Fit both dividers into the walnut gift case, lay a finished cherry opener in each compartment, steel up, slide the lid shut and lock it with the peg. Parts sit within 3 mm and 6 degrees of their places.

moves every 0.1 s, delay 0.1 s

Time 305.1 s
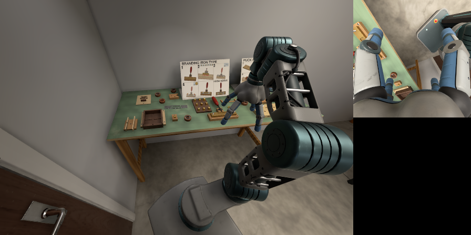C544 R574588349500600500412500452160t500407658i593500658m500593658r407500658e563548283 E471544

hold
Ri503500499r497500499
Ri511500495r489500495
Ri518500490r482500490
Ri522500486r478500486
Ri515500490r485500490
Ri512500491r488500491
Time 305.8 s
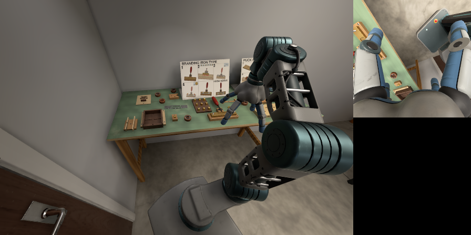C544 R574588349500600500412500452160t500407658i612500647m500593658r388500647e563548283 E471544

Ri508500494r492500494
Ri506500495r494500495
Ri504500496r496500496
R500497500
R500491500e500491500
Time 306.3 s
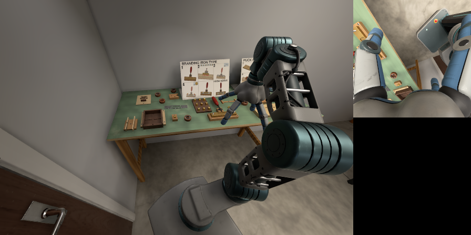C544 R574588349500600500412500452160t500407658i623500639m500593658r377500639e563548283 E471544

R500483500i501500500r499500500e500482500
R500476500i500500501r500500501e500478501
R500474500i500500501r500500501e500479502
R500477500e500479501
R500479500e500479500
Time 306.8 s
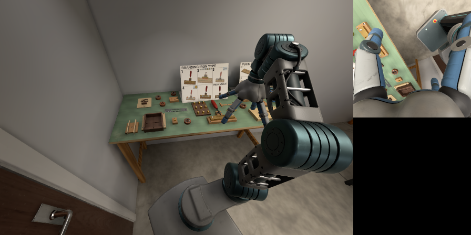C544 R574586349500600500412500452160t500407658i624500638m500593658r376500638e563549283 E471544

R500480500e500479500
R500483500e500479498
R500491500e500484497
hold
hold
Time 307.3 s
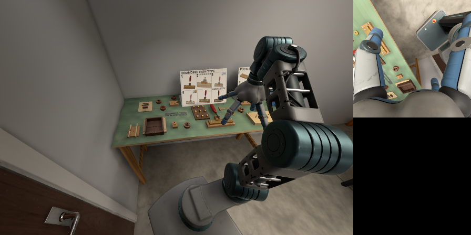C544 R574588349500600500412500452160t500407658i624500638m500593658r376500638e563548283 E471544

hold
hold
hold
B502500494
B505500482
B510500465
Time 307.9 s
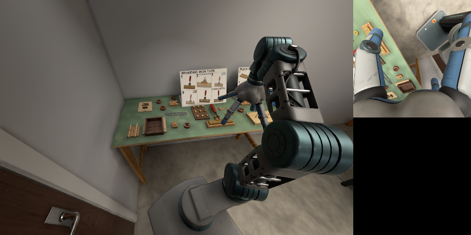C544 R574588349500600500412500452160t500407658i624500638m500593658r376500638e563548283 E471544

B515499450
B518499438
R500500500 B519499433
B520499433
B519499435
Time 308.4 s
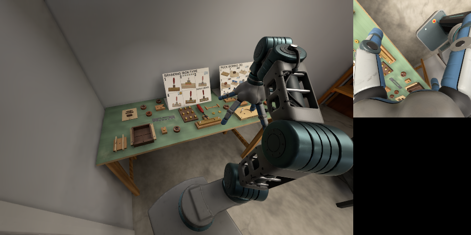C544 R574588349500600500412500452160t500407658i624500638m500593658r376500638e563548283 E471544

B517499441
B514499451
B511499466
B506500483
B505500495
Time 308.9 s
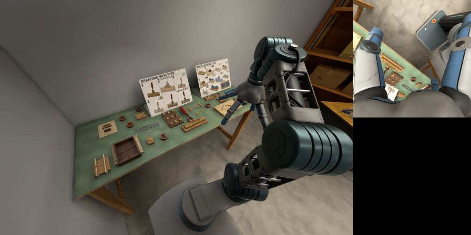C544 R574588349500600500412500452160t500407658i624500638m500593658r376500638e563548282 E471544

R500499500 B515500495
B531499488
B545499481
B551499480
B550499480
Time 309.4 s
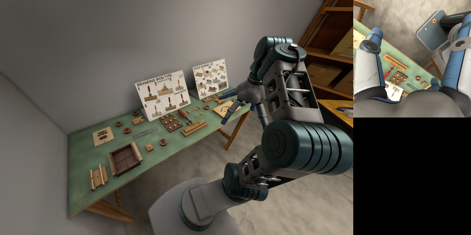C544 R574588349500600500412500452160t500407658i624500638m500593658r376500638e563548283 E471544

B544499482
R500500499 B532499487
B516500494
hold
hold
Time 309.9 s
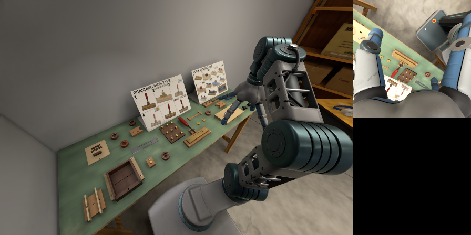C544 R574588349500600500412500452160t500407658i624500638m500593658r376500638e564548282 E471544

hold
hold
hold
hold
E511505
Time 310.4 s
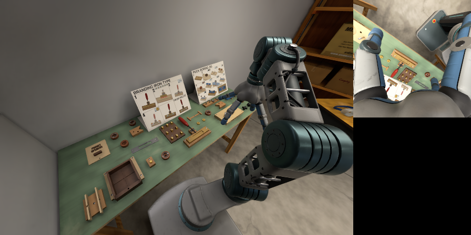C544 R574588349500600500412500452160t500407658i624500638m500593658r376500638e563548283 E471544

E532514
E551523
E553524
E537517
hold
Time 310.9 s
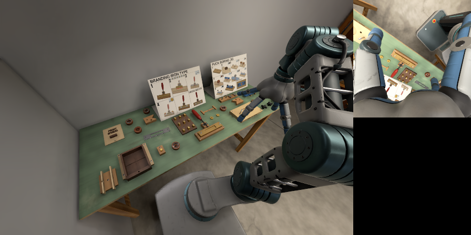C548 R593586337500600500405500467160t500407658i624500638m500593658r376500638e572546273 E481548

hold
hold
hold
hold
hold
R489503498t500507500m500493500
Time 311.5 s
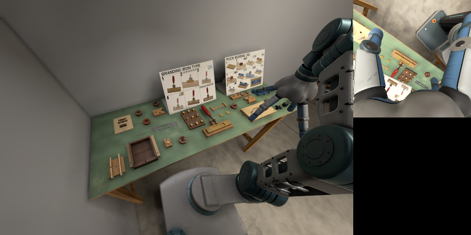C550 R600586331500600500404500474160t500407658i624500638m500593658r376500638e574546269 E485550

R477506496t500512500m500488500
R464510494500499500500t500511500m500489500
R454513492t500511499m500490499
R446515491500498500500t500511500m500489500
R442515490t500511500m500489500
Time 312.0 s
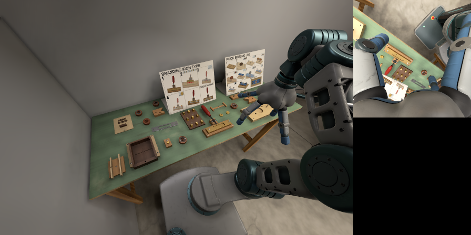C550 R583591328501600500404501473137t500422658i624500638m500579658r376500638e573548261 E485550

R440516490t500512500m500489500
R441516490499499502500t500511500m500489500
R441516490499498502500t500512500m500489500e537505522
R440516490t500512500m500489500e534501536
R440517489499498501500t500512500m500489500e524499547
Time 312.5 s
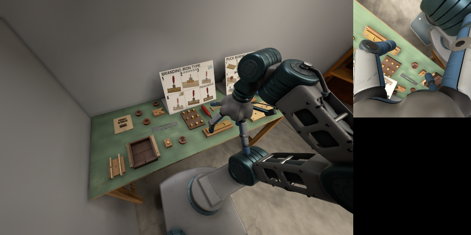C550 R548600322501600501405501470099t500443658i624500638m500561658r376500638e588553265 E485550

R440517491t500512500m500489500e512497555
R439516491t500512500m500488500e502497564
R439516490500499501500t500512500m500488500e490499566
R440515490500498501500t500513500m500487500e476499563
R440514489t500513500m500487500e464497553
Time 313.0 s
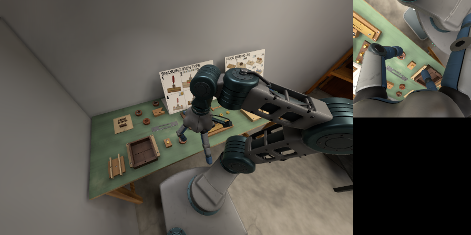C550 R520608317501600500405501469066t500460658i624500638m500546658r376500638e588550289 E485550

R439515489500498501500t500513500m500487500e454491536
R440517489t500513500m500487500
R440517489500498501500t500508500m500487500
R440517491t500506500m500487500
R440517490t500505498m500493497
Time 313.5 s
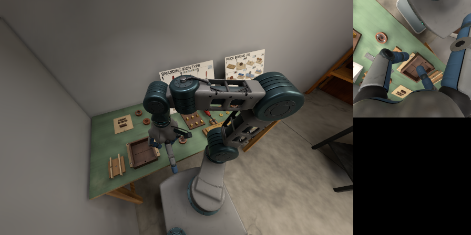C550 R485618311501600500406501466027t500479658i624500638m500525658r376500638e556546310 E485550

R440517490500499501500t500514494i498500502m500483491r502500502
R440517490500498501500t500504498i500500499m500493497r500500499
R440517491t500508496i498500502m500485494r502500502
R440517491500498502500t500511493i495500505m500480489r505500505
R440517491t500494504i501500499m500507505r499500499
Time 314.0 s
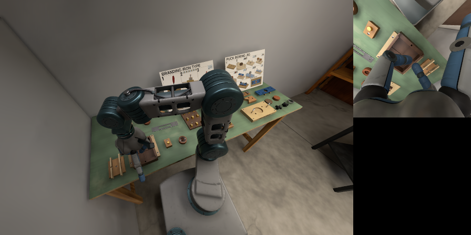C550 R454626305501600500407501463000t500491652i621500641m500506650r379500641e524547311 E485550

R440518491500499501500
R440518491500499501500t500491505
R440517491500498501500t500496501
R444518491e445523493
R455522494m500501500
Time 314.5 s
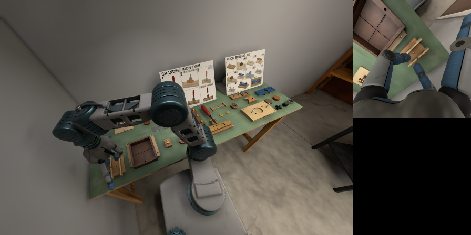C550 R425634300501600500408501461017t500481657i624500638m500518657r376500638e498553308 E485550

R468526497
R482525499
R493523501
R499513502
hold
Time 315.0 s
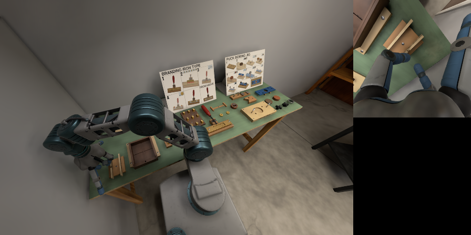C550 R413646298501600500408500461018t500481657i624500638m500519657r376500638e482562306 E485550

R501501500
hold
R501501500500499500500t500501500m500499500
R505504501
R510509501
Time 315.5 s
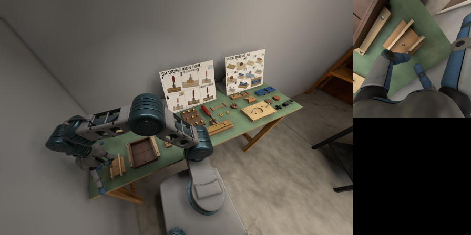C550 R414647298500600500408500460018t500481657i624500638m500519657r376500638e483562306 E485550

R511512501
R510514501500499500500
R506514500
R502512500t500505500m500495500
R500508500
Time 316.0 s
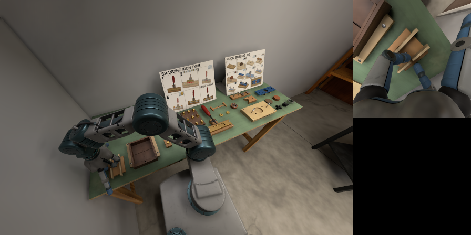C550 R418654298500600500409500459016t500482657i624500638m500518657r376500638e485562307 E485550

R500504500t500505500m500495500
Rt500505500m500495500
Rt500505500m500495500
Rt500505500m500495500
Rt500502499m500496498
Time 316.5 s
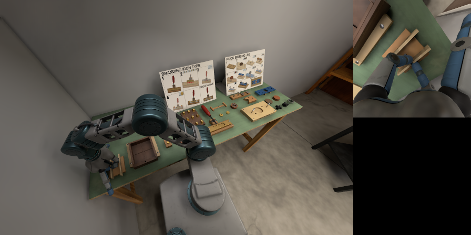C550 R418655298500600500409500459002t500490658i624500638m500511658r376500638e484562306 E485550

Rt500507495i498500502m500488493r502500502
Rt500512492i494500505m500481487r506500505
R500499500t500511493i493500506m500483489r507500506
R500489500t500506496i493500506m500490494r507500506
R500477501t500505498i493500505m500492496r507500505
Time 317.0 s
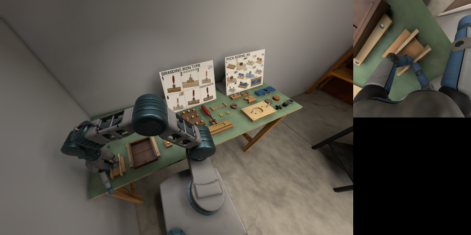C550 R418655298500600500409500459000t500491657i618500643m500509657r382500643e484562306 E485550

R502467502500502500500i493500505r507500505
R506463503500506500500i493500505m500492496r507500505
R516472510500515500500t500506497i493500505m500491495r507500505
R526486517500525500500t500507495i493500505m500488493r507500505
R532496520500530499500t500509495i496500503m500486492r504500503
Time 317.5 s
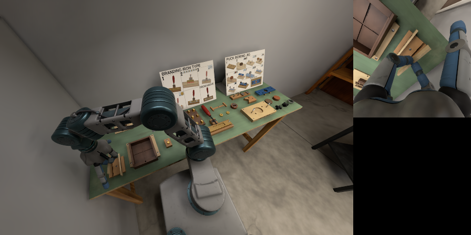C550 R423639302500600500403500474001t500490657i608500651m500510657r392500651e491557308 E485550

R532501520500530499500t500510494i499500500m500484490r501500500
R532503520500530500500t500511494i503500498m500483490r497500498
R532503520500531500500t500512493m500481488
R532503520500531499500i503500498r497500498
R532504520499531499500
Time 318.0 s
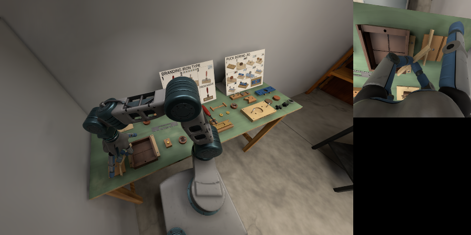C550 R440640312500600500405500531000t500491656i608500651m500509657r392500651e507552312 E485550

R531503520499529500500
R529503518500527500500
R520507513500520499500
R512510508500512499500
R505507504
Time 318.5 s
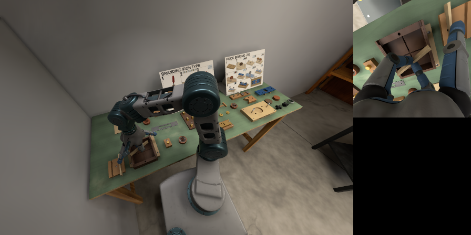C550 R454644322500600499430500572000t500491656i609500650m500509656r391500650e520549314 E485550

hold
R500500499500500500500
hold
hold
R501509500502500502500e502504497
R501517499504501503500
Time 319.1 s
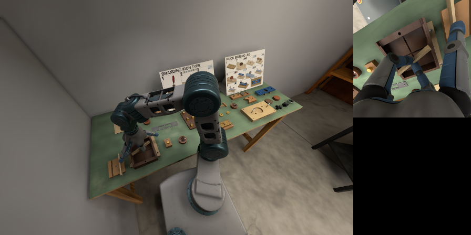C550 R455644322500600500431500572000t500491656i609500650m500509656r391500650e520550314 E485550

R502515499504505503500
R500509500502509501500
R500506500500511500500
R500505500500512500500
R500505500500512501500
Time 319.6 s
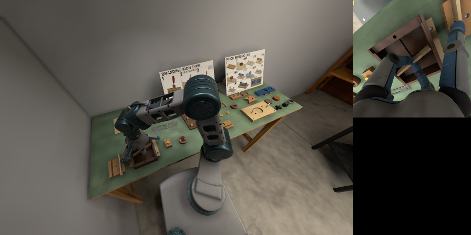C550 R455651322498600504440495580000t500491656i609500650m500509656r391500650e520551313 E485550

R500505500500512501500
R500504500500511500500t500510495m500484491
R500504500500509500500t500511494m500482489
R500502500500506500500t500512493m500481488
hold
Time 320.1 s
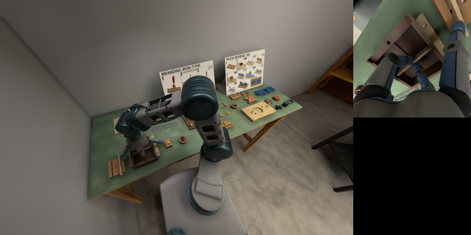C550 R455653322498600505458495590000t500491656i609500650m500509657r391500650e518552313 E485550

hold
hold
R500501500500500499500
R499502500500501498500
R499504500499501499500
R500506500499500501500
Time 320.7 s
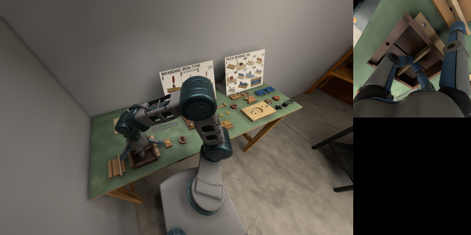C550 R455654322499600505460495592000t500491656i609500650m500509657r391500650e517552313 E485550

R501505500t500510495m500484490
Rt500507496m500487492
hold
Rt500509495m500484491
Rt500507496m500487493
Rt500503499m500496498
Rt500499500m500501500
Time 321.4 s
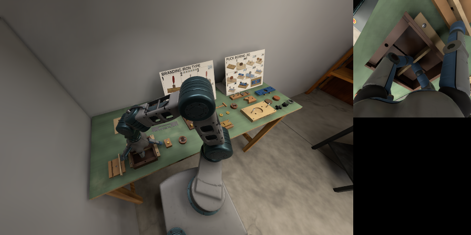C550 R455655322498600504460496592000t500491656i609500650m500510657r391500650e517552313 E485550

Rt500497500m500503500
Rt500495500m500505500
Rt500492500i507500495m500507500r493500495
Rt500493501r489500492
Rt500496501i506500495
R500498500i506500495r491500492
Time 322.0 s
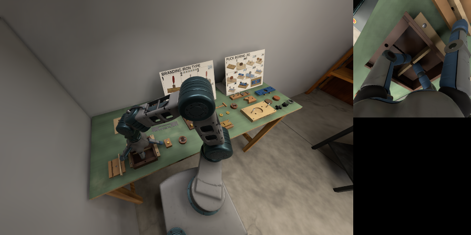C550 R455656322498600504460496592015t500483657i613500647m500517657r386500647e517552313 E485550

R500488500i506500495
R499477499500499500500i506500495r496500496
R495470496500491500500i505500495
R490471491500481499500i504500496
R484481487500472498500r499500499
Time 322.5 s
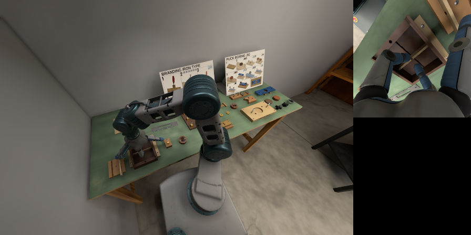C550 R454647321498600504455496589018t500481657i621500641m500518657r377500639e520551313 E485550

R480493484500466498500
R479500482499464498500
R480501482499464499500
R480500483500464499500
R480500483500463499500
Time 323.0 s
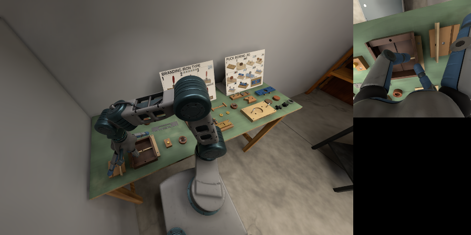C550 R444643312499600502412498548018t500481657i624500638m500518657r376500638e512551311 E485550

R479500483499463499500
R479500483499464500500
R481500484499466500500
R483501484499469500500
R488506489500477500500
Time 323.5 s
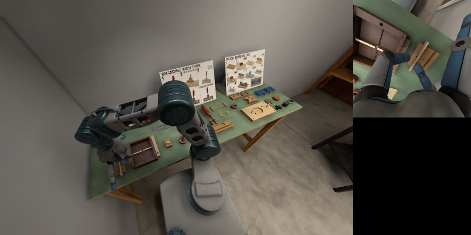C550 R433643303500600501402500482018t500481657i624500638m500518657r376500638e501553309 E485550

R493510494500487500500
R497507498500494500500
R499503499
Re502505499
hold
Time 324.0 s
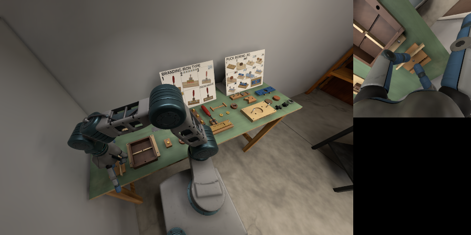C550 R430646300500600500409500459018t500481657i624500638m500518657r376500638e497555308 E485550

hold
hold
R499510501t500501500m500499500
R500520501t500501500m500500501
R500523501t500500501
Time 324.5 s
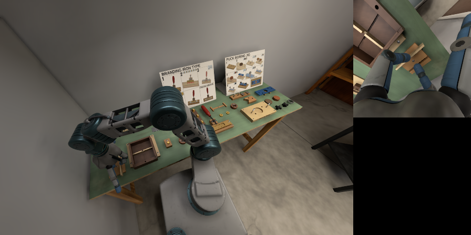C550 R429647300500600500409500459017t500481657i624500638m500518657r376500638e497557308 E485550

R500519500t500505500m500495500
R501511500
R500505500t500506500m500494500
Rt500505500m500495500
Rt500505500m500495500
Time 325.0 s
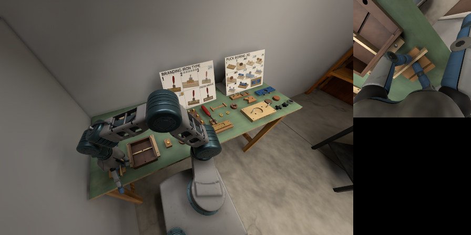C550 R429656300500600500409500459007t500487658i624500638m500514658r376500638e494559307 E485550

Rt500506500m500494500
Rt500504498m500494497
Rt500508494i497500503m500486491r503500503
Rt500513491i494500506m500479486r506500506
R500499500t500514491i493500506m500479486r507500506
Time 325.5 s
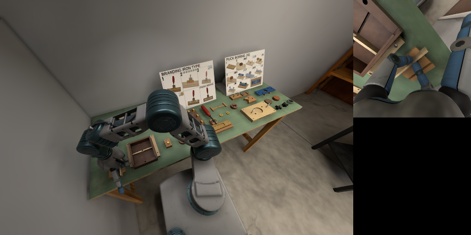C550 R429655300500600500409500459001t500490658i623500639m500511658r377500639e494559307 E485550

R500491500i492500506m500480487r508500506
R501481500i493500506r507500506
R502470501500501500500i493500505r507500505
R504464503500502500500i493500505r507500505
R515471511500505500500
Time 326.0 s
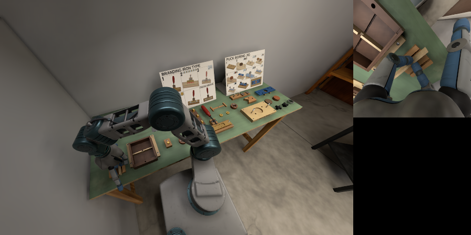C550 R430648300500600500408500460000t500491657i613500648m500510657r387500648e497557308 E485550

R527483519500508500500i495500503r505500503
R536494526500510500500
R539502528500511500500
R538506527500511499500i497500502r503500502
R534506524500510499500
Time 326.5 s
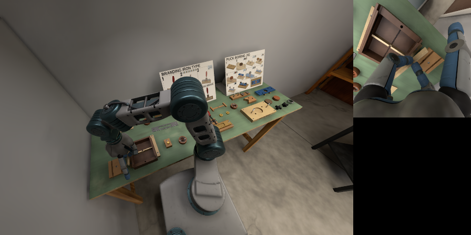C550 R446641312499600500403499476000t500491657i606500652m500510657r394500652e516550312 E485550

R523508516500507500500
R513510509500504500500
R505507504i501500499r499500499
hold
R500500500
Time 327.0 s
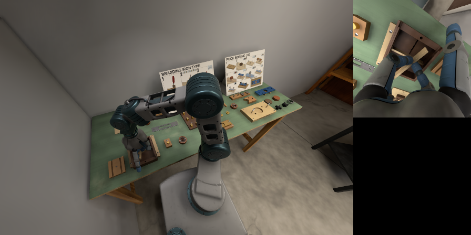C550 R455644318499600500401499485000t500491657i603500654m500510657r397500654e521550313 E485550

Ri498500501r502500501
R500502500
R501510500500500504500i496500502r504500502
R503517500500499507500
R504514501499495506500
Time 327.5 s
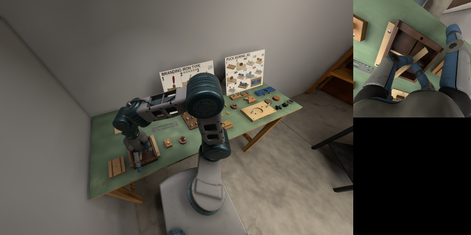C550 R455649318495600500401495484000t500491657i601500654m500510657r399500654e523550313 E485550

R502506501499490503500i497500501r502500501
R501502501500488501500
R501500500500488500500
R502500500500489500500
R501500500500490500500
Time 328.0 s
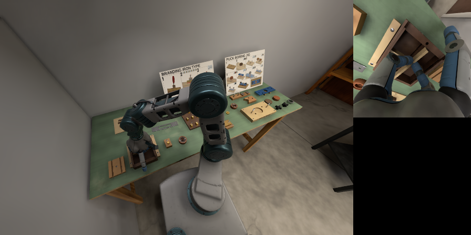C550 R456650319492600498406492467000t500491657i598500655m500510657r400500655e524550313 E485550

R501500500500493500500
R500500500
hold
hold
hold
R500500500499500499500
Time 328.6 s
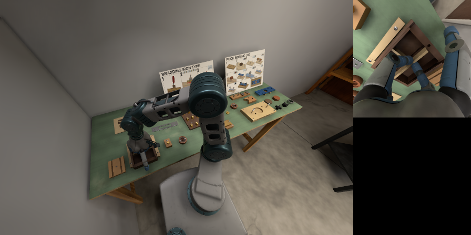C550 R456650319492600498409492459000t500491657i598500655m500510657r400500655e524550313 E485550

R499501500498499498500
R499503501499500498500
R500505500
R501506500
R500506500
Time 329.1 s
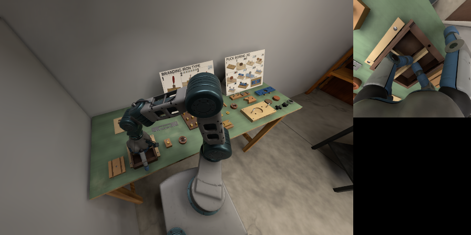C550 R456652319495600496409494459000t500491657i598500655m500510657r400500655e522550314 E485550

R500506500
R500506500501500500500
R501506500
R500499500500500500500
hold
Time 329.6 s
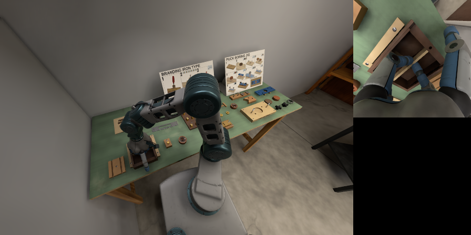C550 R456654319494600497409494459000t500491656i598500655m500510657r400500655e521550314 E485550

Rt500512494i499500500m500479487r502500500
R500500500
hold
hold
R500499500500500499500
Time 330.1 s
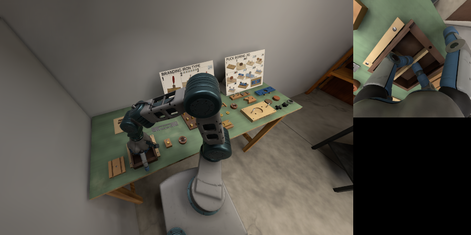C550 R456654319495600497409494459000t500491657i597500656m500510657r403500655e521550314 E485550

R501498501500501498500
R501498501500501498500
hold
hold
R500503500501500500500
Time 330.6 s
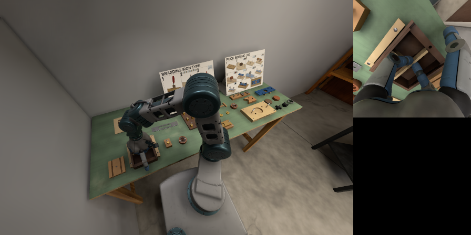C550 R456653319497600497408496460000t500491657i597500656m500510657r403500655e520551314 E485550

R500506500
R500506499501500500500
R500500500500500500500
hold
hold
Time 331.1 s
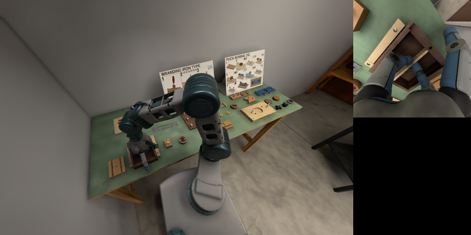C550 R456654319497600498408496460000t500491657i597500656m500510657r403500655e520551314 E485550

hold
hold
R500500500
hold
R500499500498500499500
R499497500495500498500
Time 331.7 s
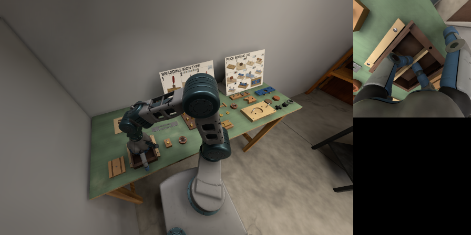C550 R456654319497600498408496460000t500491657i597500656m500510657r403500655e520551314 E485550

hold
R500499501
R501502500
R500504500501500501500
R500506500502500501500
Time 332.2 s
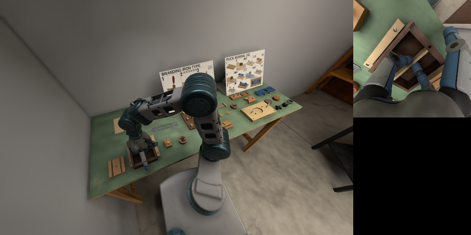C550 R456654319498600493408496460000t500491657i597500655m500510657r403500655e519551315 E485550

R500506500503500501500
R500499500499500500500
R500499500498500499500
hold
R500500500
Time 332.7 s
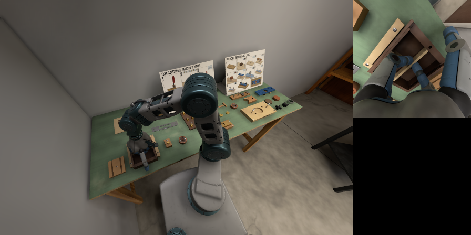C550 R456654319498600494408496460000t500491657i597500655m500510657r402500655e519551315 E485550

hold
hold
hold
R500500501498500500500
R500501501
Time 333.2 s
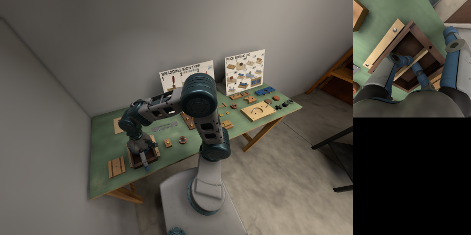C550 R456654319498600494408496460000t500491657i597500655m500510657r402500655e519551315 E485550

R500503500
R500505499502500500500
R500500500500500500500
hold
hold
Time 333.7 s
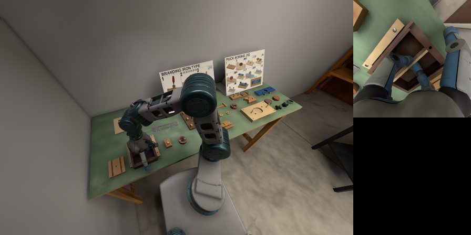C550 R456654319498600493408495460000t500491657i597500655m500510657r402500655e518551316 E485550

hold
hold
hold
R500500500499500499500t500511494m500482489r501500501
Rt500505498m500492496
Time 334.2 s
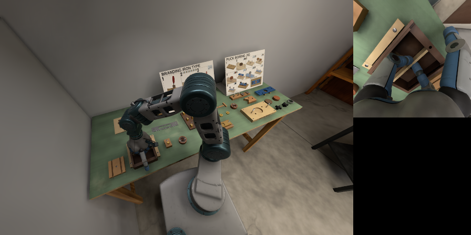C550 R456654319498600492408495460000t500491657i597500655m500510657r402500655e518551316 E485550

Rt500499500m500501500r501500500
R500500500t500497500m500503500r500500499
Rt500495500m500504500
Rt500491500i511500495m500508500r490500495
Rt500493500i515500492m500506500r485500492
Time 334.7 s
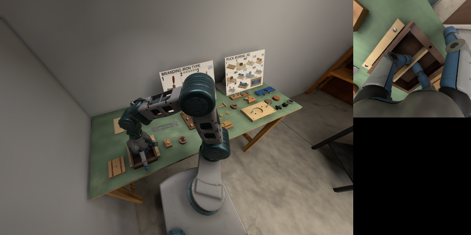C550 R456654319499600491408496460008t500486657i597500655m500514657r402500654e518551316 E485550

Rt500496500i518500489r480500488
Ri514500490r487500491
R500498499504500500500i512500491r491500493
R499497499508500499500i508500494r493500495
R499497498507500499500i506500495r496500497
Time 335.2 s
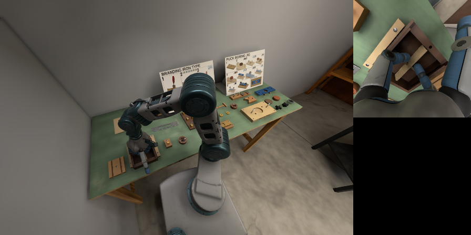C550 R456653319499600497408498460018t500481657i621500641m500519657r380500641e518551314 E485550

Rr496500497
hold
hold
hold
R500501500
R501502500t500505500m500496500
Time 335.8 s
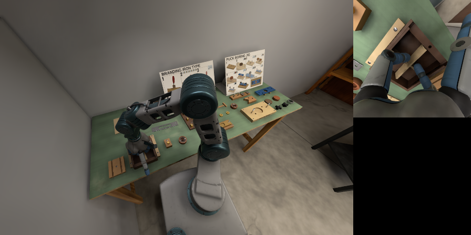C550 R456653319500600499408500460018t500481657i624500638m500519657r376500638e518551314 E485550

R501502500
R500502500t500505500m500496500
Rt500505500m500495500
Rt500505500
Rt500505500m500495500
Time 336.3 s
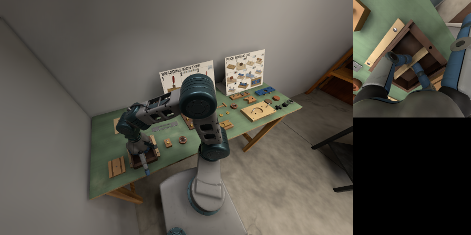C550 R456654319500600499408500460006t500488658i624500638m500514657r376500638e518551314 E485550

Rt500506500m500495500
Rt500503498m500495497
Rt500508495i497500503m500487492r503500503
Rt500512491i494500506m500479486r507500506
Rt500513492i493500506r507500506
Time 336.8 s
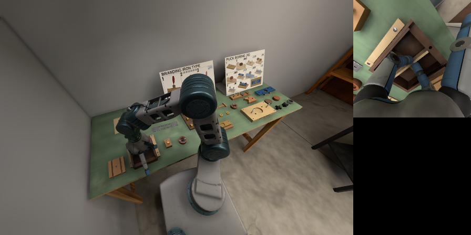C550 R456654319500600499408500460000t500491657i623500640m500511657r377500639e518551314 E485550

Rt500513492i492500506m500480487r507500506
Ri493500506m500480488r507500505
Ri493500505r507500505
Ri493500505r507500505
Rr507500505
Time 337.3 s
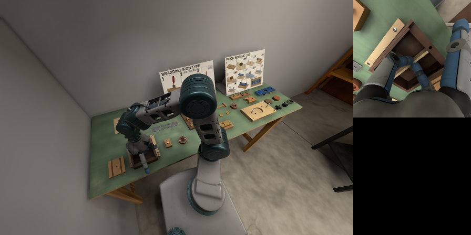C550 R456654319500600499408500460000t500491657i612500648m500510657r388500648e518551314 E485550

Ri495500503r507500504
Rr503500502
hold
Ri497500502r503500501
Ri496500502r501500501
R500500500501500500500
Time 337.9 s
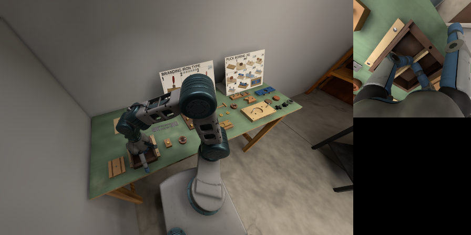C550 R456654319500600499408500460000t500491657i605500653m500510657r396500653e518551314 E485550

R501499500503500501500i499500501r502500501
R501498500504499502500i498500501r498500499
hold
R500500500i502500499r499500499
R500502500i501500499r498500498
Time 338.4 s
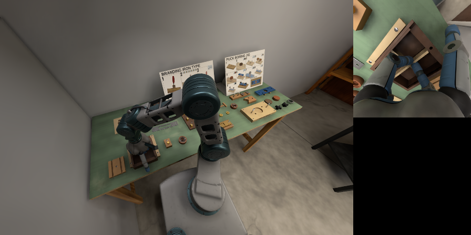C550 R456653319498600503409499459000t500491657i601500655m500510657r394500652e519550313 E485550

R500504500498500499500
R500505501497500499500i501500499r502500501
R499506501497500499500i499500501r506500503
Ri497500501
R500500500500500500500i498500501r505500502
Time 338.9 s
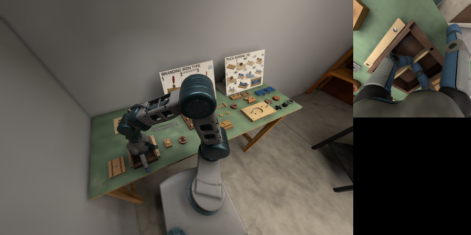C550 R456655319499600500409499459000t500491657i603500654m500510657r397500653e517551314 E485550

Ri500500499r505500502
Ri498500501
hold
hold
hold
Rt500511494i499500500m500482489
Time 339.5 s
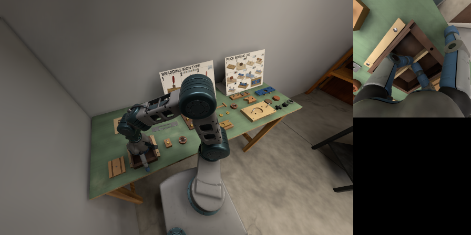C550 R456655319499600500409499459000t500491657i599500656m500511657r402500655e517551314 E485550

R500500500501500500500t500505498m500492496r501500500
Rt500499500i501500500m500501500r499500500
Rt500497500m500503500r499500500
Rt500496500m500505500
Rt500492500i510500494m500507500r490500494
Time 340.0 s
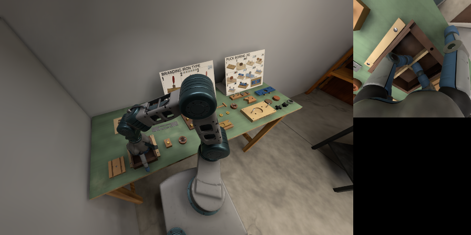C550 R456655319499600501409500459005t500489657i599500656m500513657r401500655e517551313 E485550

Rt500493500i513500492r485500491
Ri519500487m500503500r483500489
R500499500i516500488r485500489
R500491499i512500491
R501481500r493500495
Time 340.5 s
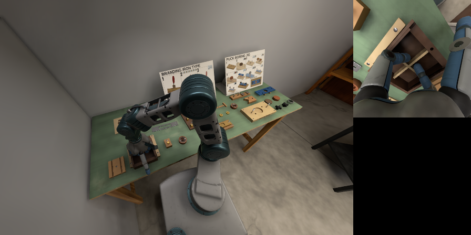C550 R456655319499600501409500459018t500481657i619500643m500519657r382500643e517551313 E485550

R508472503500501501500i503500497r496500497
R517467506499502502500r497500498
R533475512499504503500i501500499
R547487517499506504500
R554496520498507504500
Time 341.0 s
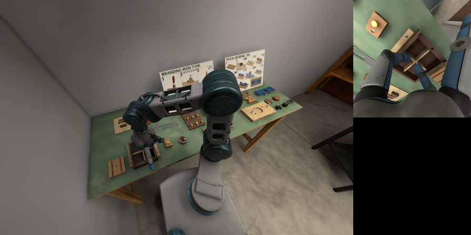C550 R466642322495600500407496463018t500481657i624500639m500519657r376500638e532547313 E485550

R557499521498507504500
R556500521498507504500
R557500521498507505500
R557500521498507505500
R556500520498507504500
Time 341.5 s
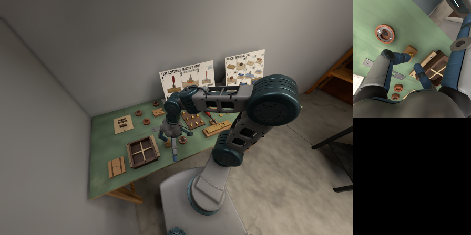C550 R499641335484599498404484477018t500481657i624500638m500519657r376500638e564546301 E485550

R549505518498506503500
R541511515499505503500
R526516510499504502500
R512518505
R503514502
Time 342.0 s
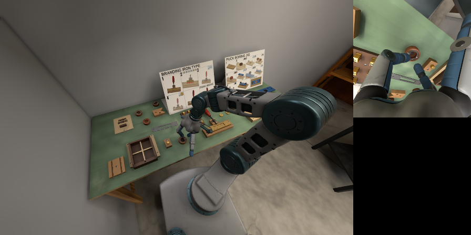C550 R517646341479598497403479485018t500481657i624500638m500519657r376500638e568546294 E485550

hold
hold
hold
R500509500t500498500m500502500
R500519501
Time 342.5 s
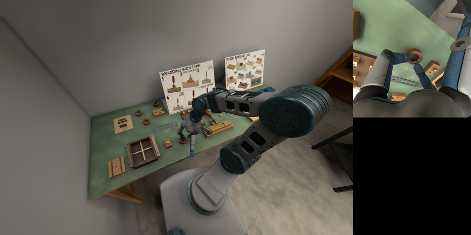C550 R517650342479598497403479485018t500481657i624500638m500519657r376500638e567546297 E485550

R500521501
R500517500t500504500m500496500e496503510
R501510499e499503505
R501504499t500504500e499502502
R499501501t500504500m500496500e500500500
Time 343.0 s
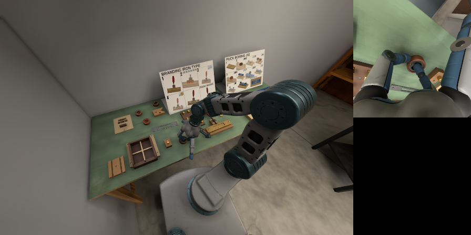C550 R517657342480598497403479485015t500483657i624500638m500517657r376500638e564546302 E485550

Rt500501499m500498499e500500500
Rt500504498i498500502m500493496r503500502
Ri494500505m500492496r506500506
Rt500505498i493500506r507500506
R500500500i493500506r507500505
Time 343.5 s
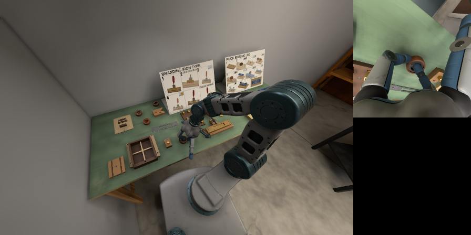C550 R517657342480598497403479485012t500484657i619500642m500516657r381500642e564546301 E485550

R500499500i493500505r507500505
R500490500i493500505r507500505
R499479500r507500505
R497469499500502500500i493500504r507500505
R491464498499505499500i494500504r507500504
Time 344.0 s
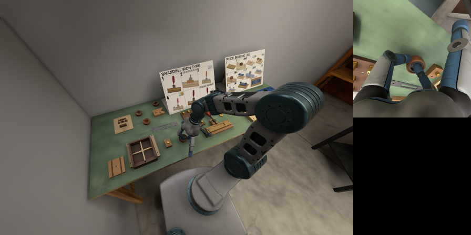C550 R517651342479598497403479486012t500484657i611500648m500516657r390500649e566546299 E485550

R476468494497512497500i494500504
R461478490496519496500i495500503
R450489488495524495500i497500501r503500501
R445497486495527494500
R444500485495529494500i499500501e460503525
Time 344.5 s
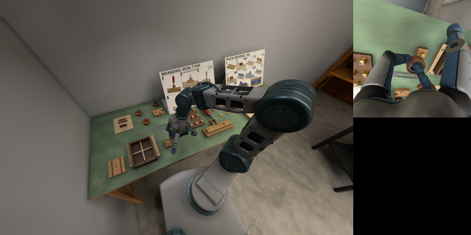C550 R500639337485599497403486518012t500484657i603500653m500516657r397500653e565546300 E485550

R443501484496530494500
R445500484497530495500
R443501486497529495500
R443501485498530494500i502500499
R444500484498530494500
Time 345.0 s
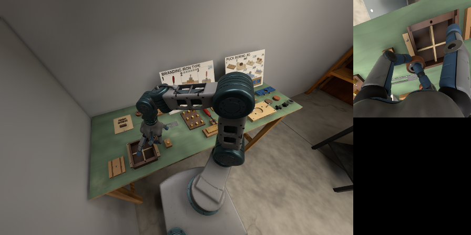C550 R470639329496600496425500567012t500484657i603500654m500516657r398500653e540548311 E485550

R448500486499527495500
R455502489500524496500i502500498
R469508492500517498500
R484512496500509499500
R495509499i497500502
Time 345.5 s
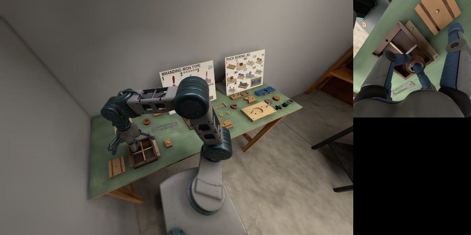C550 R447642322503600495459506591012t500484657i605500652m500516657r398500653e515554316 E485550

hold
hold
hold
R499506500500499498500i500500499
R497512500500499496500e487509501
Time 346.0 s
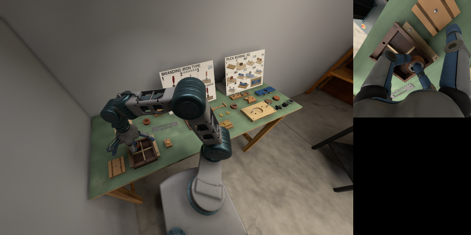C550 R446643322503600495460505592012t500484657i603500654m500516657r398500653e512555316 E485550

R497514500500499497500
R499513501i499500500
R500511500
R500511500500500499500t500503499i500500501m500495498
R500507500t500501499i501500500m500498499
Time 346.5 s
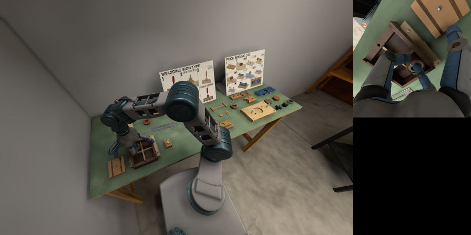C550 R445651322507600495459507591012t500484657i602500653m500516657r398500653e508558317 E485550

R500504500t500499500m500501500
Rt500498500m500502500
hold
hold
hold
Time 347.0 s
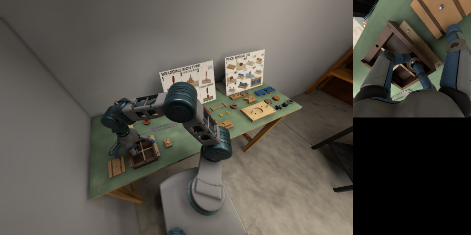C550 R445652322508600495459507591016t500482657i603500653m500518657r396500652e507559317 E485550

R500489500500500501500t500499500m500501500r503500502
R499478503501501501500
R497473517502504500500t500499500i506500496m500501500r495500497
R494476532504508500500t500499500i513500491m500501500r487500492
R491485547505513500500t500499500i514500490m500501500r483500489
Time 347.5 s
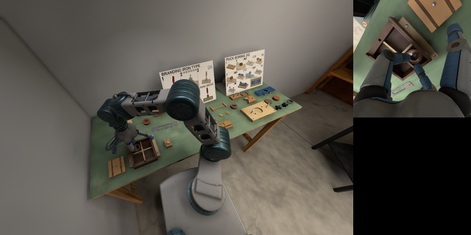C550 R444643327507600497463505593018t500481657i605500651m500519657r396500652e508557317 E485550

R489494555507515501500i511500493r485500490
R488500560508516501500t500499500i507500495m500501500r489500492
R488501560508517501500i506500496
R488501560508517502500i505500495r497500497
R487501560508516502500
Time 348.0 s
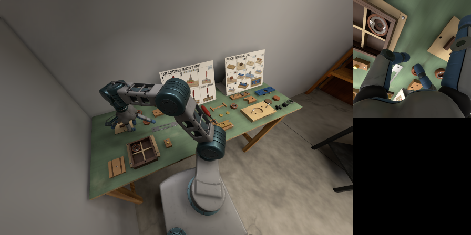C550 R438641360505600508494492600021t500480657i622500640m500520657r377500639e498562326 E485550

R488501561508516502500
R488502559508516503500r499500499e473519519
R490507552508514503500
R492512542507511502500
R494517526505506501500
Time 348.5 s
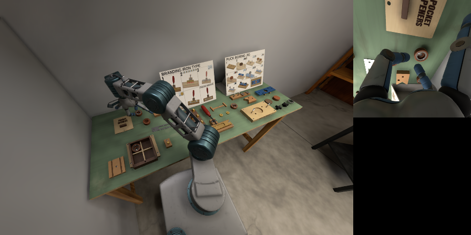C550 R432643389505598518521481596021t500480657i624500638m500520657r376500638e485571336 E485550

R497520512503503501500
R499513503
hold
hold
hold
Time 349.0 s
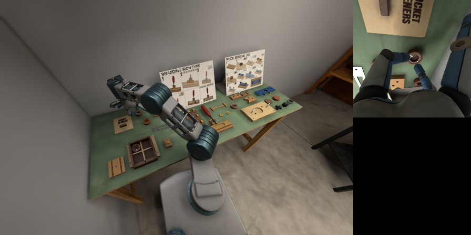C550 R431648392505598520523479595021t500480657i624500638m500520657r376500638e484574338 E485550

hold
hold
R501510500
R501519500
R501521500
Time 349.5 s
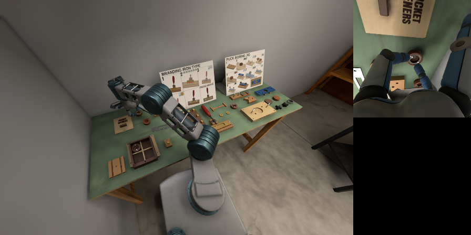C550 R431652392505598520523479595021t500480657i624500638m500520657r376500638e484575338 E485550

R500517500t500504500m500496500
R500511499
Rt500504500m500496500
R500501500t500505500m500495500
Rt500501499m500497498
Rt500503498i498500502m500492496r502500502
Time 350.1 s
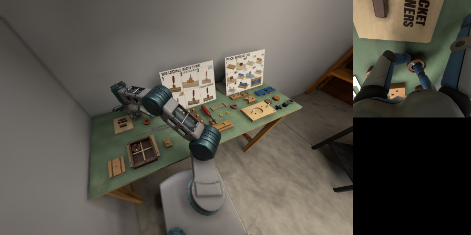C550 R431657392505598521523479595014t500484658i624500638m500517658r376500638e484577339 E485550

Rt500504497i494500505r506500505
Rt500505498i493500506m500492496r507500506
Ri493500506r507500506
R500498500i493500505r507500505
R500488500i493500505r507500505
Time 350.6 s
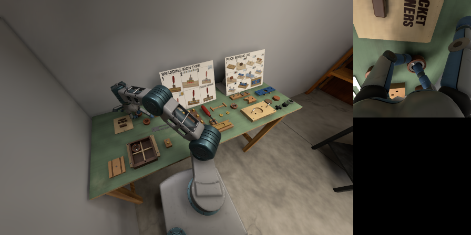C550 R431657392505598520523479595013t500484657i616500645m500516657r383500645e484577339 E485550

R500476499
R502466495499499500500i494500504r507500504
R506462487498497499500i494500504r506500504
R513469472496492498500m500493497r506500504
R519481456495487498500i497500502r505500503
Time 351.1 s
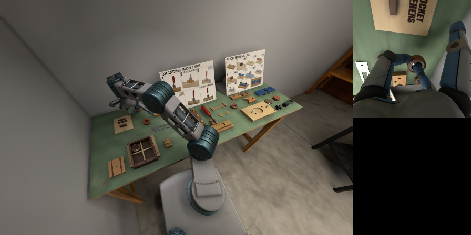C550 R433643388504598519520481596013t500484657i607500651m500516657r393500651e486571336 E485550

R525492448494485498500e541481480
R527498444492484498500e543485481
R526500442492483499500
R526500442492483499500
R526500442491483499500
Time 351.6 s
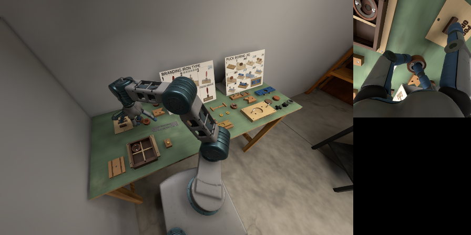C550 R446639360503600509491491599013t500484657i605500652m500516657r397500653e506560326 E485550

R526501443491483500500
R525501445492484500500
R523501450493486500500
R515507466495490500500
R508512481496494500500
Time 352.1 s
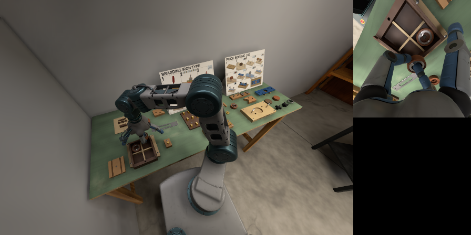C550 R459640332502600498463502593013t500484657i605500652m500516657r397500653e523553317 E485550

R503510492
hold
hold
R500500500
R500501500
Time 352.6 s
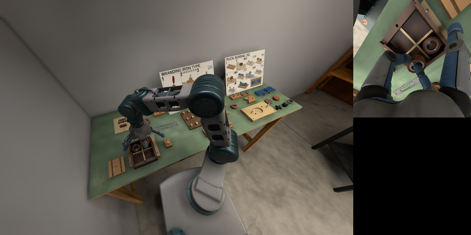C550 R460643328502600495460505592013t500484657i605500652m500516657r397500653e524552316 E485550

R500506501
R499512502
R499514502
R500513500
R500512500
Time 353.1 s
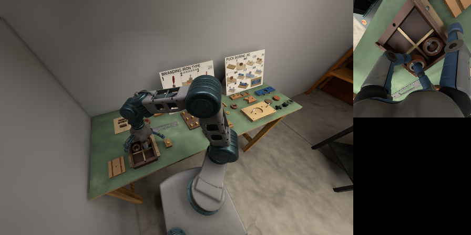C550 R460648329502600495460505592013t500484657i605500652m500516657r397500653e523553316 E485550

R500511500t500503499m500494498
R500507500t500501499m500498499
R500503500t500499500m500501500
R500501500t500498500m500503500
hold
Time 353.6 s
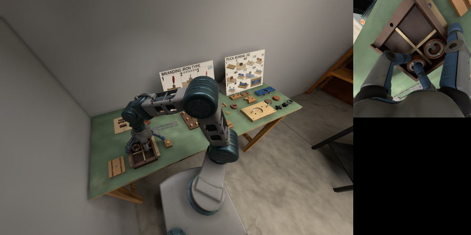C550 R460652329502600495460505592015t500483657i605500652m500518658r397500653e521554317 E485550

Ri501500499m500501500r499500499
Rt500499500i505500497r494500496
Rt500499500i510500494r489500493
Ri512500491r487500492
R500498500t500494500m500506500r488500492
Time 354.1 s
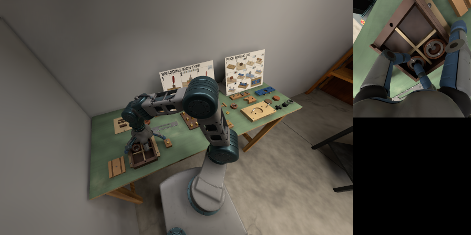C550 R460652329502600495460505592018t500481657i612500648m500519658r390500649e521554317 E485550

R500489500t500482500i507500495m500518500r490500492
R500480502t500473500i506500495m500529500r493500494
R500474514501504499500t500469501i505500495m500536500r495500495
R499474528501508499500t500473500i504500496m500528500e504502506
R497483543501512499500
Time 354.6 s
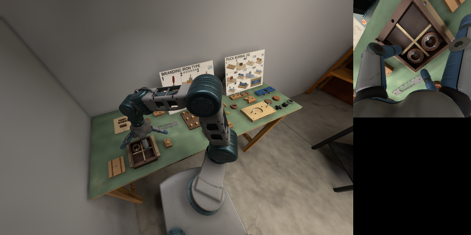C550 R460642335502600496466504594090t500445658i623500639m500555658r377500639e524553318 E485550

R497494553502515500500
R496500559502516500500
R497501560502517500500
R497500559503517500500
R497500559503517500500
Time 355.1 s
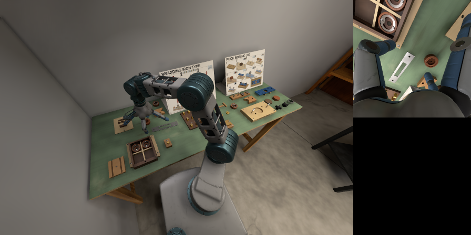C550 R458640362502600498492502600104t500438658i624500638m500562658r376500639e518557327 E485550

R497501559503517500500
R497501559503517500500
R496501559503517501500e482522529
R496501557503516501500
R498507550503514501500
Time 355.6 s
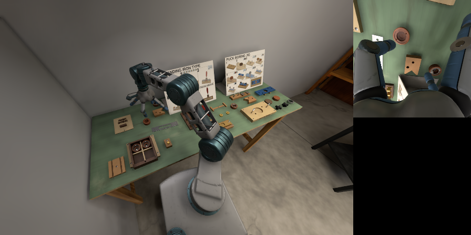C550 R456640394502600501523499597104t500438658i624500638m500562658r376500638e509566342 E485550

R497513539502511501500
R498518523502507500500
R499519510
R499512502
hold
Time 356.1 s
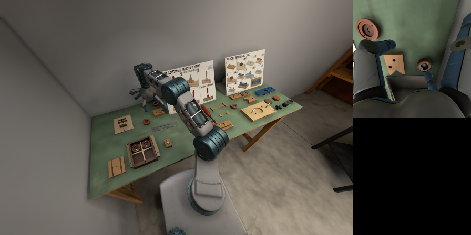C550 R455648408502600503536497593104t500438658i624500638m500562658r376500638e502575352 E485550

hold
hold
R500510500
R500519500
R500521500
R500517500t500504500m500497500
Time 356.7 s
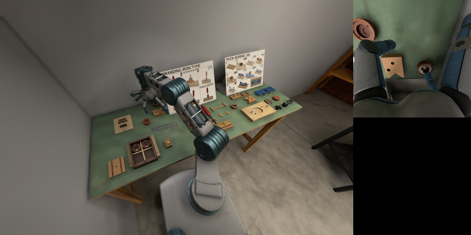C550 R455652408502600503536497593104t500438658i624500638m500562658r376500638e502577353 E485550

R500510500t500503500i499500500m500495500r501500500
R499504501t500504500i500500499m500496500r500500499
R498500502500499500500t500505500i501500499m500496500
R498500502501497500500t500503500i500500501m500496500r499500500
R497500501501496500500t500506499i498500502m500491499r502500502
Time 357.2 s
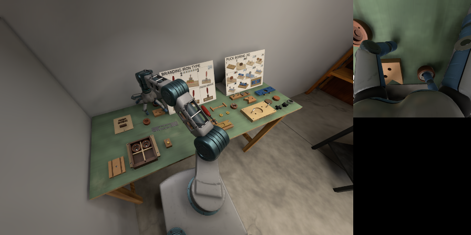C550 R455657409502600503535497593096t500443658i624500638m500558658r377500638e501579354 E485550

R496499500501496500500t500505500i500500501m500495500r499500500
R496500500500496500500t500505500i501500499m500495500
R496500500500496500500t500505500m500495500r499500499
R496500500501496500500t500505500m500495500
R495500500501495500500t500505500m500495500
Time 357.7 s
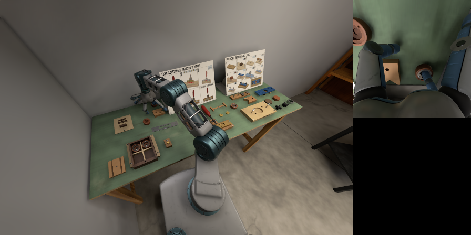C550 R453657409501600504528495596079t500451657i624500638m500549658r376500638e499579353 E485550

R495500499501494500500t500505500m500495500
R495500500501494500500t500505500m500494500
R495500500502494499500t500505500m500494500
R495500500502494499500t500505500m500494500
R495501499502494500500t500505500m500494500e498503498
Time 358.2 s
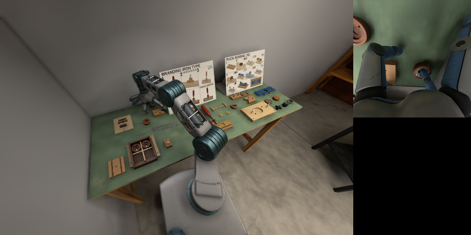C550 R450657409501600507518493598065t500458657i624500638m500542658r376500638e498579353 E485550

R495500500502493500500t500510500m500494500
R496500501502493500500t500505500m500494500
R495500500502492500500t500505500m500494500
R496501500503492500500t500505500m500494500
R496500501503492500500m500494500
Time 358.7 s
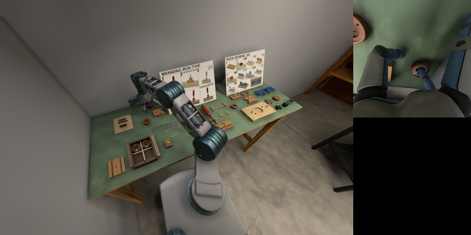C550 R447657409500599511504489599046t500468657i624500638m500533658r376500638e497579351 E485550

R496500501504492500500t500505500m500494500
R496500501504492500500t500505500m500494500
R497500501505492500500t500505500m500494500
R498500502506492500500t500505500m500494500
R499500501504494500500t500501500m500498499
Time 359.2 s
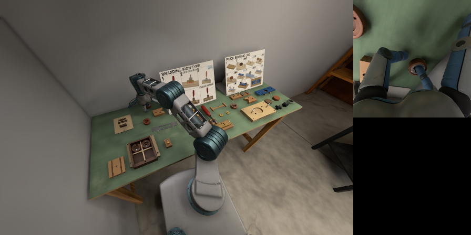C550 R446657410498598517490482598030t500475657i624500638m500525658r376500638e497578349 E485550

Rt500504498i498500502m500494497r502500502
Rt500501500i499500500m500499500r499500500
Rt500503499i499500501m500495498r502500502
Rt500502501i501500499m500498501r499500499
Rt500503501m500497501
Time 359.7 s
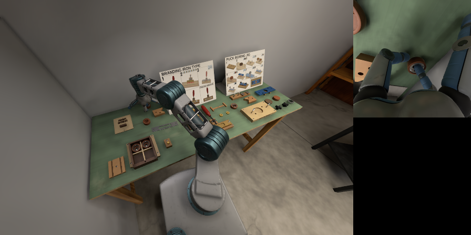C550 R445657410497598521485479597020t500480657i623500639m500519656r377500639e497577348 E485550

Rt500503501m500498501
Rt500505500m500496500
Rt500505500m500495500
Rt500505500
Rt500505500m500495500
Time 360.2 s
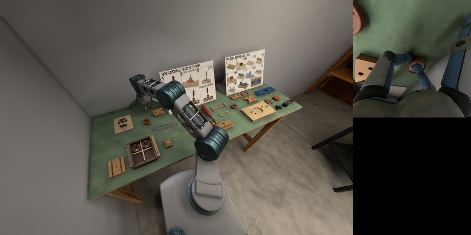C550 R445657410497598521485479597011t500485658i624500638m500515657r376500638e497577348 E485550

Rt500503498i499500501m500496498r501500501
R500501500t500504496i496500504m500492495r506500505
Ri493500506r507500506
Rt500506498i493500506m500491496r507500506
Ri493500505r507500505
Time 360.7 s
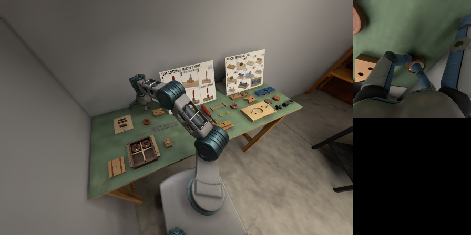C550 R445657410497598521485479597007t500486657i620500642m500513657r381500642e497577348 E485550

Ri493500505r507500505
Ri493500505r507500505
Ri493500505r507500505
Ri493500505r507500505
R500499500r507500504
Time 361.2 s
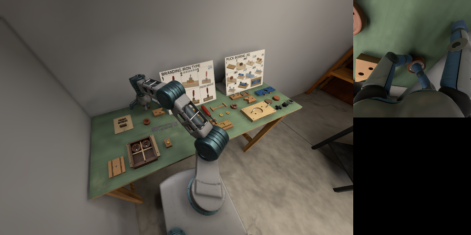C550 R445657410497598521485479597007t500487658i609500650m500514658r391500650e497577348 E485550

R500490500
R500478500
R500465497i501500499r502500501
R500460492499500500500
R501466477498499499500
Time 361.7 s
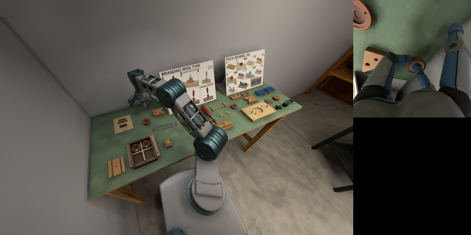C550 R445647409497598521485479597007t500487658i606500652m500514658r397500653e498574347 E485550

R503476461497497499500i498500501
R504487448495496498500e517484477
R504495443494496498500i497500502
R504500441494496497500
R504501439494495498500
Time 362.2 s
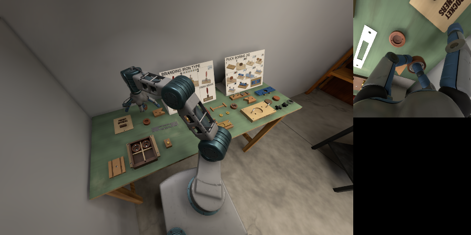C550 R447638385498599514479486597007t500487658i604500653m500514658r398500654e505565336 E485550

R504501439494495498500
R505500439494496498500
R504500439493496498500
R503500439493495498500
R504501440493495498500
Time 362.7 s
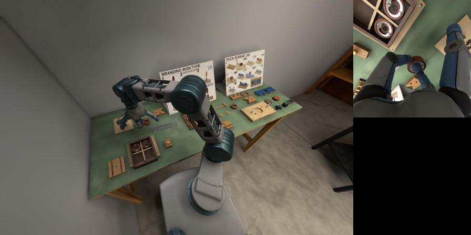C550 R450638350501600503470498595007t500487658i604500653m500514658r398500654e514557322 E485550

R504501439493496498500e511495485
R504500439494496499500e509497485
R504500440494495499500
R504502443493495499500
R503505450494496498500
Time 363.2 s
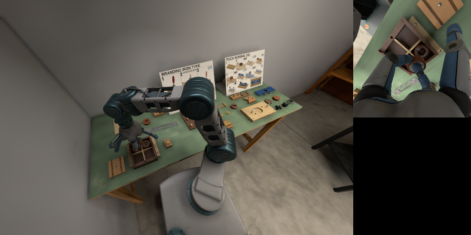C550 R452638321504600494463506593007t500487658i604500653m500514658r398500654e518554316 E485550

R502511467496498499500
R501516483497499500500
R501512494
hold
hold
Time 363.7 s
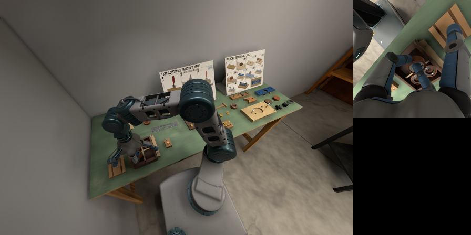C550 R453643308505599489460512591007t500487658i604500653m500514658r398500654e517554313 E485550

hold
R499507501
R498515500
R498518500
R499515500t500504498i501500499m500493497
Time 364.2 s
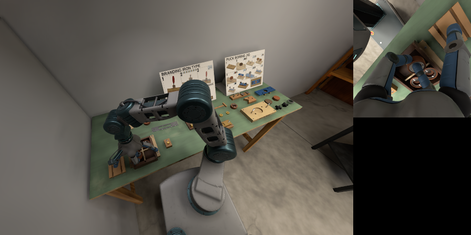C550 R452647308505599489460512591007t500487658i604500653m500514658r398500654e516555313 E485550

R500509500t500501499i501500500m500498499
R500504500t500499500i500500501m500501500
Rt500497500m500503500
R500501500t500495500i499500500m500505500
Rt500494500i508500494r494500496
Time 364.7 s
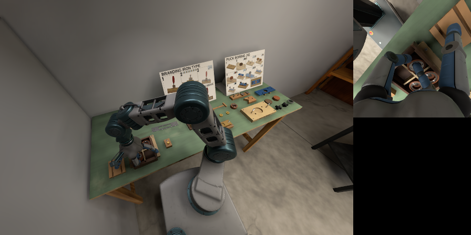C550 R452651308505599489460512591011t500485658i604500654m500516658r397500653e514556313 E485550

Rt500496500i509500494r492500495
Ri515500489r481500486
Ri511500491
R500498500i509500493
R501488500i505500495
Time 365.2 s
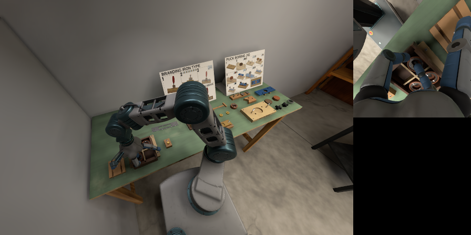C550 R452651308505599489460512591020t500480658i618500643m500520658r380500641e514556313 E485550

R503478502500501500500i504500496r498500498
R514473509501504499500i503500497
R527475517501507498500
R540484526502510498500
R548495532503512498500
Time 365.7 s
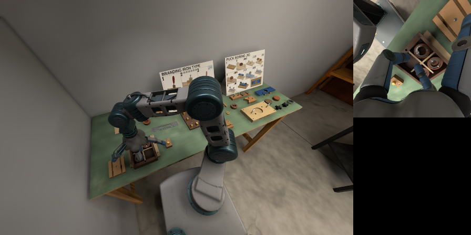C550 R463639315505599491469511595020t500480658i623500638m500520658r377500638e527551313 E485550

R551500533503513497500r500500501
R552500533503514497500
R552500534503514497500r499500500
R552500534503513497500
R552500534503513497500
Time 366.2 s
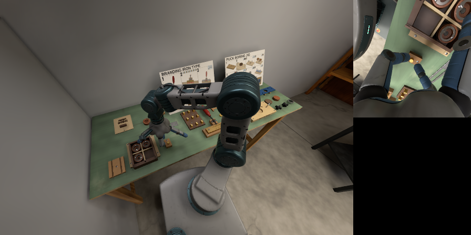C550 R487639332507600494492507599020t500480658i624500638m500520658r376500638e543548311 E485550

R552500534504513497500
R552500534504513497500
R551500534504513498500
R551500535504514498500
R552500535504514498500
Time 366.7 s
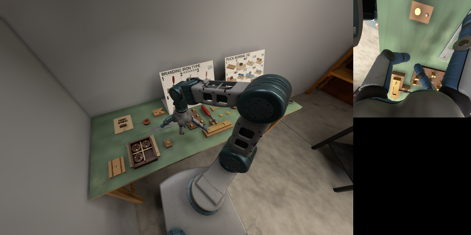C550 R518639352509600498519500598020t500480658i624500638m500520658r376500638e558546306 E485550

R552501534504513498500
R551501534504513498500
R551500535504514498500e507505506
R552500535504513498500
R552500534505513498500
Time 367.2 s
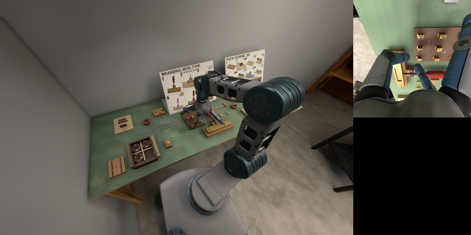C550 R543639368511599500541495591020t500480658i624500638m500520658r376500638e562547306 E485550

R551500535505513498500
R551500536505513498500
R552500536505513499500
R552500535505514499500
R552501535505514499500
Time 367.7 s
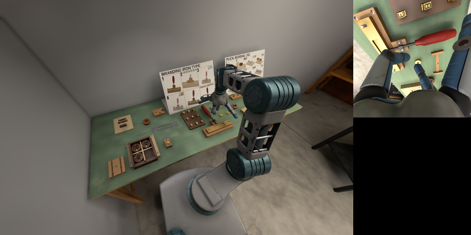C550 R571639386514599505561488578020t500480658i624500638m500520658r376500638e566550315 E485550

R552501536505513499500e514515527
R552500536505513499500e516517527
R552500535505513499500
R549502535505513499500
R541510530504510499500
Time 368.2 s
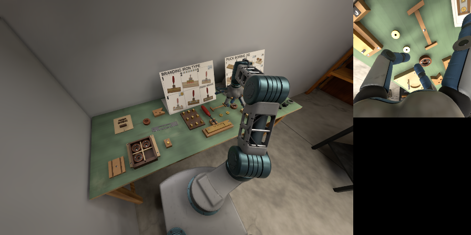C550 R599639404516598508578482559020t500480658i624500638m500520658r376500638e574558329 E485550

R532517523504508499500
R518521514
R506521507502502499500
R500514503
hold
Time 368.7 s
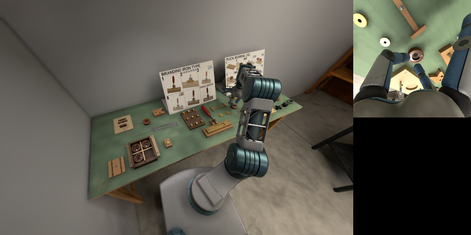C550 R611648412518598510584480550020t500480658i624500638m500520658r376500638e580565339 E485550

hold
hold
hold
R499509502
R499518503
R499521502
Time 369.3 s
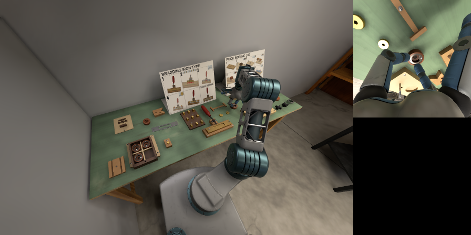C550 R610651413518598511584479550020t500480658i624500638m500520658r376500638e580566340 E485550

R500517501t500506500m500494500
R500510500
R500504500t500506499m500493499
R500501500t500506499m500493499
Rt500501499m500493499
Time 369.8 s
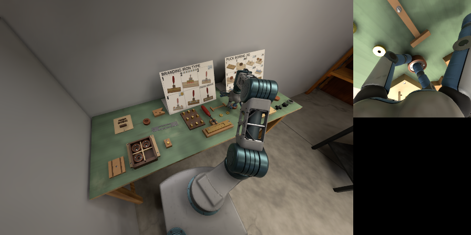C550 R610657414518598511584479550009t500486658i624500638m500514658r376500638e580568342 E485550

Rt500502499m500496498
Rt500505497i497500503m500492495r503500502
Rt500506497i493500506m500492495r506500506
Rt500506497r507500506
R500499500i493500505m500492496r507500505
R500489500i493500505r507500505
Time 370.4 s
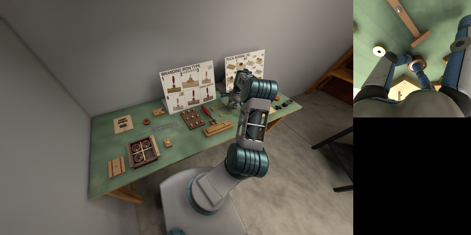C550 R610657414518598511584479550007t500487657i619500643m500513658r380500642e580568342 E485550

R499477500i493500505r507500505e499496494
R496465498500499500500i493500505r507500505
R492460494499497500500i493500505r507500505
R478466485498494500500i493500504r507500504
R464477476496490500500
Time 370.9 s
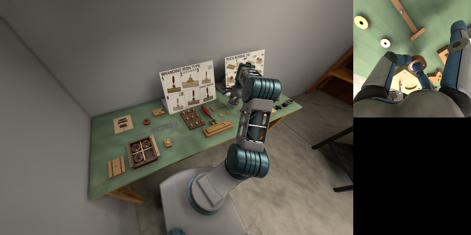C550 R609644413518598511583479552007t500487657i609500650m500513658r391500650e578564338 E485550

R455488469495487500500r504500502
R450496466495486500500i497500501r503500502
R448500464495486501500
R447501464495486501500
R448501464495486501500
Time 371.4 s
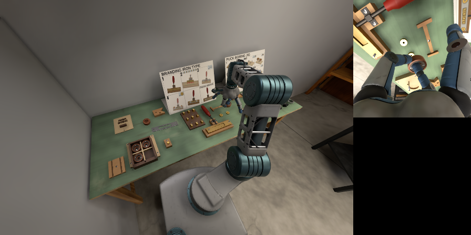C550 R583638395515599508567484572007t500487657i602500653m500513658r397500653e569552320 E485550

R448501465494485501500
R447500464494485501500
R447500465495485501500
R447500464495486501500
R447501464495486502500
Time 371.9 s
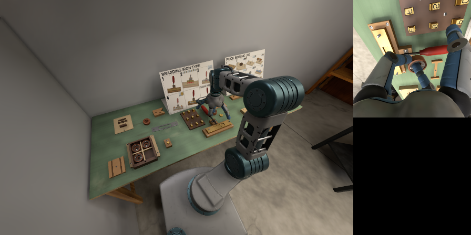C550 R555638375513599503545491589007t500487657i602500653m500513658r398500654e564547308 E485550

R447501465495485502500
R447500464495485502500
R447500464495485502500
R447501465495485502500
R447501465495485502500
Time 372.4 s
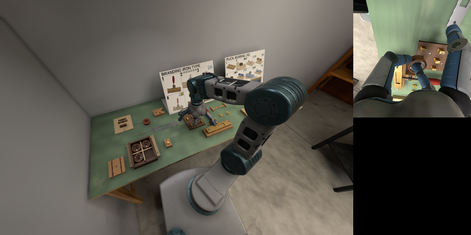C550 R530638358511599500522498598007t500487657i602500653m500513658r398500654e561546304 E485550

R447500464496485503500e487503503
R447500464496485503500
R448500463496485503500
R446501465495485503500
R446501465495486503500
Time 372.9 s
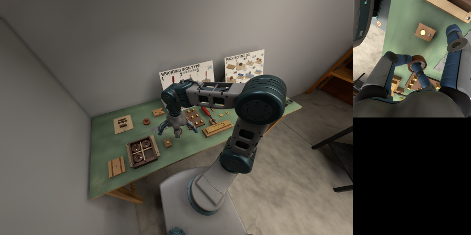C550 R502638339509600496494505600007t500487657i602500653m500513658r398500654e553547307 E485550

R447500464496486503500
R447500465496485503500
R449502466496486504500
R455504469497488504500
R470511479498492503500
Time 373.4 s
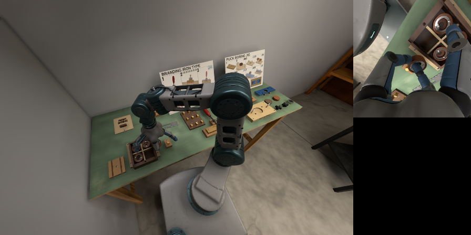C550 R475638320506599491468511594007t500487657i602500653m500513658r398500654e537549312 E485550

R484516490499495501500
R495512497499498501500
hold
hold
hold
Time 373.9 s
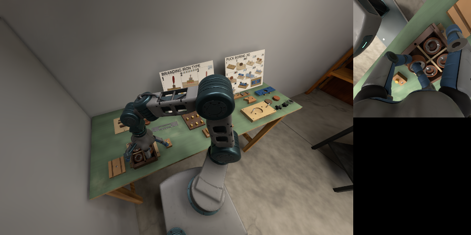C550 R466643314505599489460512591007t500487657i602500653m500513658r398500654e529551313 E485550

R499508500501500500500
R500515500502500500500
R500517499502500500500e496505496
R500515500t500504498m500494497
R501509500t500501499m500498499
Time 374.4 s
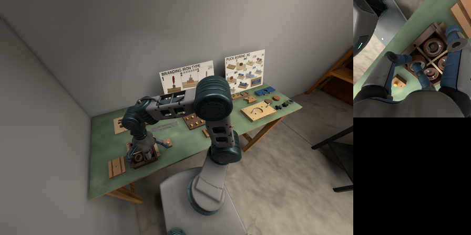C550 R466648314505599491460510591007t500487657i602500653m500513658r398500654e528552312 E485550

R500505500t500499500m500501500
Rt500497500m500503500
Rt500495500m500505500
Rt500495500i510500495m500505499r489500493
Rt500497500i515500491m500504500r486500491
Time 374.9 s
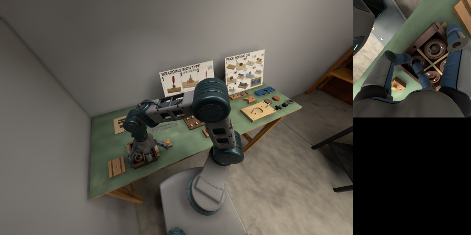C550 R466651314504600491460510591013t500484657i602500653m500516658r398500654e527553312 E485550

Ri517500488r486500490
Ri512500490r488500490
R500498500t500497500i508500493m500503500r491500493
R500488501r494500495
R497478503
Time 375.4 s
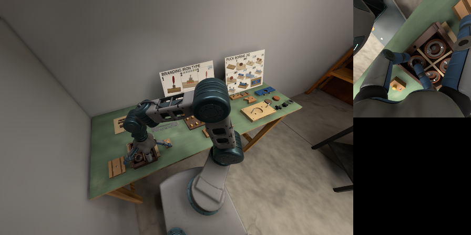C550 R466650314505600491460510591022t500479657i622500640m500521658r378500640e527552312 E485550

R486475514501500500500i502500499r499500499
R473480527r499500499
R462489538502500500500
R457497543502500501500
R455500544502500502500
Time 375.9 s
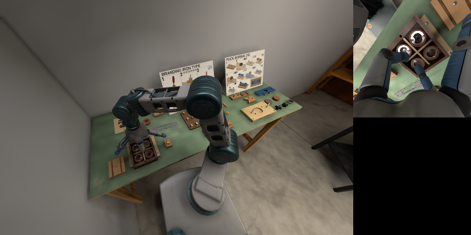C550 R456641325504600493460508591025t500478657i624500638m500522658r376500638e521554316 E485550

R455501546503500502500
R455501546
R454501545503500501500e458525520
R454501545503500502500e456528521
R455501544503500502500
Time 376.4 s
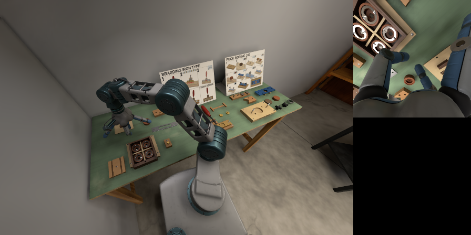C550 R432640349502600496460505592025t500478657i624500638m500522658r376500638e498564328 E485550

R459505541503500502500
R465511534
R479517521502500501500
R490520510
R497513503
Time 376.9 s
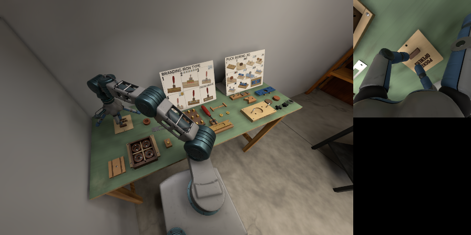C550 R413646368501600499460501592025t500478657i624500638m500522658r376500638e477578337 E485550

hold
hold
hold
R501510500
R501519499
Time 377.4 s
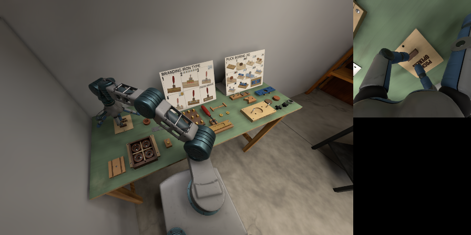C550 R412648368500600500460500592025t500478657i624500638m500522658r376500638e477579337 E485550

R501522499
R500518500t500504500m500495500
R500511500
R501505500t500504500m500495500
Rt500504500m500495500
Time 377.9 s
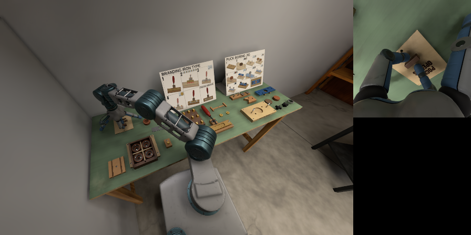C550 R412657368500600500460500592018t500481657i624500638m500518658r376500638e477581337 E485550

Rt500504500m500495500
Rt500504500m500495500
R500500500t500501500m500499499
Rt500509495i498500502m500485491r502500501
Rt500518489i495500504m500471481r505500504
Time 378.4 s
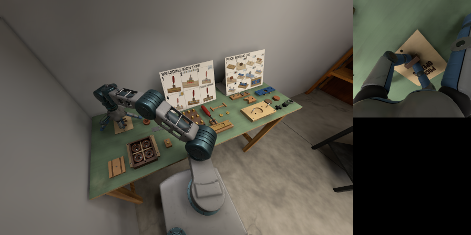C550 R412657368500600500460500592011t500485658i624500638m500515658r376500638e477581337 E485550

R500498500t500524484i493500506m500463472r507500506
R500489500i493500506r507500505
R500479500i493500505r507500505
R503468497i493500505r507500505e507489496
R507462492i493500505r507500505e510486494
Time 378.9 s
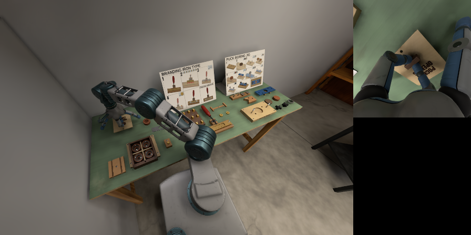C550 R413651368500600500460500592007t500487656i615500646m500513657r385500645e477579337 E485550

R516468480i493500505r507500505e522480488
R525479468i493500505r507500504e531475483
R533489459i493500504r507500504e538473479
R536496455i496500502r508500504e542476477
R537499454
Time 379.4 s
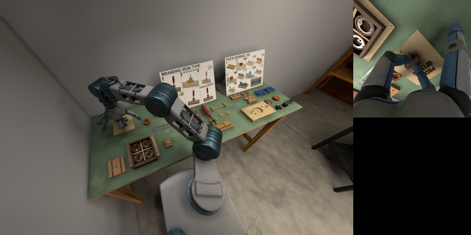C550 R424639353500600501460499592007t500487656i605500653m500513657r396500652e490568330 E485550

R537500454t500522486i497500501r506500503
R537500454i496500502
R537500453498500499500
R537500453i496500502
R536500454
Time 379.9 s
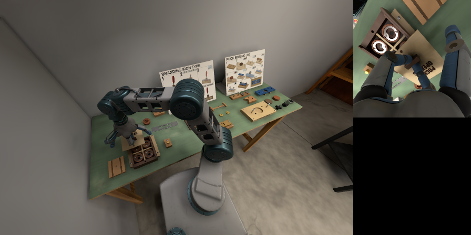C550 R446639326500600500460500592007t500487656i600500655m500513657r402500655e515555315 E485550

R536500454
R536501454
R534503457
R530505463
R519511477
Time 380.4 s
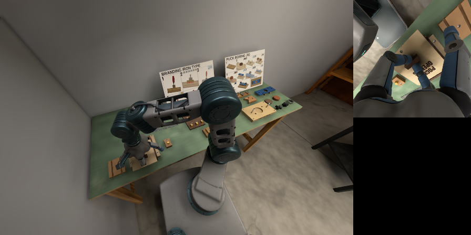C550 R463640305500600500460500592007t500487656i598500656m500513657r402500655e529550308 E485550

R508515489e499497501
R502511497499501499500
hold
hold
hold
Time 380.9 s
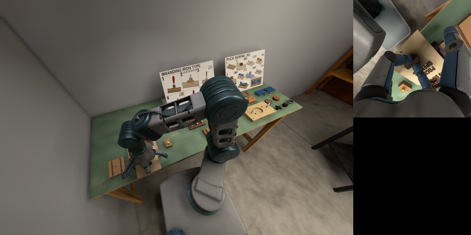C550 R467645300501600499461501592007t500487656i598500656m500513657r402500655e531549307 E485550

B499500500
B490500500
B476500500
B464500501
B462500502
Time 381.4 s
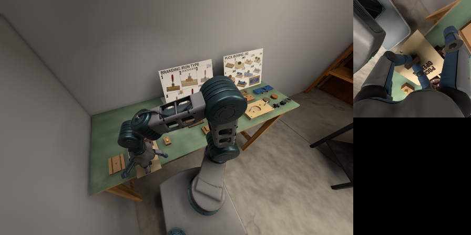C550 R467645300501600498461502592007t500487656i598500656m500513657r402500655e531549309 E485550

B469500502
B484500501
hold
hold
hold
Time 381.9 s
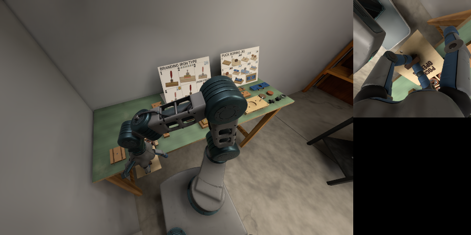C550 R467645300501600499461501592007t500487656i598500656m500513657r402500655e531549307 E485550

hold
hold
hold
hold
R500506500502500501500
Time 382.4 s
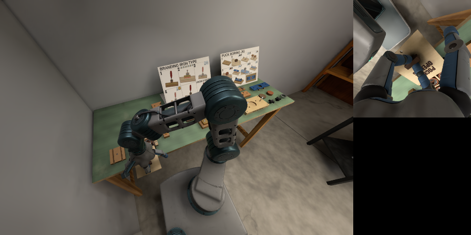C550 R467645300501600499461502592007t500487656i598500656m500513657r402500655e531549307 E485550

R500512500503500502500
R500511501
R500506502t500521486m500463471
R499504503
R499503504
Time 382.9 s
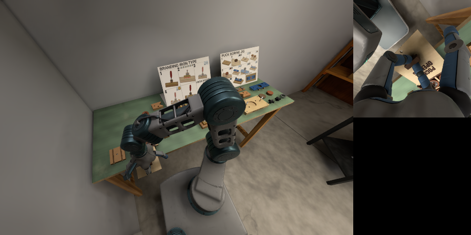C550 R467649301499600501461498592007t500487656i598500656m500513657r402500655e530549307 E485550

R497501506
R496500508
R498500506
hold
R500499500
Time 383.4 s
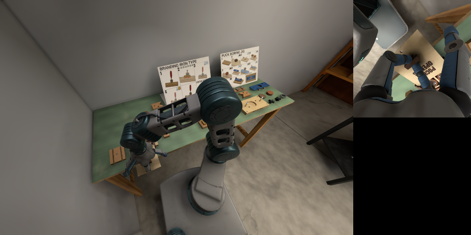C550 R466650304499600501461498592007t500486656i598500656m500513657r402500655e529549307 E485550

hold
R499500501
R497500507
R494499515499500501500
R491499522
R489500525500500500500
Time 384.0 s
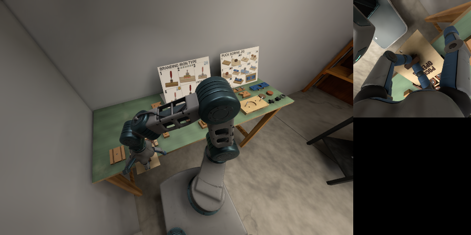C550 R464649307499600501461499592007t500486656i598500656m500513657r402500655e528550308 E485550

R488500528
R488500529501500500500
R488500530
R487500529
R489500524
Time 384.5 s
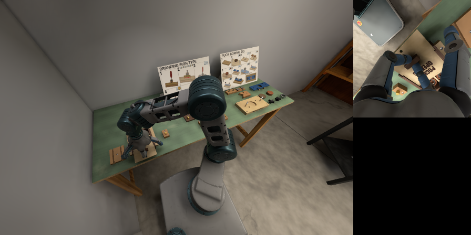C550 R457649323499600501461499592007t500486656i598500656m500512657r402500655e521552314 E485550

R492499519
R494499514
R495499510t500517490m500472480
R498499506t500506497m500490494
R499498502t500499500m500501500
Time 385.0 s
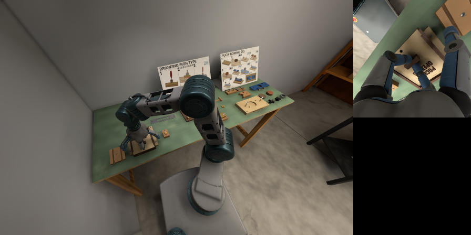C550 R453649331499600501461498592007t500486656i598500656m500513657r402500655e518553316 E485550

Rt500497500m500503500
Rt500496500m500505500
R500499500t500494500i513500493m500508500r488500493
Rt500493500i515500491r485500492
Rt500497501i518500488r481500488
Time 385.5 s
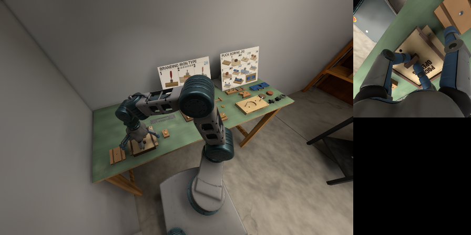C550 R453649332499600501461498592018t500480656i600500655m500518657r400500654e518553317 E485550

Ri514500490r485500490
R501498500i511500492r489500491
R502490500500498500500i507500494r493500494
R504482502500495500500i504500496r496500496
R511484506500485500500
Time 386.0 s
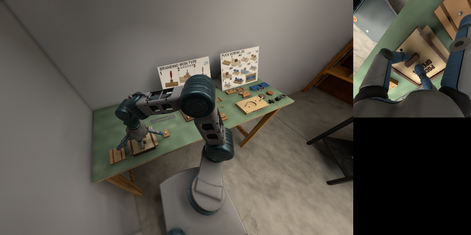C550 R454647332499600501460498592025t500477657i622500640m500522657r378500640e519553316 E485550

R519492511500474499500
R523497514500468499500
R524499514500466499500
R525500514500465499500
R526500515500465499500
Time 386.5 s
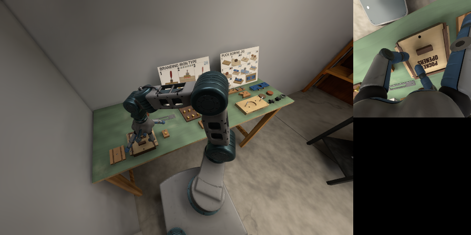C550 R464643338499600501419499559025t500477657i624500638m500522657r376500638e530550316 E485550

R525500515500465499500
R525500514500466499500
R525500514500466499500
R525500514500466499500
R523500514500467500500
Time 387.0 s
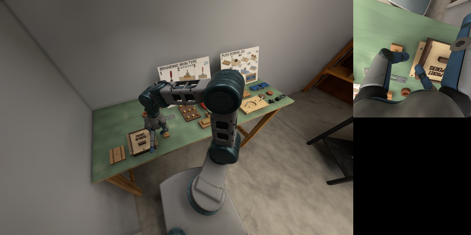C550 R476643345499600500400499505025t500477657i624500638m500522657r376500638e536549316 E485550

R521501512500471500500
R515506508501479499500
R508511505501488499500
R503509502500495500500
R501503501500499500500
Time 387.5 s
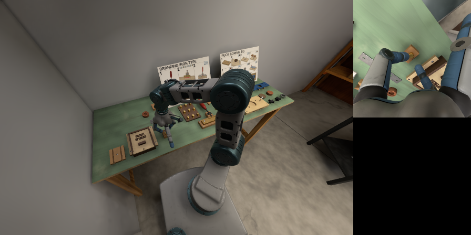C550 R486645350500600500408500460025t500477657i624500638m500522657r376500638e541548316 E485550

hold
hold
hold
hold
R501508500
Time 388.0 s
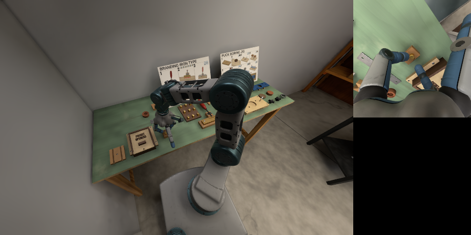C550 R486646351500600500409500459025t500477657i624500638m500522657r376500638e541548316 E485550

R501516501
R500518501
R500515500t500505500m500496500e496505503
R500509499e498504502
R500504500t500505500e500502501
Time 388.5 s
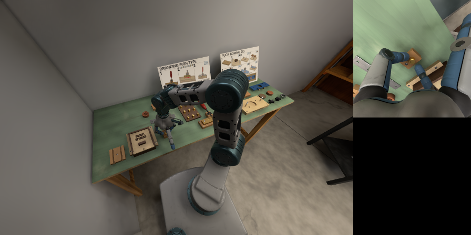C550 R486652351500600500409500460024t500478657i624500638m500522657r376500638e538549318 E485550

Rt500505500m500496500
Rt500505500m500496500
Rt500500499m500499501
Rt500505497i499500500m500494497r501500501
Rt500509495i496500503m500489494r503500503
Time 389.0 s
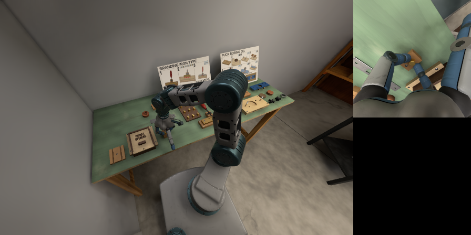C550 R486653351500600500409500460015t500483658i624500638m500518658r376500638e538550318 E485550

Ri493500506m500488493r505500505
R500499499t500510495i493500505m500486492r507500505
R500493499t500511495i493500505m500485492r507500505
R500485499t500512494i493500505m500484491r507500505
R500478500i493500505m500486492r507500505
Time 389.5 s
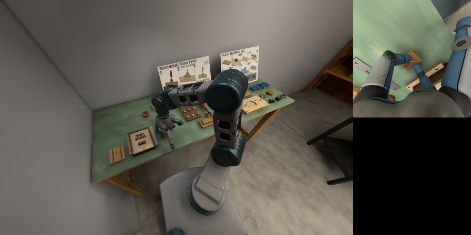C550 R486652351500600500409500460010t500486656i616500645m500515656r383500644e538549317 E485550

R498475499t500510495i493500504m500485492r507500505
R489476490i493500504r507500505
R480481481i493500504r507500504
R470490472r507500504
R465498467i496500503r508500504
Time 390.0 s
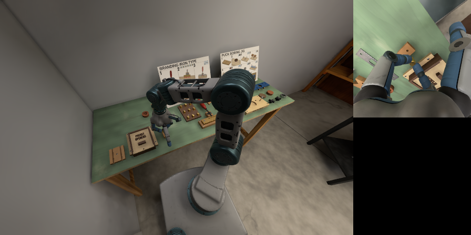C550 R480640345500600500408500460009t500486656i605500651m500515656r394500651e539548315 E485550

R463502465i496500503r507500504
R464502466i495500503
R466502467
R470503471
R480508481
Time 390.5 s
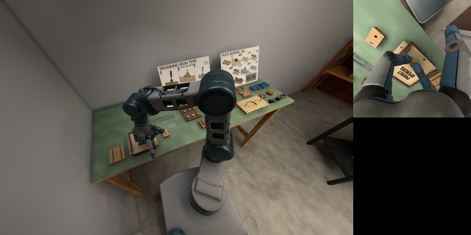C550 R463640329500600500408500460009t500487656i599500655m500515656r402500656e528548314 E485550

R490512491
R497509497
hold
hold
hold
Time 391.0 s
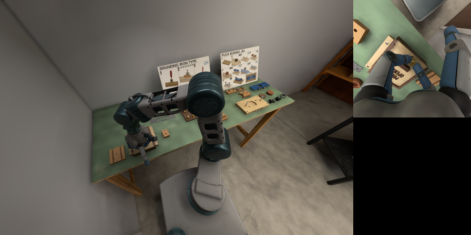C550 R457644323500600500409500460009t500487656i599500655m500515656r402500656e522550314 E485550

hold
R500501500
R500502501
R500504501
R500505500
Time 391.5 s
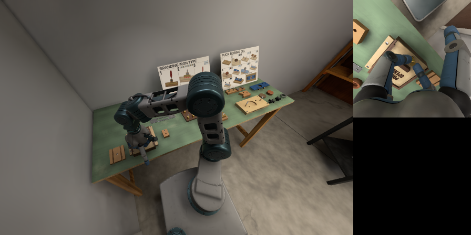C550 R457645323500600500409500460009t500487656i599500655m500515656r402500656e522550314 E485550

R500505500
R500505500
R500506500e499505498
R500506500
R501506500
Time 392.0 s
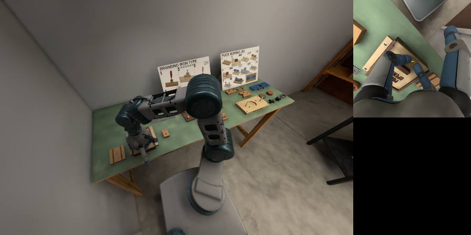C550 R457649323500600500409500460009t500487656i599500655m500515656r402500656e521552314 E485550

R500505500
hold
R500500500
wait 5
R500499500t500507496i499500500m500489494
R500498500t500502499m500496498
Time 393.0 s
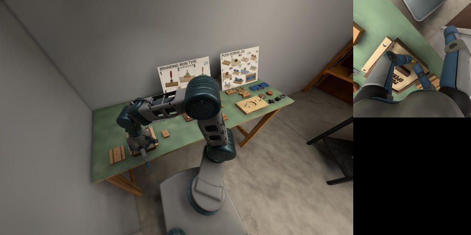C550 R457650323500600500409500460009t500487656i599500655m500515656r402500656e521552314 E485550

Rt500499500i501500500m500501500
R500499500t500497500i501500500m500503500
R500499500t500495500m500505500
R500497500t500492500i512500493m500507500r487500493
R500488500t500494501i515500491m500505501r485500491
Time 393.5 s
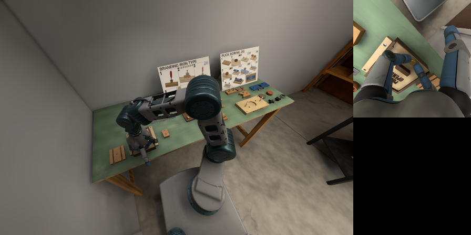C550 R457649323500600500409500460016t500483656i599500655m500518656r402500656e521552314 E485550

R501478500t500492501i515500491m500507501r485500491
R505470502t500483501i514500490m500517501r487500491
R509466504i511500491r488500490
R515463506t500489500i508500493r492500493
R519462508r495500495
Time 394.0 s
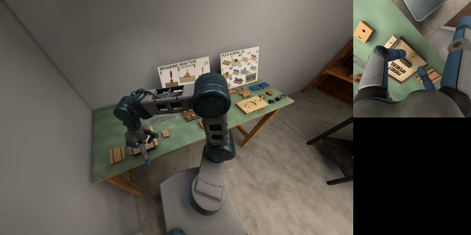C550 R459637324500600500409500460051t500464658i619500643m500535658r382500643e527549313 E485550

R517468508r497500497
R512477506
R506488503i501500499
hold
R500500500
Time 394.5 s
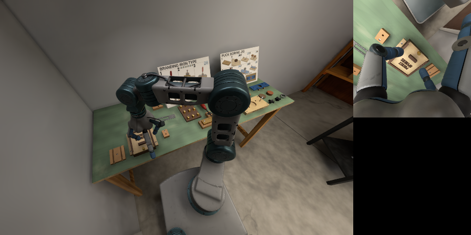C550 R466622327499600500409500460059t500461657i623500639m500539658r376500638e536547312 E485550

hold
hold
hold
hold
hold
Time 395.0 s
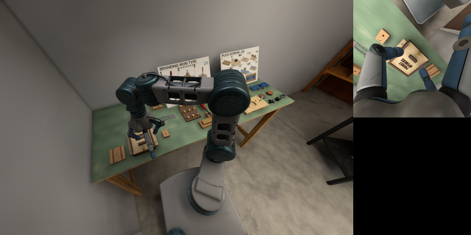C550 R466622327500600500409500460059t500461657i624500638m500539658r376500638e536547312 E485550

hold
hold
hold
hold
hold
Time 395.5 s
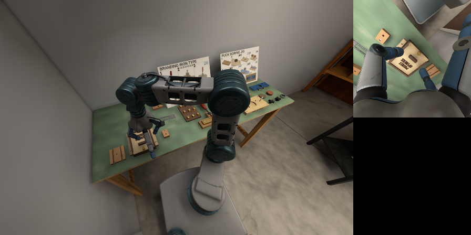C550 R466622327500600500409500460059t500461657i624500638m500539658r376500638e536547312 E485550

done
